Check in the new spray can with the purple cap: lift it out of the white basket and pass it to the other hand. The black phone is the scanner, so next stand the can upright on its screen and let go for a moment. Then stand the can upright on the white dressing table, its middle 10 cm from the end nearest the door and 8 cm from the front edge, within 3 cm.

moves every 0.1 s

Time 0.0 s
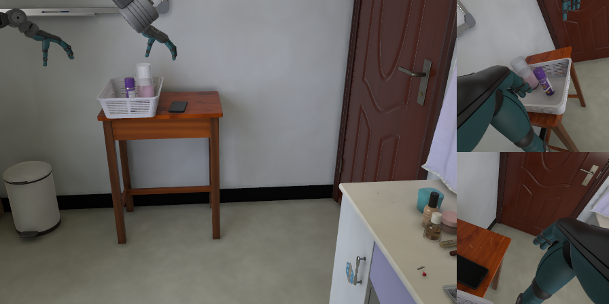C523 R425586712496596527600504502096t515488623i521606624m504606625r487607622e427533611 L318591703518598498424512436096t515512623i521394624m504394625r487393622e222546630

hold
B500497500
B500490500
B500480500
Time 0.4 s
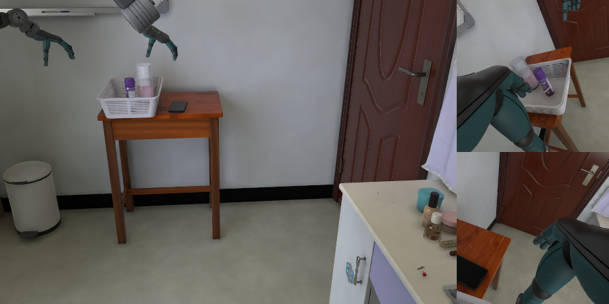C523 R427587712496596527600504502096t515488623i521606624m504606625r487607622e428533611 L319591703517598498424512436096t515512623i521394624m504394625r487393622e224546630

B499470500
B499460500
B500451500
B500443500
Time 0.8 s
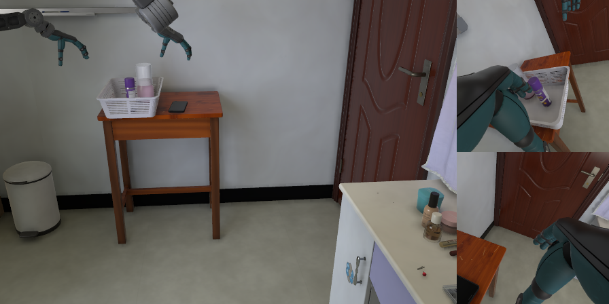C523 R441587713496596526600504502096t515488623i521606624m504606625r487607622e443533612 L333591704518598498424512436096t515512623i521394624m504394625r487393622e238546631

B499437500
B498432500
B499429500
B499427501
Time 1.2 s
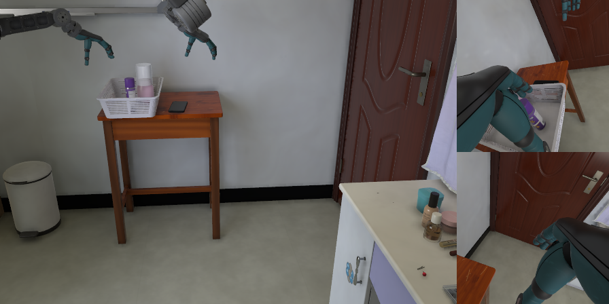C523 R472586716496596526600504502096t515488623i521606624m504606625r487607622e470533615 L364591706518598498424512436096t515512623i521394624m504394625r487393622e265546633

B499426501
B499427500
B499429500
B499433500
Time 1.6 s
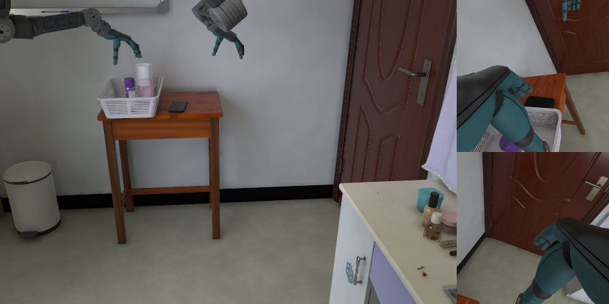C523 R501586719496596527600504502096t515488623i521606624m504606625r487607622e499533617 L393590709518598498425512435096t515512623i521394624m504394625r487393622e295546636

B499439500
B499446500
B499454500
B500462500
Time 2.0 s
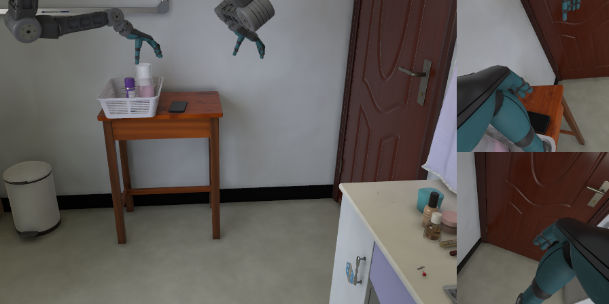C523 R522586720496596527600504502096t515488623i521606624m504606625r487607622e522533619 L415591711518598498425512435096t515512623i521394624m504394625r487393622e317546637

B500472500
B499484500
hold
hold
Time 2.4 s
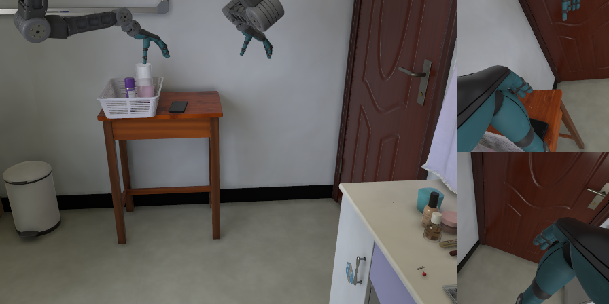C523 R528586720496596526600504502096t515488623i521606624m504606625r487607622e530533620 L420591711517598498425512436096t515512623i521394624m504394625r487393622e325546638

hold
hold
hold
hold
R496499501500498500500t500505501i500495501m500494500r500494500 L497499502500498499500t500495501i500505501m500506500r500506500
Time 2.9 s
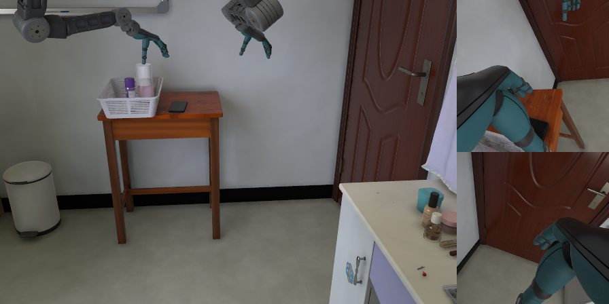C523 R527586721496596527600504502096t515488623i521606624m504606625r487607622e529533620 L420591711518598498425512435096t515512623i521394624m504394625r487393622e325546638

R492499502501496501500t500506502i500494502m500499500 L494498503499496499500m500502500
R484497505502492502500t500524504i500487503m500491500r500493500 L488497506499492498500t500476504i500514503m500509500r500508500
R477496507503489502500t500506500i500495500m500495500r500495500 L484496508498488496500t500494500i500505500m500505500
R470494510504485503500t500500499i500499499m500495500r500496500 L479495511498484495500t500499499i500503499m500505500r500504500
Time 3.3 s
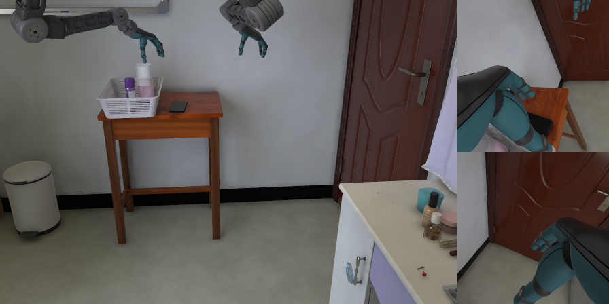C523 R522585722491596528599506512076t515505626i521594627m504598625r488598622e530533619 L416589713521598498432513428076t515496626i521406627m504402625r488402622e324546635

R465494511505482504500t500494498i500502498m500497500e505496500 L476494513497481494500t500501500i500499500m500502500
R463493512505481504500t500509501i500495501m500495500e506495502 L474494514497480494500t501475500i500513501m500510500
R462493512505481504500t501530499i499484501m500490499e505496503 L474494514497480494500t500502500i500500499m500501500
R462493513505481504500t500497499i500501500m500501500e504497505 L474494514497481495500t500509498i500496499
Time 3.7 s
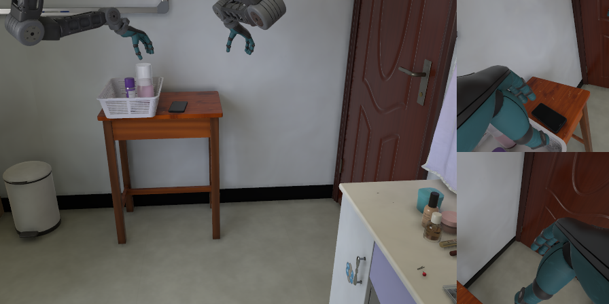C523 R506582727479593531593509537064t515511626i521589627m504592625r488596622e532532620 L406587719529596501455515412061t516487626i521412626m504409625r488404622e323547627

R462494512505481504500m500503500e504497506 L475494514497481494500m500496500
R462493512505481504500e504498508 L475493514498480494500
R462493512505481504500e503498509 L474493514498480494500
R463493513505481504500t500498500e503499511 L474494514497480494500
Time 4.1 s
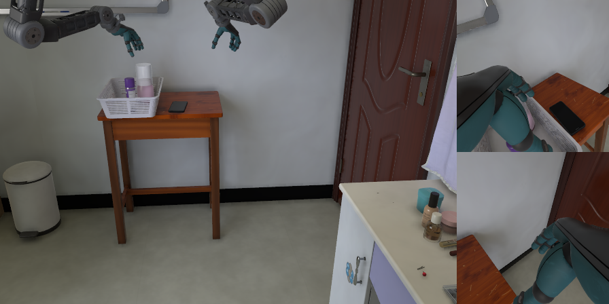C523 R490580732466589529579510560081t515499624i521595626m504595625r488596622e533531623 L396584724536593507482514403082t515502624i521404626m504405625r488404622e326549621

R463493513505481504500e502499513 L474493514497481494500
R463493513505482504500e502500515 L475494513497481495500
R462493513505482504500 L475494513497480495500
R462493514505481505500 L475494514497480494500
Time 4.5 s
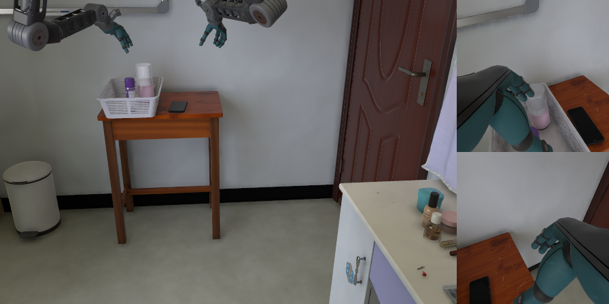C523 R475577736455585525560509579082t515498624i521595626m504595625r488596622e533531629 L386581730541590513510510401082t515502624i521404626m504405625r488404622e331550617

R462493513505481505500 L475493514498480494500
R463493513505481504500 L475494513497481495500
R462493513505481504500 L476494512497481495500e512502502
R463493514505481504500 L478494513498483495500e502500506
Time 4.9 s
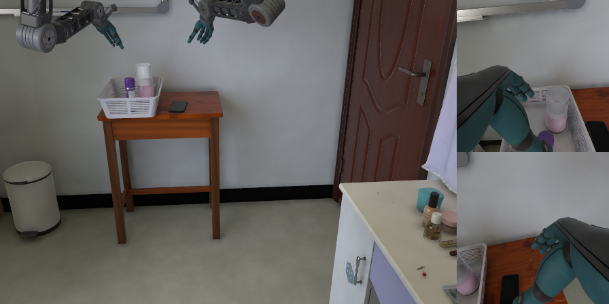C523 R459574741444581517536506593082t515498624i521595626m504595625r488596622e533531637 L376579736544587521537504407082t515502624i521404626m504405625r488404622e338552616

R463493514505482504500 L481494511498485496500e501500506
R467494512504484503500 L486497507498489497500e501500505
R472495510503486503500 L492498504499493498500e498500503
R480496507502490502500 L496499502
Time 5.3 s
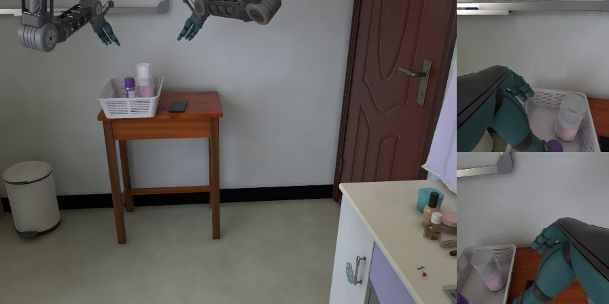C523 R445571745438578508514501599082t515498624i521595626m504595625r488596622e531531648 L370577739544586527552500414082t515502624i521404626m504405625r488404622e338552618

R487497504502494502500
R494499501501497501500
L501501500500500500500
hold
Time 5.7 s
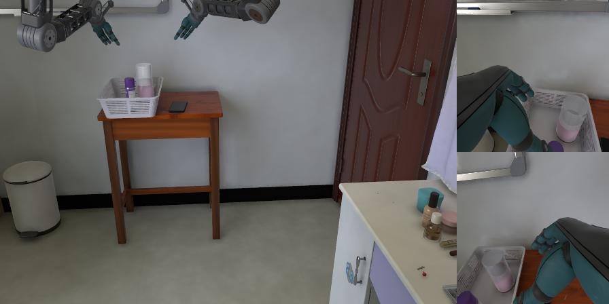C523 R441570746436577505508500600082t515498624i521595626m504595625r488596622e530531650 L370577739544586527552500415082t515502624i521404626m504405625r488404622e337552618

L500500500
hold
R500501500 L500501500
R500506500e501504501 L500506500e500505500
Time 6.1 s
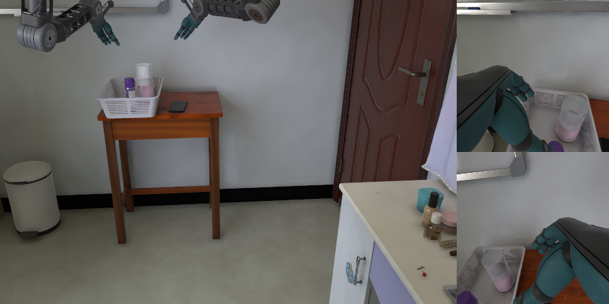C523 R441571746436577505508500600082t515498624i521595626m504595625r488596622e530531650 L370577739544586527552500415082t515502624i521404626m504405625r488404622e337552618

R500513500e501511501 L500513500e500512500
R500519500e501519501 L500520500e500519500
R500524500e499523500 L500524500e500522499
R500527500e499524499 L500527500e500523499
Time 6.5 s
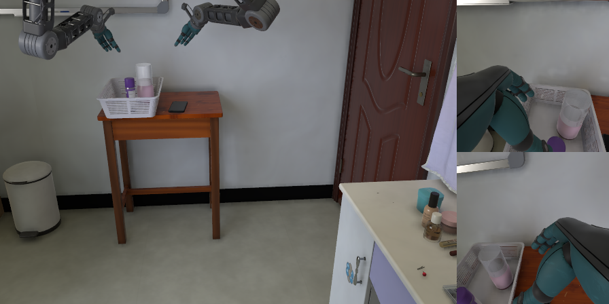C523 R441579746436577505508500600082t515498624i521595626m504595625r488596622e530537650 L370586739544586527552500415082t515502624i521404626m504405625r488404622e337558618

R500526500e499523500 L500525500e500522499
R500523500e500522500 L500523500e500522499
R500521501e500522500 L500521500e500522500
R500522500e500522500 L500522500e500522500
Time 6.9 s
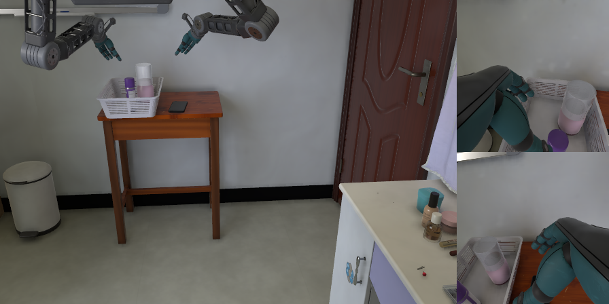C523 R441589747436577505508500600082t515498624i521595626m504595625r488596622e530546650 L370595739544586527552500415082t515502624i521404626m504405625r488404622e337567618

R500521500e500522500 L500521500e500522500
R500521500e500522500 L500521500e500522500
R500522500e500522500 L500522500e500522500
R500522500e500522500 L500522500e500522500
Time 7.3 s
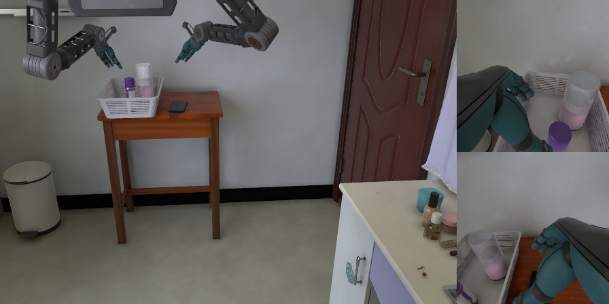C523 R441598746436577505508500600082t515498624i521595626m504595625r488596622e530555650 L370604739544586527552500415082t515502624i521404626m504405625r488404622e337576618

R500522500e500522500 L500522500e500522500
R500521500e500522500 L500521500e500522500
R500521500e500522500 L500521500e500522500
R500521500e500522500 L500521500e500522500
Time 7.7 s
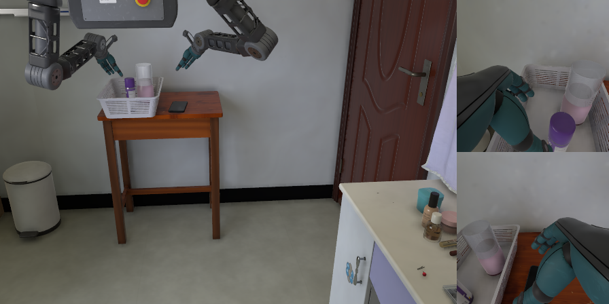C523 R441606747436577505508500600082t515498624i521595626m504595625r488596622e530564650 L370613739544586527552500415082t515502624i521404626m504405625r488404622e337585618

R500517500e501521501 L500517500e500522501
R500511500e502516501 L500511500e499518501
R500504500
hold
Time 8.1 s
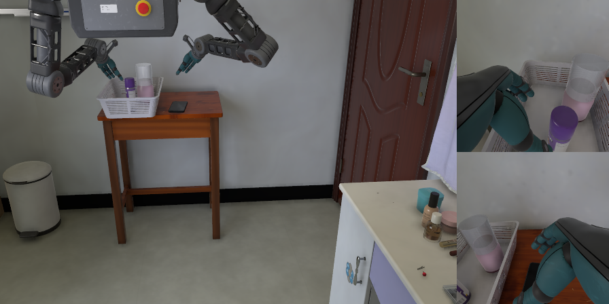C523 R441610746436577505508500600082t515498624i521595626m504595625r488596622e531571650 L370617739544586527552500415082t515502624i521404626m504405625r488404622e337592618

hold
hold
hold
L502504501
L505508502
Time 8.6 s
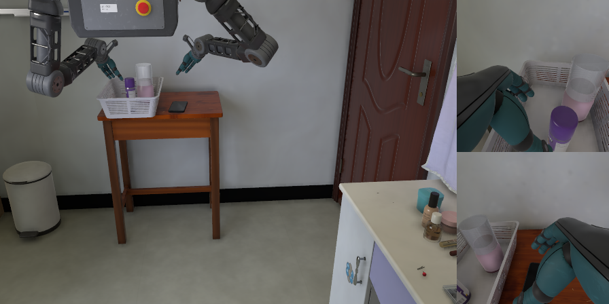C523 R441610746436577505508500600082t515498624i521595626m504595625r488596622e530570650 L370617739544586527552500415082t515502624i521404626m504405625r488404622e337592618

L511515503
L515520504e501500505
L517526506500501500500e497499509
L516528507e500499510
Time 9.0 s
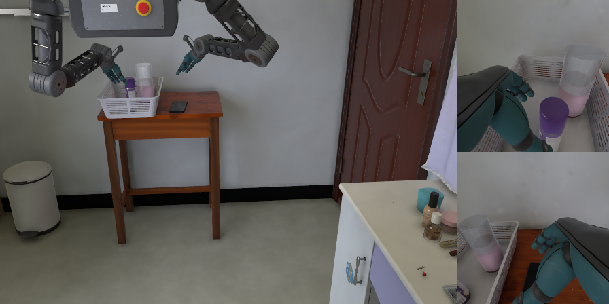C523 R441610746436577505508500600082t515498624i521595626m504595625r488596622e530570650 L375625741544586527552500415082t515502624i521404626m504405625r488404622e338592620

L516528508e502500510
L515525507t500493500i500505500m500506500r500506500e499499511
L509518505t500487500i500511500m500512500r500512500e499499509
L505511504t500487500i500510500m500512500r500512500e502500505
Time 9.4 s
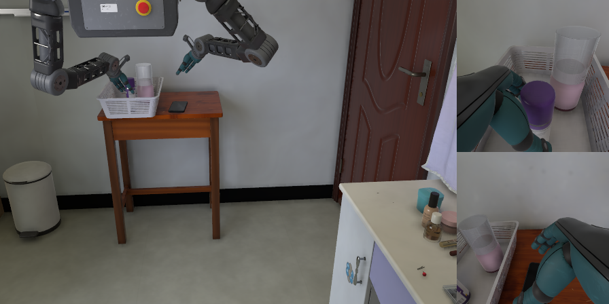C523 R441610746436577505508500600082t515498624i521595626m504595625r488596622e530570650 L380635744544586526552500414070t515495624i521410626m504411625r488410622e338592625

L503506501t500488500i500510500m500512500r500512500
Lt500489500i500511500m500512500r500512500
Lt500490500i500511500m500512500r500512500
Lt500496500m500501500r500505500
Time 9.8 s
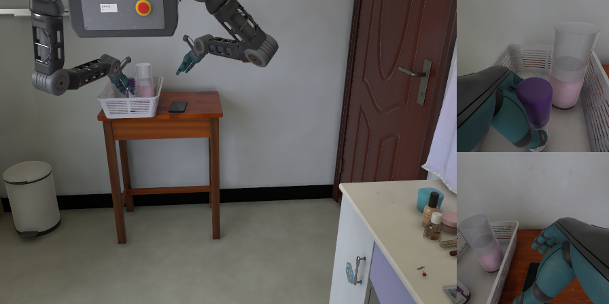C523 R441610746436577505508500600082t515498624i521595626m504595625r488596622e530570650 L381636744544586526552500414044t515483624i521422626m504424626r488424622e339592625

Li500500499m500500499
Lt500491499i500502499m500501499
Lt500488498i500505499m500503499
Lm500504499
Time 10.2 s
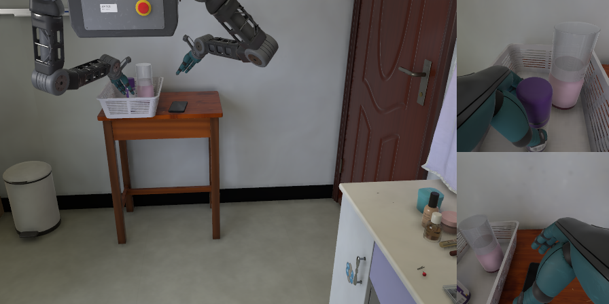C523 R441610746436577505508500600082t515498624i521595626m504595625r488596622e530570650 L381636744544586526552500414042t515481624i521423625m504424625r488427622e339592625

Lt501487498i499510499m500508499r500504500
L500497501
R500499500 L500492500
L500481500t501486497
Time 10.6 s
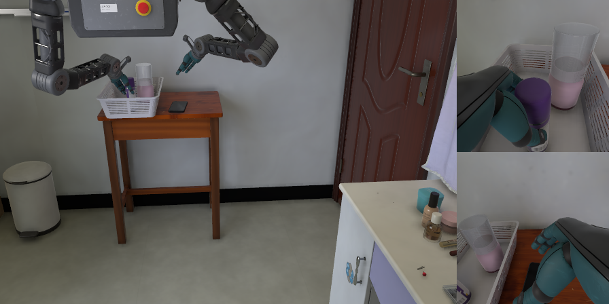C523 R441610746436577505508500600082t515498624i521595626m504595625r488596622e530570650 L381635744544586526552500414041t515482625i521424626m503425626r488431622e339592625

R499497501 L500469500
R498496500 L500457501
R497495500 L500448501e494498508
R497495500 L503444501500502500500e493497513
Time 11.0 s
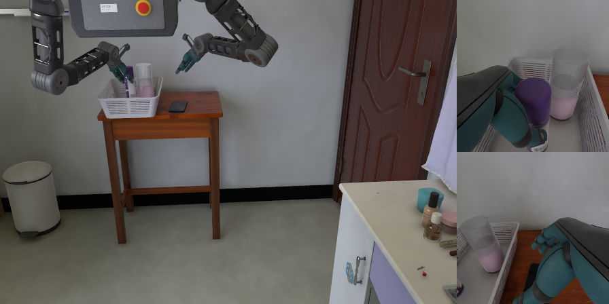C523 R441609746436577505508500600082t515498624i521595626m504595625r488596622e530570651 L381619744544586527552500414041t515482624i521425626m503425626r488431622e338591627

R496494501 L510444501500506500500e494496519
R495494501 L519453502500511500500e496495523
R493496502 L528469504500516500500e496494525
R491499501 L532486505500519500500
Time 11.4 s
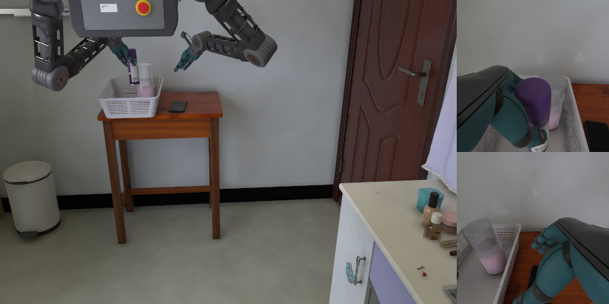C523 R439607747436577505508500600082t515498624i521595626m504595625r488596622e529571652 L388601745547586521540500408041t515482624i521425626m503425626r488431622e336590635

R491501501 L534496505500520500500
R492501500 L535500505500520500500
R493500501 L536502505500520500500
R495499501 L533501506500519499500
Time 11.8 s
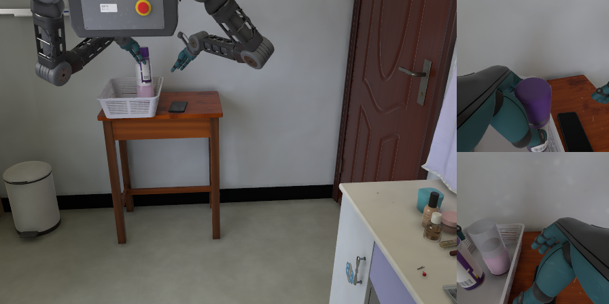C523 R435607747436577505508500600082t515498624i521595626m504595625r488596622e527573653 L402600747550586507513500401041t515482624i521425626m503425626r488431622e336587645

R496500501 L528501505500517499500
R497500500 L522501503500513500500t500485497
R497500500 L515501502500508500500
L509500501500504500500
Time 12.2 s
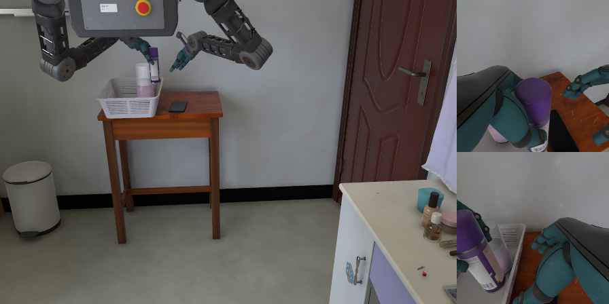C523 R434607747436577505508500600082t515498624i521595626m504595625r488596622e525574653 L412601748551586497494500400041t515481624i521425626m503425626r488431622e337584651

L503500501500502500500
hold
hold
L500499500
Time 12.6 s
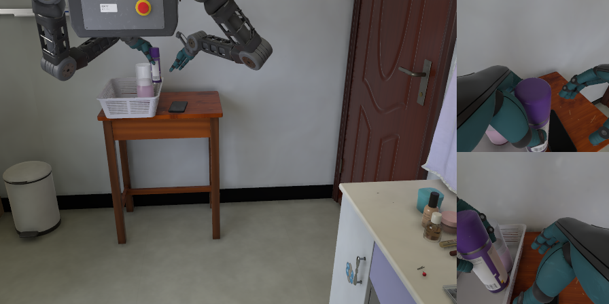C523 R434607747436577505508500600082t515498624i521595626m504595625r488596622e525574653 L413601748551586496492500400041t515481624i521425626m503425626r488431622e338584652

hold
R495502500499500499500
R488505500498500498500
R476509501497500497500
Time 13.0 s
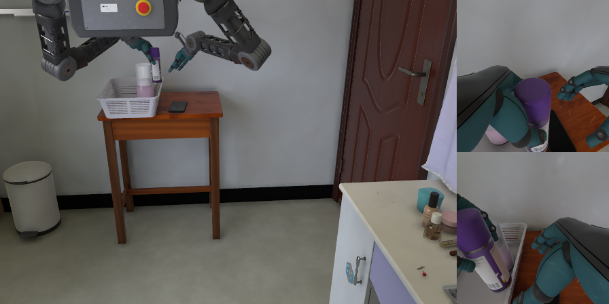C523 R433607747437577505508501600082t515498624i521595626m504595625r488596622e523575654 L413601748551586496492500400041t515481624i521425626m503425626r488431622e338584652

R467513502497500496500
R462513502498500496500
R463511502t500506500i500496500m500494500r500494500
R472507502t500512500i500490500m500488500r500488500
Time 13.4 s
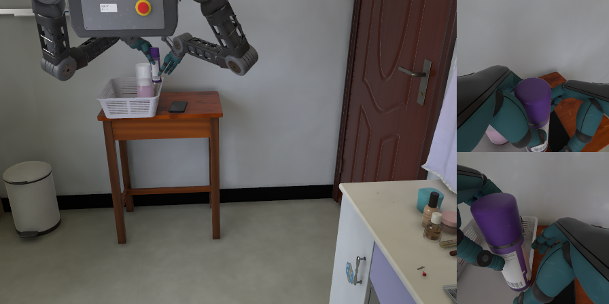C523 R418612747440580502508504600079t515500624i521594626m504593625r488595622e511581658 L413601748551586496492500400041t515481624i521425626m503425626r488431622e338584652

R482504502t500512500i500490500m500488500r500488500
R492502501t500511500i500490500m500488500r500488500
Rt500510500i500490500m500488500r500488500
R499500500t500510500i500489500m500489500r500488500
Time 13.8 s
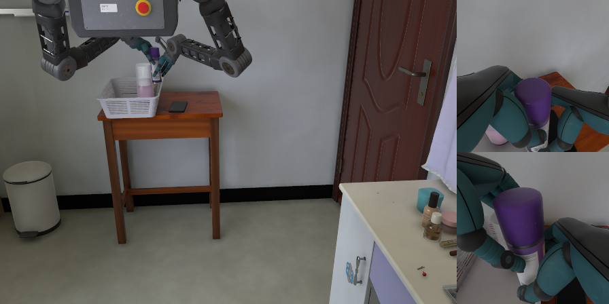C523 R413614748441580502508503600050t515514625i521581626m504577625r488578622e506582659 L413601748551586496492500400041t515481624i521425626m503425626r488431622e338584652

Rt500509500i500489500m500501500r500495500
Rt500500499i500500499m500500499r500498500
Rt501506499i500499499m500497499
Rt501511498i500495498
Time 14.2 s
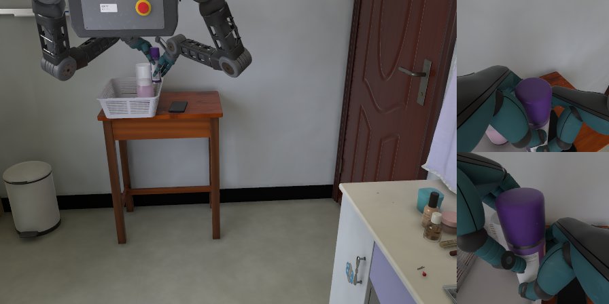C523 R413614748441580502508503600045t515517624i521577626m504577625r488572622e506582659 L413601748551586496492500400041t515482624i521425626m503425626r488431622e338584652

hold
Rt501513498i500491499m500493499r500497500
hold
Rt501513498r500497500
Lt500493499i500504499m501504499
Lt499500500i500501500m500501500
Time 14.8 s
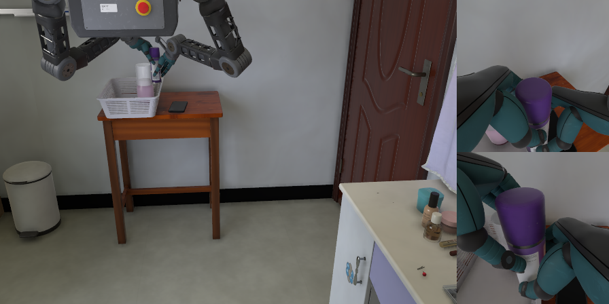C523 R413614748441580502508503600042t515518624i521575625m504575626r488569622e506582659 L413601748551586496492500400042t515482624i521425626m504425626r488431622e338584652

L500500500500500501500t500502500i500498500m500498500r500498500
Lt500503500i500495500m500495500r500495500
Lt500509500i500489500m500488500r500485500
Lt500519500i500482500m500481500r500480501
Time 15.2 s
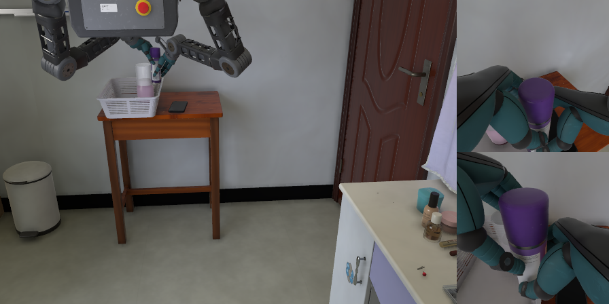C523 R413614748441580502508503600042t515518624i521575625m504575626r488569622e506582659 L413601748550586496492500400053t515487624i521419626m504419626r488424622e338584653

L498499500t500516500m500485499r500481500
L495496501t500509500r500488499
R503500502500501500500 L488490501
R506500504500503500500 L480482501500499500500
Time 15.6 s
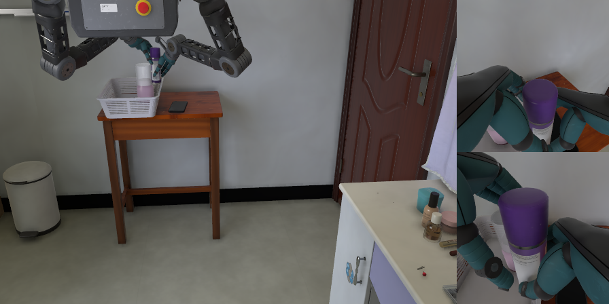C523 R413614748441580502508503600042t515518624i521575625m504575626r488569622e506582659 L411599748550586496492500400083t514502625i521404626m503404625r487405621e336584653

R514501509501506501500e504499498 L470477500500496500500
R522501514501510502500 L461475497500492499500
R531506519502514502500 L457478493500487499500
R536513523503518502500 L458483490500484499500
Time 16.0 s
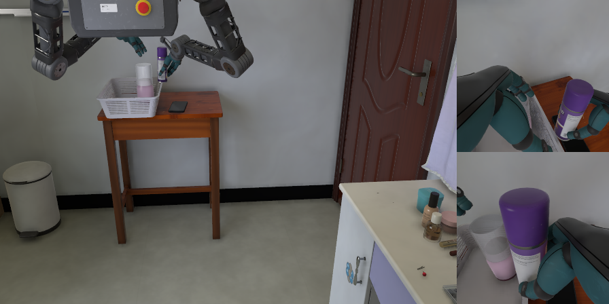C523 R421614754440579511521502598042t515518624i521575625m504575626r488569622e508583657 L396590747551586501503500400083t514502625i521404626m504404625r487404621e329583649

R536526522503518502500 L463488489500483498500
R531539519503515502500 L468491490500485498500
R521546513502510501500 L476493493500489499500
R511546507501506501500e486506495 L484495496500493500500
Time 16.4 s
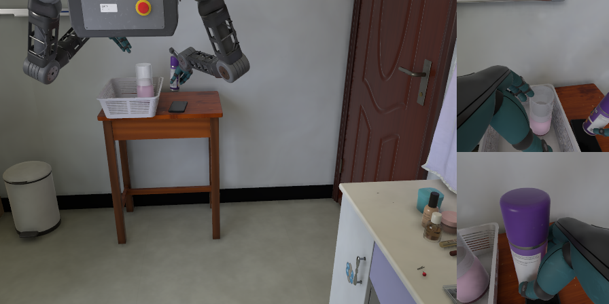C523 R434628762441577526541500591042t515518624i521575625m504575626r488569622e503586652 L383585744552585512523500403083t514502625i521404626m504404625r487404621e325585641

R504537503 L491497498500496500500
R502525501
R500514500
hold
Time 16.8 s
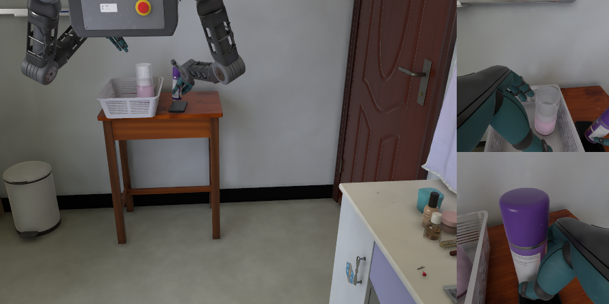C523 R434640763442576527543500590042t515518624i521575625m504575626r488569622e500587651 L381585743551585514527500404083t514502625i521404626m504404625r487404621e325585640

hold
hold
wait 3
R500499501
hold
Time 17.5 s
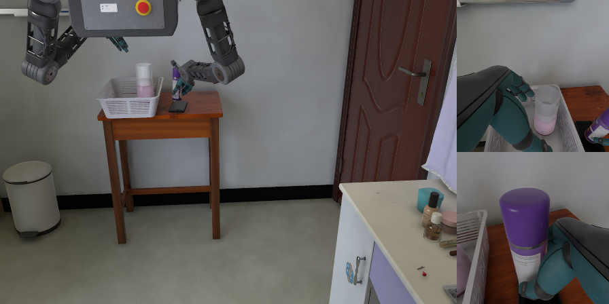C523 R435640763442576527543500590042t515518624i521575625m504575626r488569622e499587651 L381585743551585514526500404083t514502625i521404626m504404625r487404621e325585640

hold
hold
R500502499500500498500
R499506499499500497500
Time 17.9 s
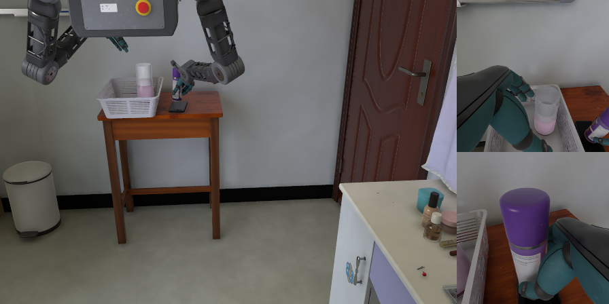C523 R435641763443577527543499590042t515518624i521575625m504575626r488569622e499587651 L381585743551585514526500404083t514502625i521404626m504404625r487404621e325585640

R499513499498500496500
R499517500499500496500t502514498i499492499m501493498
R500516500499500497500
R500512499
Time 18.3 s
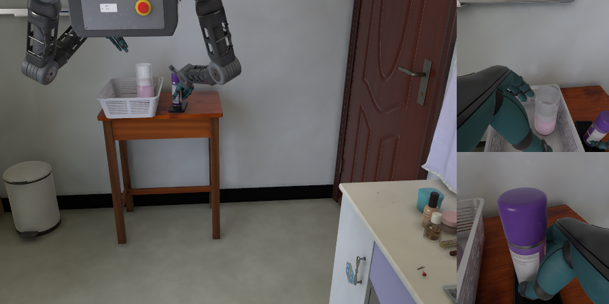C523 R434647763446580526542499591042t516518624i521575625m504575625r488569622e496588652 L381585743551585514526500404083t514502625i521404626m504404625r487404621e325585640

R501506500
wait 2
Rt499514498
hold
R500502499
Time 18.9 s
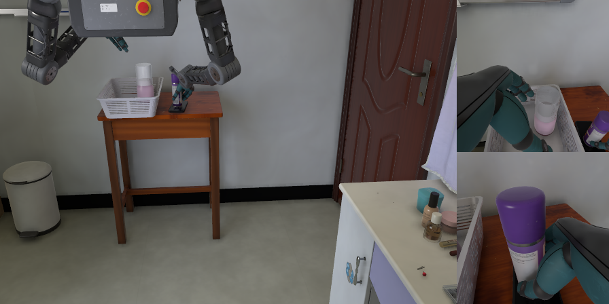C523 R434648763446580526542499591042t517518625i521575625m504575625r488569622e496588652 L381585743551585514526500404083t514502625i521404626m504404625r487404621e325585640

R500504499
Rt498514498
R500504499
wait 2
R500502499500500500500t498507499i500496500m500497500
R500501499t500501500i500501500m500500501
Rt500498500i500502500m500502500r500502500
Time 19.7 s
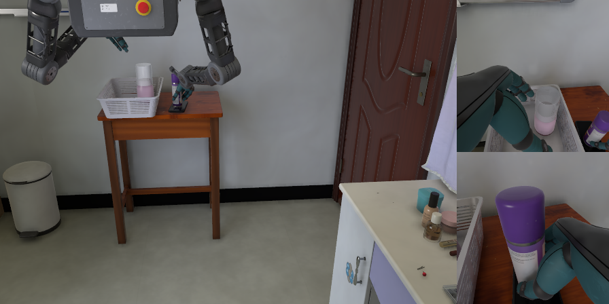C523 R435648763446580526542499591044t517517625i521576626m504575626r488569622e495588652 L381585743551585514526500404083t514502625i521404626m504404625r487404621e325585640

Rt500496500i500504500m500504500r500505500
Rt499490500i500510500m500510500r500514500
R500499500t499482500i500518500m500519500r500524500
R502497499t499485500r500521500
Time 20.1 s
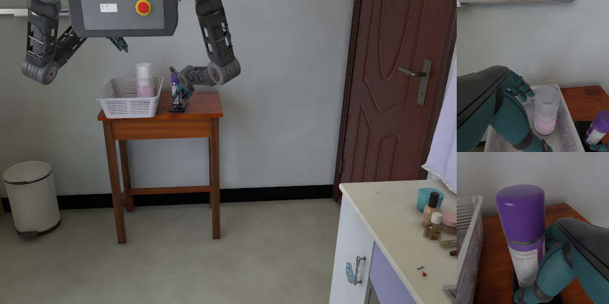C523 R434648763446580526542499591066t516506625i521588626m504587626r488584622e495588652 L381585743551585514526500404083t514502625i521404626m504404625r487404621e325585640

R505494497t499492499m500509499
R509489494499501500500
R512486493
R511487495499501499500
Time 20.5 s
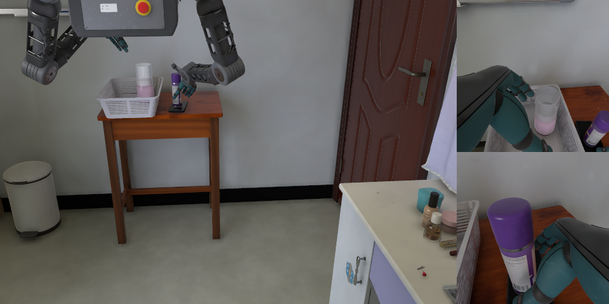C523 R438644761447580526543500590082t516499624i521596626m504595625r488596622e499588650 L381585743551585514526500404083t514502625i521404626m504404625r487404621e325585640

R508491496e512497498
R504496498
hold
R500500500
hold
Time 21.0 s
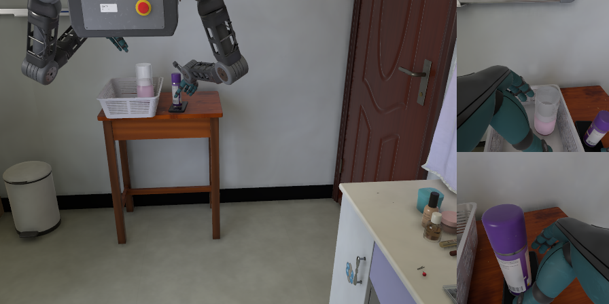C523 R440642760447581526544500590082t516498624i521596626m504595625r488596622e502587649 L381585743551585514526500404083t514502625i521404626m504404625r487404621e325585640

hold
R497501502
R494502504
R488503507
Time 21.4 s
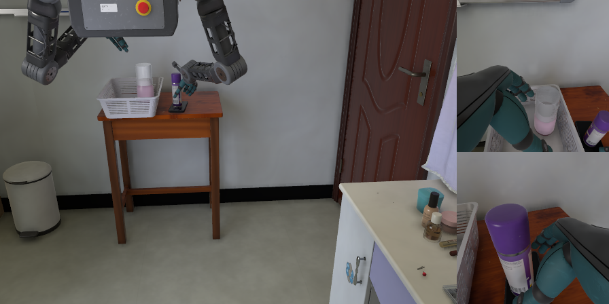C523 R438643761447581526544500590082t516498624i521596626m504595625r488596622e501587650 L381585743551585514526500404083t514502625i521404626m504404625r487404621e325585640

R486504509t499508500i500495499m500494500r500495500
R487504508t499514500i500489499m500488500r500489500
R491503506t500514500i500489500m500488500r500489500
Rt500512500i500487500m500488500r500489500
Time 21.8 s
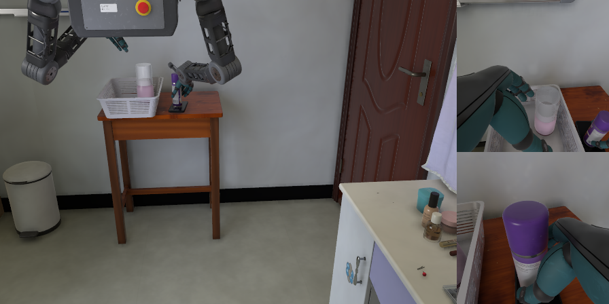C523 R434644764447581526544500590057t515512624i521584625m504583625r488585622e496588653 L381585743551585514526500404083t514502625i521404626m504404625r487404621e325585640

R499500501t500511500i500487500m500488500r500488500
Rt500510500i500488500m500488500r500488500
Rt500499500i500501500m500502500r500496500
Rt501504499i500501500m500502499
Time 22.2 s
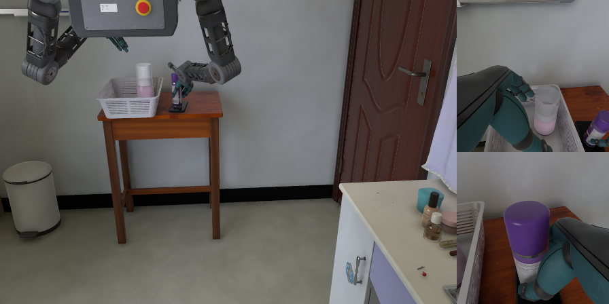C523 R434644764447581526544500590045t515516624i521576625m504577625r488574622e496588653 L381585743551585514526500404083t514502625i521404626m504404625r487404621e325585640

Rt501511498i500499499m500501499
Rt501511498i500495499m500498499
R500500500t500512498i499491499m500493499r500496500
hold
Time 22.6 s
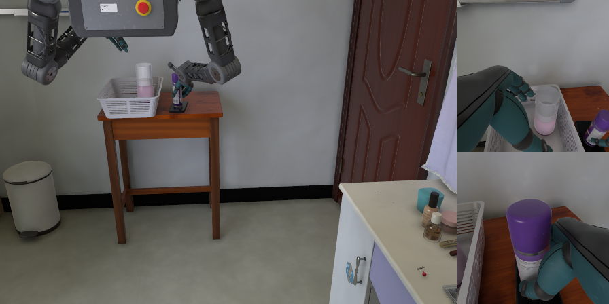C523 R434644764447581526544500590042t515519624i521576625m504577625r488573622e496588653 L381585743551585514526500404083t514502625i521404626m504404625r487404621e325585640

Ri500491499
Rt501512498r500498500
R500501500t501513498i500492499
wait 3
R500495500
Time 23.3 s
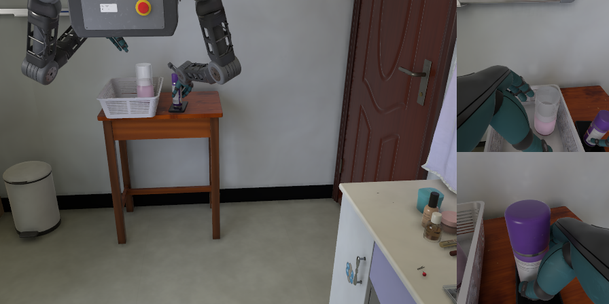C523 R434644764447581526544500590042t515519624i521575625m504577625r488571622e496588653 L381585743551585514526500404083t514502625i521404626m504404625r487404621e325585640

R501488500
R502475500
R506464500500501500500
R519459500500504500500e521495497
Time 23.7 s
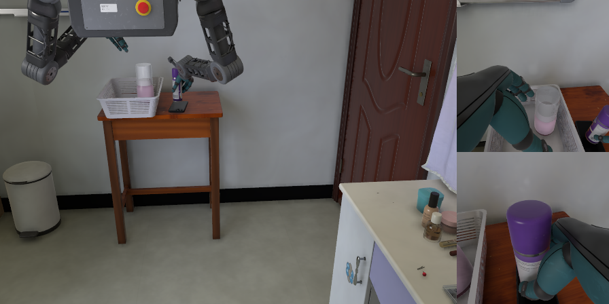C523 R435635764447581526544500590042t515519624i521575625m504577625r488570622e499587652 L381585743551585514526500404083t514502625i521404626m504404625r487404621e325585640

R534462498500507500500
R548473497500509500500
R553483497500510500500
R550491497500510500500e523493486
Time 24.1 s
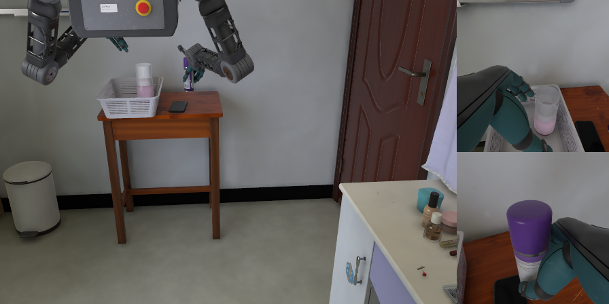C523 R452624763451581532554500584042t515519624i521575625m504577625r488570622e509585648 L381585743551585514526500404083t514502625i521404626m504404625r487404621e325585640

R543493498500508500500
R531495499500506500500
R520497499500504500500
R508498499
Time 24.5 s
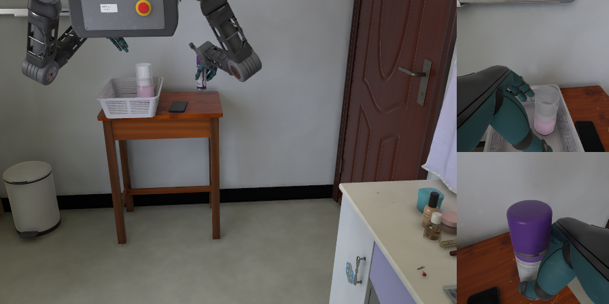C523 R466622763454581536562500579042t515519624i521575625m504577625r488570622e515583644 L381585743551585514526500404083t514502625i521404626m504404625r487404621e325585640

hold
hold
hold
B500500498
B500501491
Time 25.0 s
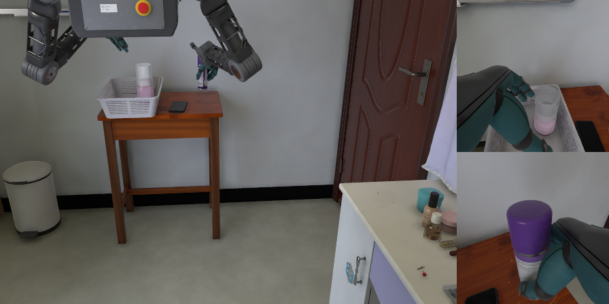C523 R466622763454581537562500578042t515519624i521575625m504577625r488570622e515583644 L381585743551585514526500404083t514502625i521404626m504404625r487404621e325585640

B500501482
B500500471
B500499461
B500500452
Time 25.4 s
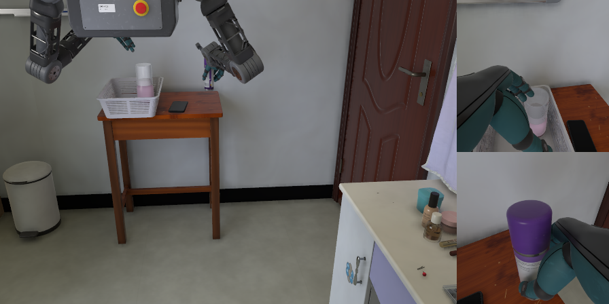C523 R477622759457581540568500574042t515519624i521575625m504577625r488570622e517583637 L390585745552585510519500402083t514502625i521404626m504404625r487404621e327585647

B500500443
B500500436
B500500429
B500500424
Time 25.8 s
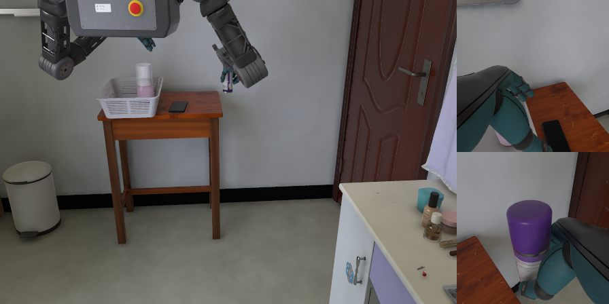C523 R497622748463581546578500563042t515519624i521575625m504577625r488570622e519583619 L410585748553585502505500400083t514502625i521404626m504404625r487404621e334585662

B500500419
R500500500 B500500416
B500500413
B500500412
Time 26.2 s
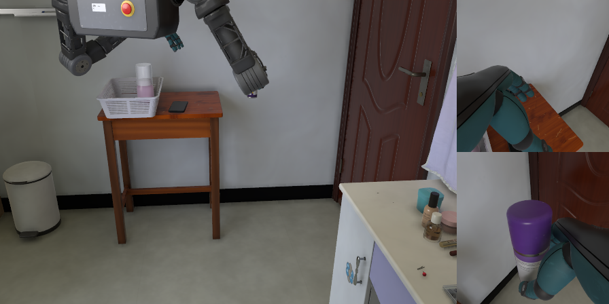C523 R529622723476581554591500541042t515519624i521575625m504577625r488570622e518583595 L445585745552585488479500402083t514502625i521404626m504404625r487404621e347585680

B500500413
B500500415
B500500418
B500500422
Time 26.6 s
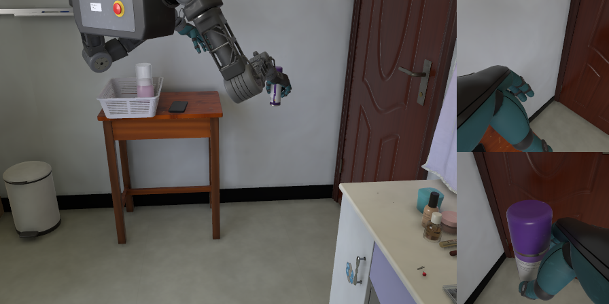C523 R552622692490581558598500518042t515519624i521575625m504577625r488570622e510583571 L475585734547585476456500410083t514502625i521404626m504404625r487404621e365585694

B500500427
B500500433
B500500440
B500500449
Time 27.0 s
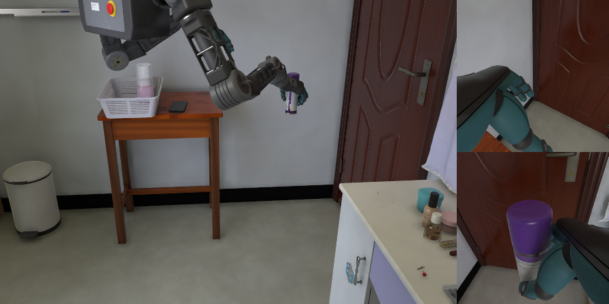C523 R564622665501581559600500498042t515519624i521575625m504577625r488570622e500583554 L497585721542585468439500420083t514502625i521404626m504404625r487404621e381585703

B500500458
B500500467
B500500477
B500500487
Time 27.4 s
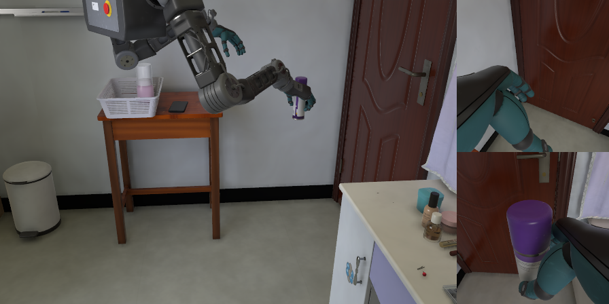C523 R569622650507581558599500488042t515519624i521575625m504577625r488570622e493583546 L507585712539585464432500427083t514502625i521404626m504404625r487404621e390585706

hold
hold
hold
hold
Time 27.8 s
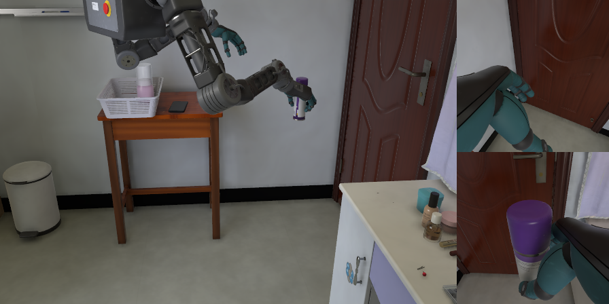C523 R569622649507581558599500488042t515519624i521575625m504577625r488570622e493583545 L508585711538585463431500427083t514502625i521404626m504404625r487404621e391585706

hold
R503500495500501500500
R506501489500502500500
R512503478500505500500
R517504469500507500500
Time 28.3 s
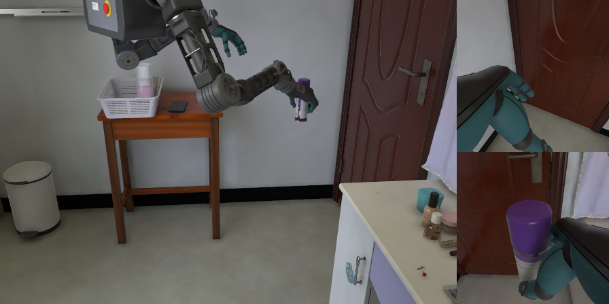C523 R571622645509581558599500484042t515519624i521575625m504577625r488570622e492582543 L508585711538585463431500427083t514502625i521404626m504404625r487404621e391585706

R522506460500509500500
R525507453500510500500e497493482
R527507450500511500500e498492482
R528507449499512499500e499493484
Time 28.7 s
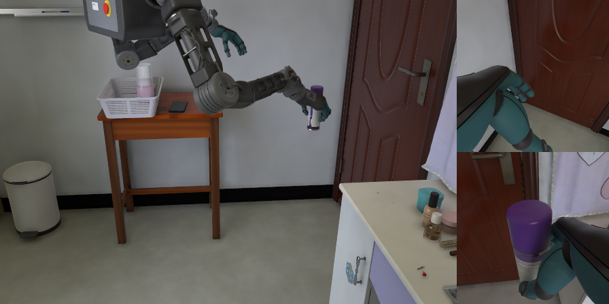C523 R581625627517581556596500471042t515519624i521575625m504577625r488570622e491580537 L508585711538585463431500427083t514502625i521404626m504404625r487404621e391585706

R527507450499512499500
R527508450500512500500
R527508451500511500500
R528507451500511500500e502494493
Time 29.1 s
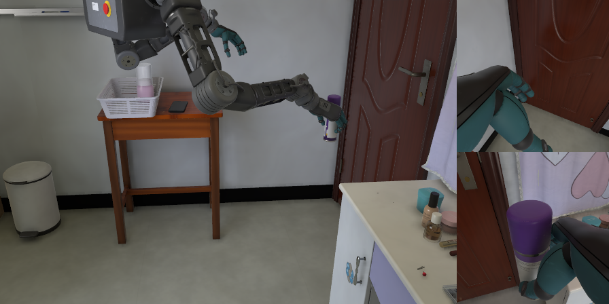C523 R593629607526581553590500456042t515519624i521575625m504577625r488570622e490578532 L508585711538585463431500427083t514502625i521404626m504404625r487404621e391585706

R528507450499511500500e504494494
R528507450499512500500e505495495
R527508450500512500500t500513498e505496498
R527507451500511499500e507496500
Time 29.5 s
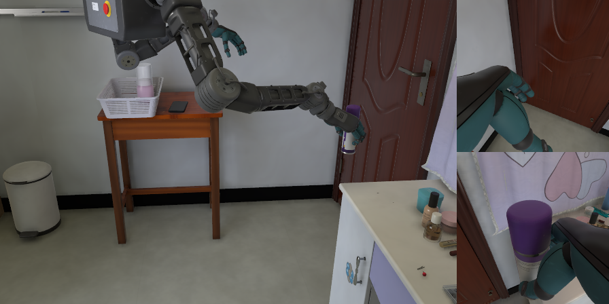C523 R605632587533581548582500443042t515519624i521575625m504577625r488570622e492576530 L508585711538585463431500427083t514502625i521404626m504404625r487404621e391585706

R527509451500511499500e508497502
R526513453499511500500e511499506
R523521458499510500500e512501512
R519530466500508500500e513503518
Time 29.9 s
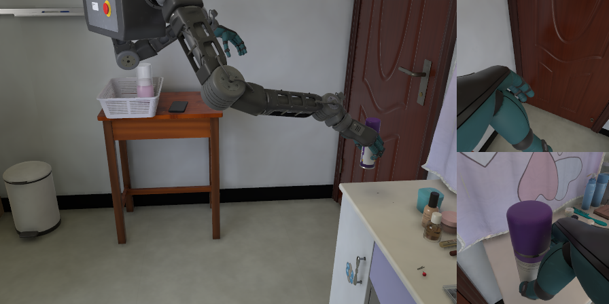C523 R616637568540581542573500431042t515519624i521575625m504577625r488571622e496575533 L508585711538585463431500427083t514502625i521404626m504404625r487404621e391585706

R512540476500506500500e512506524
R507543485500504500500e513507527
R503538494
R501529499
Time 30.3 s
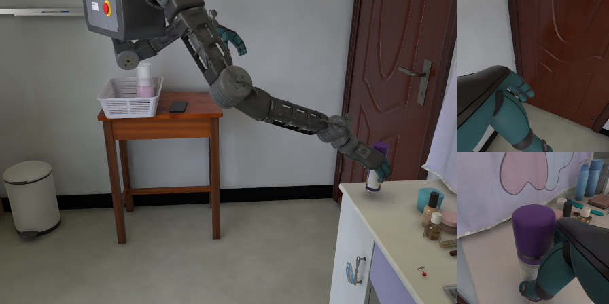C523 R620653561543581540569500427037t516521624i521571625m504575625r487573622e502577542 L508585711538585463431500427083t514502625i521404626m504404625r487404621e391585706

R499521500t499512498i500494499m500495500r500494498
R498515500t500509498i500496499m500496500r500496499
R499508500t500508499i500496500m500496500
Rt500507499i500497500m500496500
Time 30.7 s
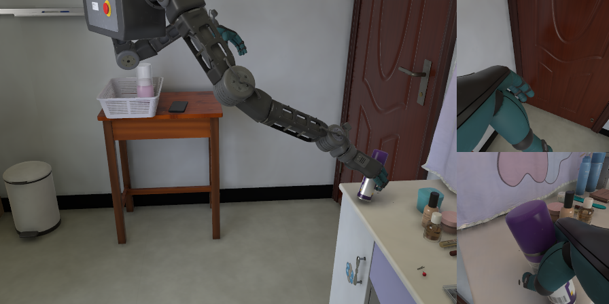C523 R620660561543581540569500427018t516533622i521564624m504568624r487570622e504578548 L508585711538585463431500427083t514502625i521404626m504404625r487404621e391585706

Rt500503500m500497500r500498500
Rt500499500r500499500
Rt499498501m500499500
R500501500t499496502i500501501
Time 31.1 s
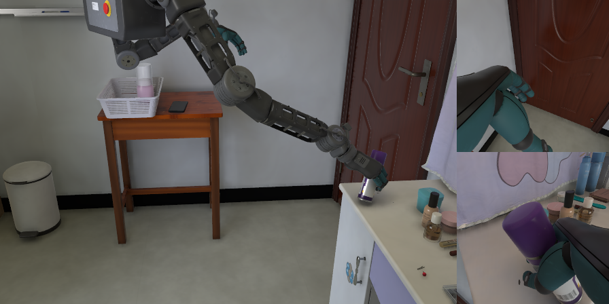C523 R620660561543581540569500427016t516533622i521563624m504566624r487569622e504578548 L508585711538585463431500427083t514502625i521404626m504404625r487404621e391585706

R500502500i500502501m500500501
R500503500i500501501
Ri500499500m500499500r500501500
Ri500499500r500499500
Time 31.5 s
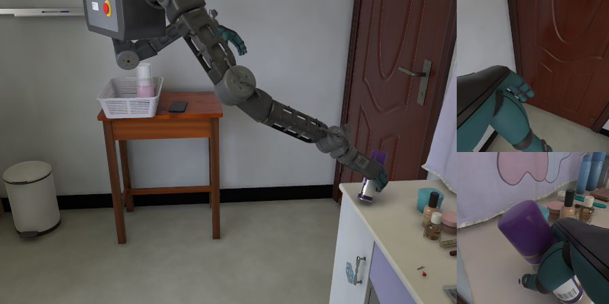C523 R620660561543581540569500427020t515530624i521564625m504565625r487569622e504578549 L508585711538585463431500427083t514502625i521404626m504404625r487404621e391585706

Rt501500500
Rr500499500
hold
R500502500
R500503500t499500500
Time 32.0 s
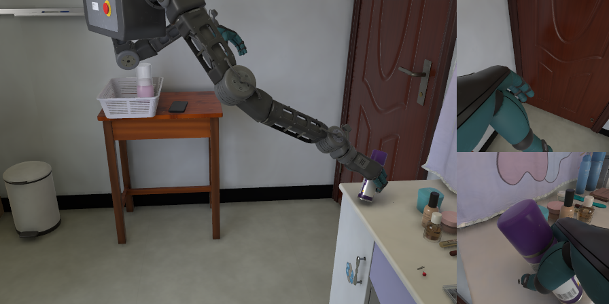C523 R620661561543581540569500427020t516530624i521564625m504565625r487568622e504578549 L508585711538585463431500427083t514502625i521404626m504404625r487404621e391585706

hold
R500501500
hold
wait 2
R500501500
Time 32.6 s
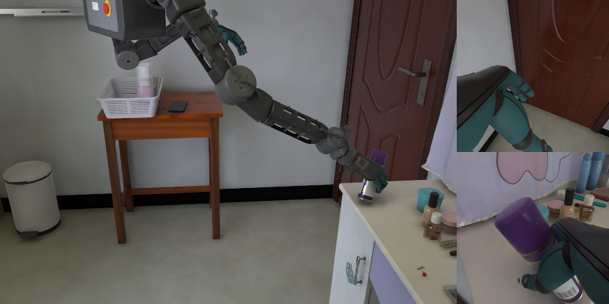C523 R620661561543581540568500427020t515529624i521564625m504565625r487568622e505578550 L508585711538585463431500427083t514502625i521404626m504404625r487404621e391585706

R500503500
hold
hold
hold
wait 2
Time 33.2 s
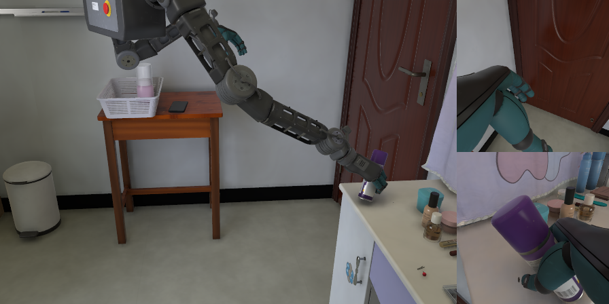C523 R620662561543581540568500427020t515529624i521564625m504565625r487568622e505578550 L508585711538585463431500427083t514502625i521404626m504404625r487404621e391585706

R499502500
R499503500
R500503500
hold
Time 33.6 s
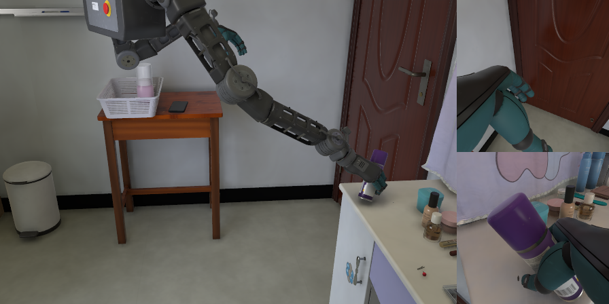C523 R620663561543581540568500427020t515529624i521564625m504565625r487568622e505578551 L508585711538585463431500427083t514502625i521404626m504404625r487404621e391585706

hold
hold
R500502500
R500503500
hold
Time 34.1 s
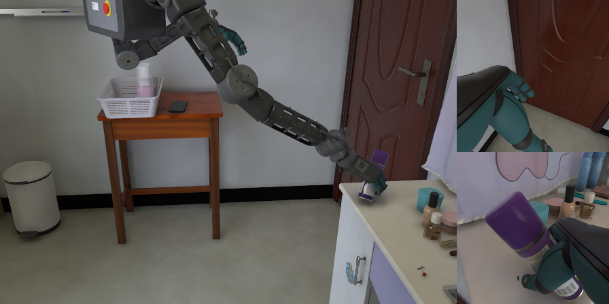C523 R620664561543581540568500427020t515529624i521564625m504565625r487568622e506578552 L508585711538585463431500427083t514502625i521404626m504404625r487404621e391585706

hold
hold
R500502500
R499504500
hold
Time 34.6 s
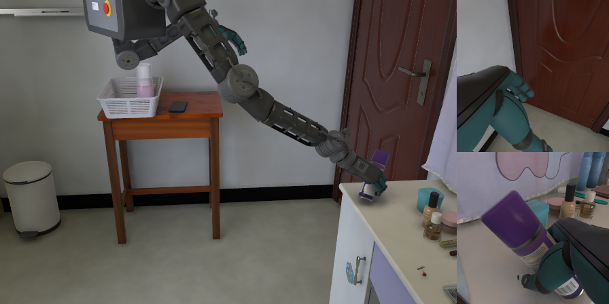C523 R620664561543581540569500427020t515529624i521564625m504565625r487568622e506578553 L508585711538585463431500427083t514502625i521404626m504404625r487404621e391585706

hold
hold
R501499500
hold
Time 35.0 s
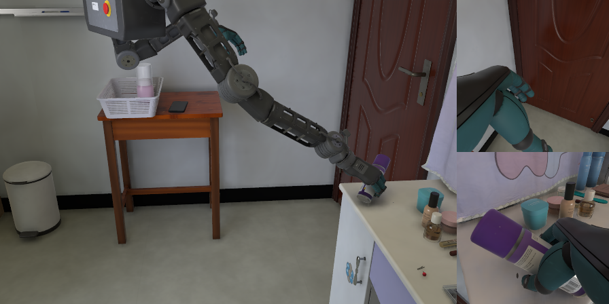C523 R620665561543581540568500427021t515529624i521564625m504565625r487568622e506578553 L508585711538585463431500427083t514502625i521404626m504404625r487404621e391585706

hold
hold
R501499499
hold
hold
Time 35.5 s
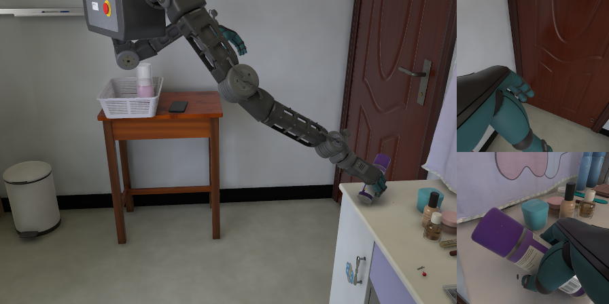C523 R620665560543581540568500427021t515529624i521564625m504565625r487568622e507578553 L508585711538585463431500427083t514502625i521404626m504404625r487404621e391585706

hold
Rt501502500i500498500
Rt501508498i500495499m500497500r500499500
Rt502515496i499491498m500495499r500498499
Rt502519494i499489497m500495499r500497499
Rt502515495i499489497m500497499
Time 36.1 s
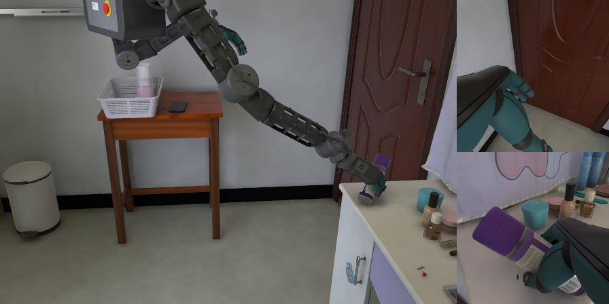C523 R620665560543581540569500427012t515534623i521563625m504560624r487566621e507578553 L508585711538585463431500427083t514502625i521404626m504404625r487404621e391585706

Ri500488496m500498499
hold
Rr500498500
hold
hold
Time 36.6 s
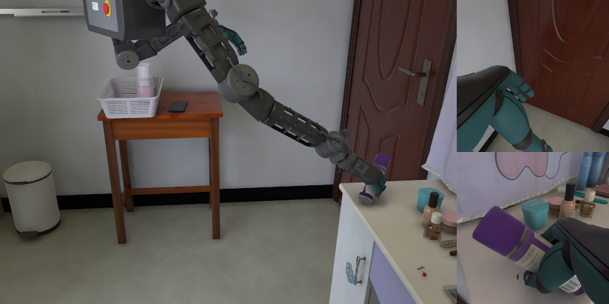C523 R620665561543581540569500427010t515535622i521561624m504558623r487565621e507578553 L508585711538585463431500427083t514502625i521404626m504404625r487404621e391585706

R501494500
R501489500500500499500
R501481500503500497500
R501477501506501495500
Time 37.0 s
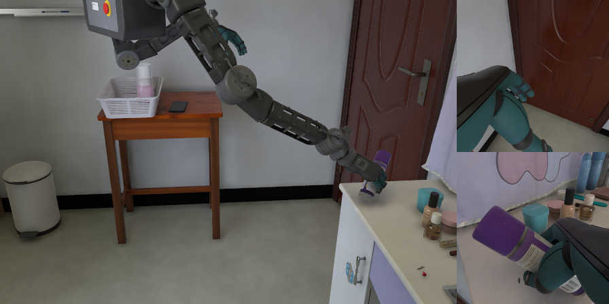C523 R620661561544580541568500427010t515535622i521561624m504558623r487565621e504578550 L508585711538585463431500427083t514502625i521404626m504404625r487404621e391585706

R501477502509501492500
R502480503511502490500t502512497i499491498r501497499
R502483503512502489500
R502483503512502489500
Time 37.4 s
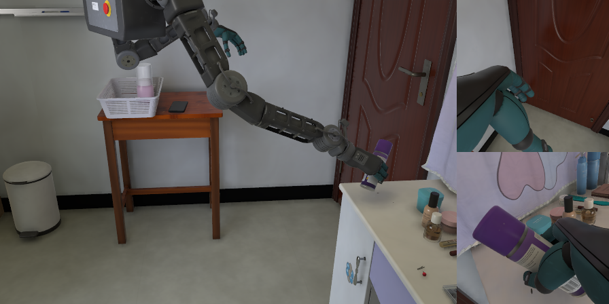C523 R621652562554567550567502426011t515534623i521562624m504558623r488564621e498581547 L508585711538585463431500427083t514502625i521404626m504404625r487404621e391585706

R502483503512501490500
R502484503512501490500
R502483503512502489500
R502484503512502489500
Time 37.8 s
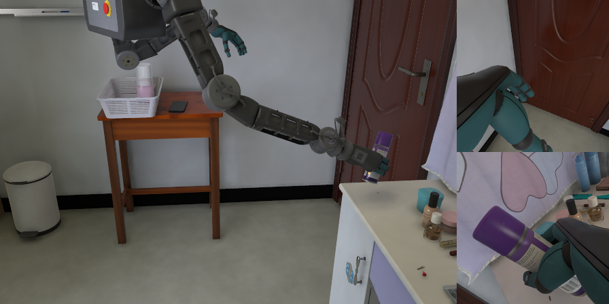C523 R623644563564549559566505425011t515534623i521562624m504558623r488564621e494584549 L508585711538585463431500427083t514502625i521404626m504404625r487404621e391585706

R502484504512502489500
R503483503512502490500
R503483504511502490500
R502484503511501490500
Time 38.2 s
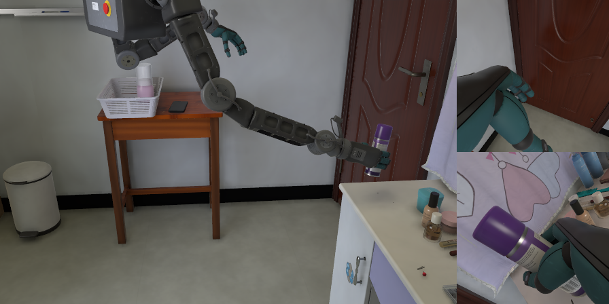C523 R624637565571529564565508424011t515534623i521562624m504558623r488564621e492586554 L508585711538585463431500427083t514502625i521404626m504404625r487404621e391585706

R502486503511501490500
R502487503510501491500
R502489503507501493500
R502493502505501496500
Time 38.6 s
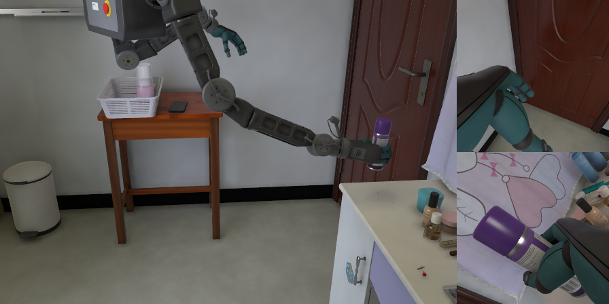C523 R625631566574512566565511425011t515534623i521562624m504558623r488564621e492586557 L508585711538585463431500427083t514502625i521404626m504404625r487404621e391585706

R501497500
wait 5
R500500500
hold
hold
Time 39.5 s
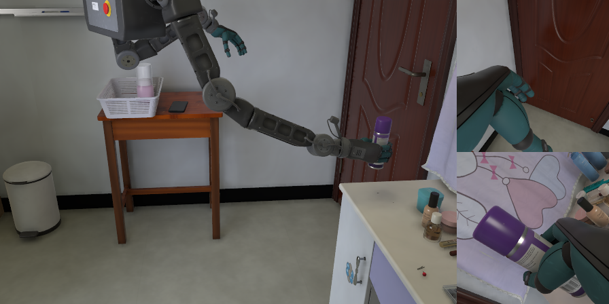C523 R625630566575509566565512425011t515534623i521562624m504558623r488564621e492586558 L508585711538585463431500427083t514502625i521404626m504404625r487404621e391585706

R500502500e500503504 L500502500
R500508500e500509504 L500508500e500508500
R500517501t502512497i500489497r499499500e500517503 L500516500e500516500
R500524500e502521501 L500524500e499522499
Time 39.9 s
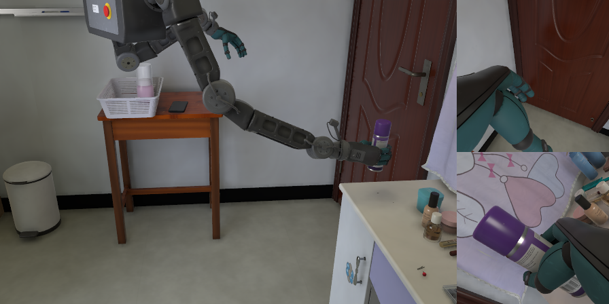C523 R625634567575509566565512425011t515534623i521562624m504558623r488564621e493589559 L508588712538585463431500427083t514502625i521404626m504404625r487404621e391588706

R500528500e504521502 L500529500e498524498
R501525500e503521501 L500526500e498523499
R501522500e500522500 L500522500e500522500
R500520499e499523499 L500520500e501522501
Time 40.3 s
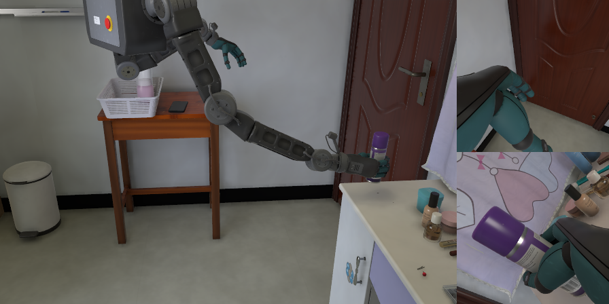C523 R625644567575509566565512425011t515534623i521561624m504558623r487564621e494598560 L508599711538585463431500427083t514502625i521404626m504404625r487404621e390597705

R500522499i499490497r500498499e499522499 L501521500e501522500
R500519500e498523499 L500519500e502521501
R500512500e496520498 L500512500e503518502
R500504500e496511498
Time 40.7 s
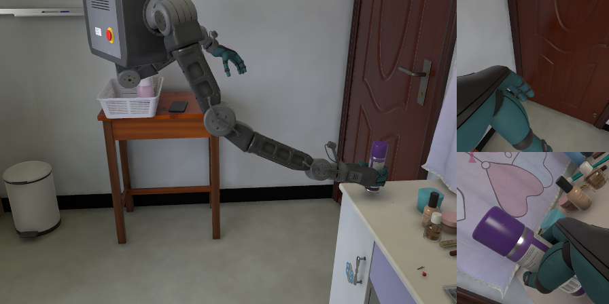C523 R625651567575509566565512425011t515534623i521561624m504558623r487564620e493607559 L508606711538585463431500427083t514502625i521404626m504404625r487404621e390606706

R500500500
hold
hold
hold
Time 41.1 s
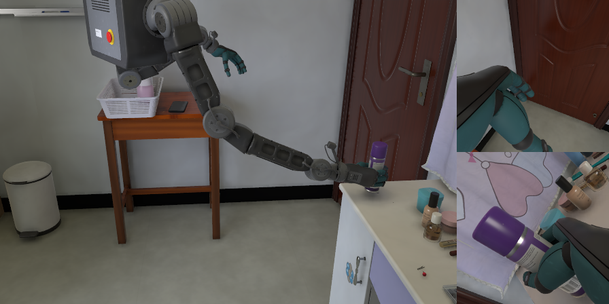C523 R625651567575509566565512425011t515534623i521561624m504558623r487564620e492608559 L508606712538585463431500427083t514502625i521404626m504404625r487404621e391606706

R500503500
R501507500499500499500
R501510499
R501512499
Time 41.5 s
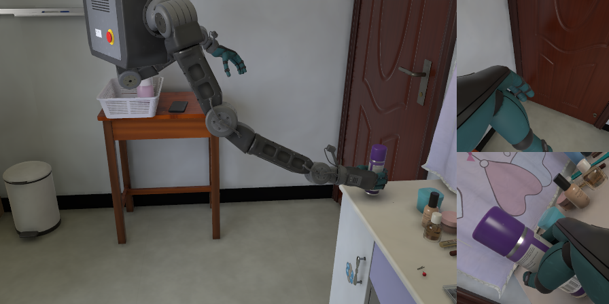C523 R625654566575509566565510425011t515534623i521561624m504558623r487564620e495607560 L508606712538585463431500427083t514502625i521404626m504404625r487404621e391606706

R500511499
R500509500499500499500
hold
R501502500
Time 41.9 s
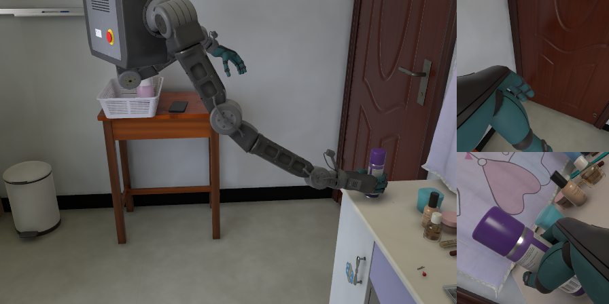C523 R625657566575509565565509424011t515534623i521561624m504558623r487564620e498605562 L508606712538585463431500427083t514502625i521404626m504404625r487404621e391606706

R500501500
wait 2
Rt501512497
R500502500t500509498i500493498
Rt500503499i500498499r500499500
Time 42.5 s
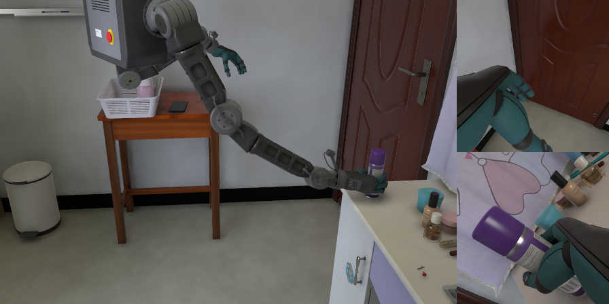C523 R625657566575509565565509424011t515533623i521561624m504558623r487564620e498605562 L508606711538585463431500427083t514502625i521404626m504404625r487404621e391606706

Rt500499500i500501500m500501500r500501500
Rt500497500i500503500m500504500r500503500 L500500500
Rt500496500i500505500m500506500r500505500
Rt500482501i500519501m500519502r500515501
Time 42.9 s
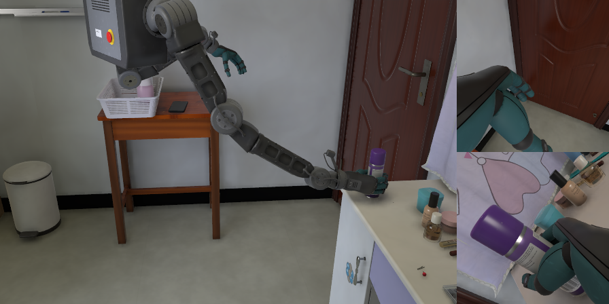C523 R625658566575509565565509424017t515530623i521564624m504561623r487566620e499605562 L508606712538585463431500427083t514502625i521404626m504404625r487404621e391606706

Rt500473501i500527501m500523502r500524501
Rt500478501i500520501m500522502r500518501
Rm500513500r500511500
hold
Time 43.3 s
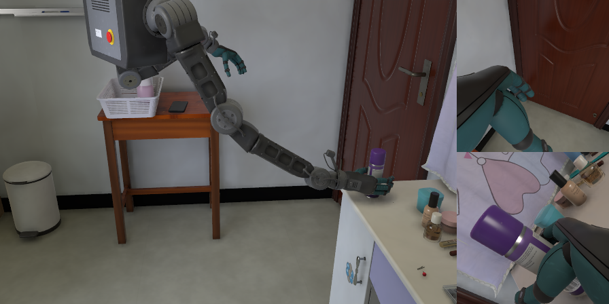C523 R625658566575509565565509424069t515504625i521590626m504588625r487589622e499605562 L508606711538585463431500427083t514502625i521404626m504404625r487404621e391606706

hold
Rm500501500
Rt500494500i500506500m500507500r500506500
R500500500501500500500t500486499i500512500m500515500r501511500
R500500500501500499500r501510500
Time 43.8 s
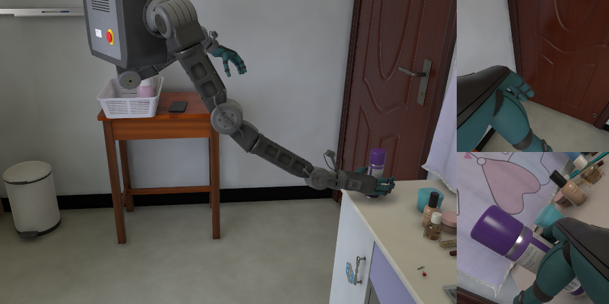C523 R625658566575509566565509424086t515496625i521597626m504597625r487597622e499605562 L508606711538585463431500427083t514502625i521404626m504404625r487404621e391606706

Ri500507499m500507500r500508500
hold
R496499497
R492497492
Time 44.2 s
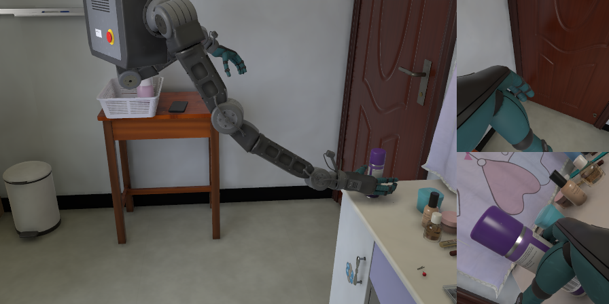C523 R625657566575508566565509425096t515489624i522604625m504604625r487605622e498605561 L508606712538585463431500427083t514502625i521404626m504404625r487404621e391606706

R484494486
R478491480500500501500
R474488476499500502500
R473483474497500502500
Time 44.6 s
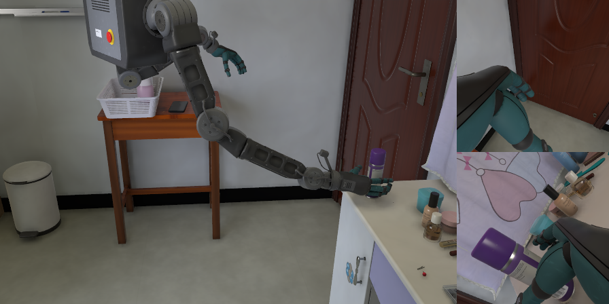C523 R617654559575509565565510424096t515489624i522604625m504604625r487605622e486609554 L508606712538585463431500427083t514502625i521404626m504404625r487404621e391606706

R475474476493500505500
R478467479489499508500
R481461484487499511500
R484460487486499512500
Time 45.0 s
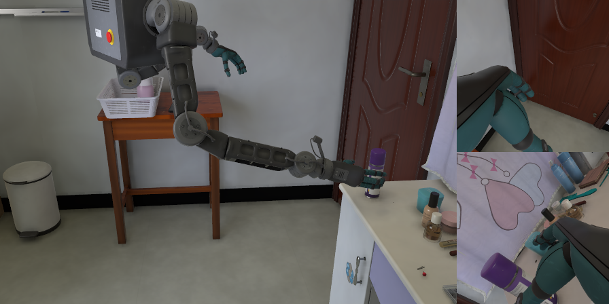C523 R608645550574523564564507424096t515489624i522604625m504604625r487605622e470606536 L508606712538585463431500427083t514502625i521404626m504404625r487404621e391606706

R485460490486499512500
R486462490486498511500e497455440
R487466491487498510500e502454448
R490472493489499509500e505459461
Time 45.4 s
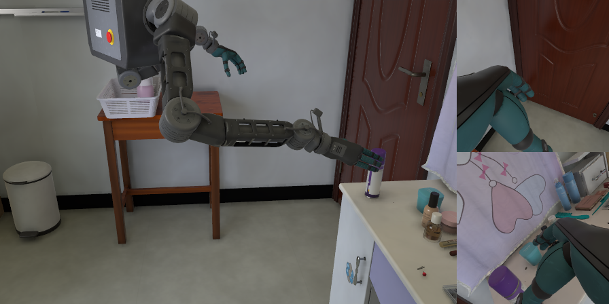C523 R601629545566549557565502424096t515489624i522604625m504604625r487605622e468590512 L508606711538585463431500427083t514502625i521404626m504404625r487404621e391606706

R493480496492500506500e504471476
R496488498495499504500e503482486
R498495499e501492493
Re500497497
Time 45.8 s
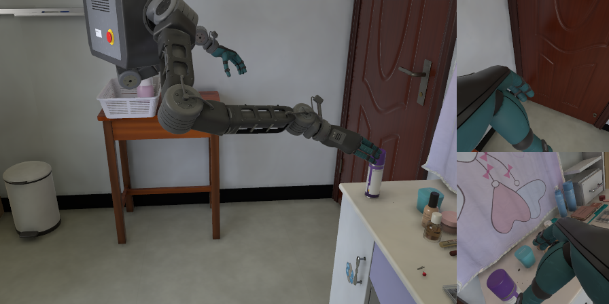C523 R599624544562558553565500424096t515489624i522604625m504604625r487605622e469581505 L508606711538585463431500427083t514502625i521404626m504404625r487404621e391606706

hold
R500500500
hold
hold
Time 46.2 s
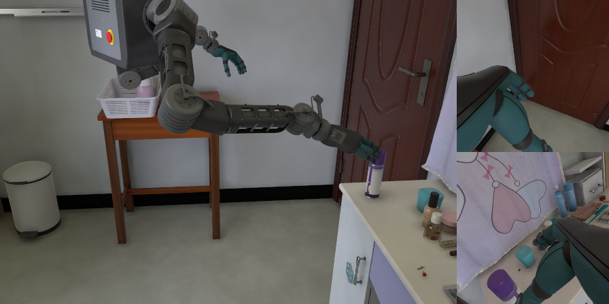C523 R599623544562557553565500424096t515489624i522604625m504604625r487605622e469581505 L508606712538585463431500427083t514502625i521404626m504404625r487404621e391606706

hold
hold
hold
hold
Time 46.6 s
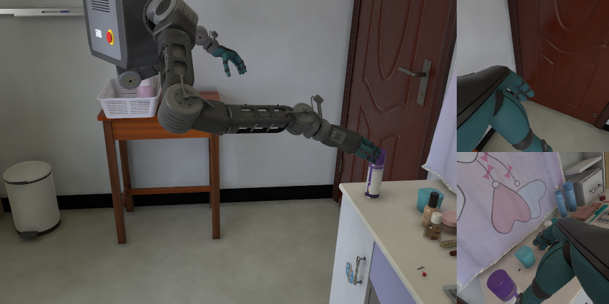C523 R599623543562557553565500424096t515489624i522604625m504604625r487605622e469581505 L508606711538585463431500427083t514502625i521404626m504404625r487404621e391606706

hold
hold
hold
hold
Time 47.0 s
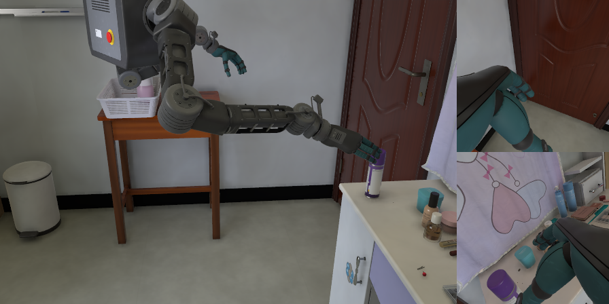C523 R599623543562557553565500424096t515489624i522604625m504604625r487605622e469581505 L508606711538585463431500427083t514502625i521404626m504404625r487404621e391606706

done
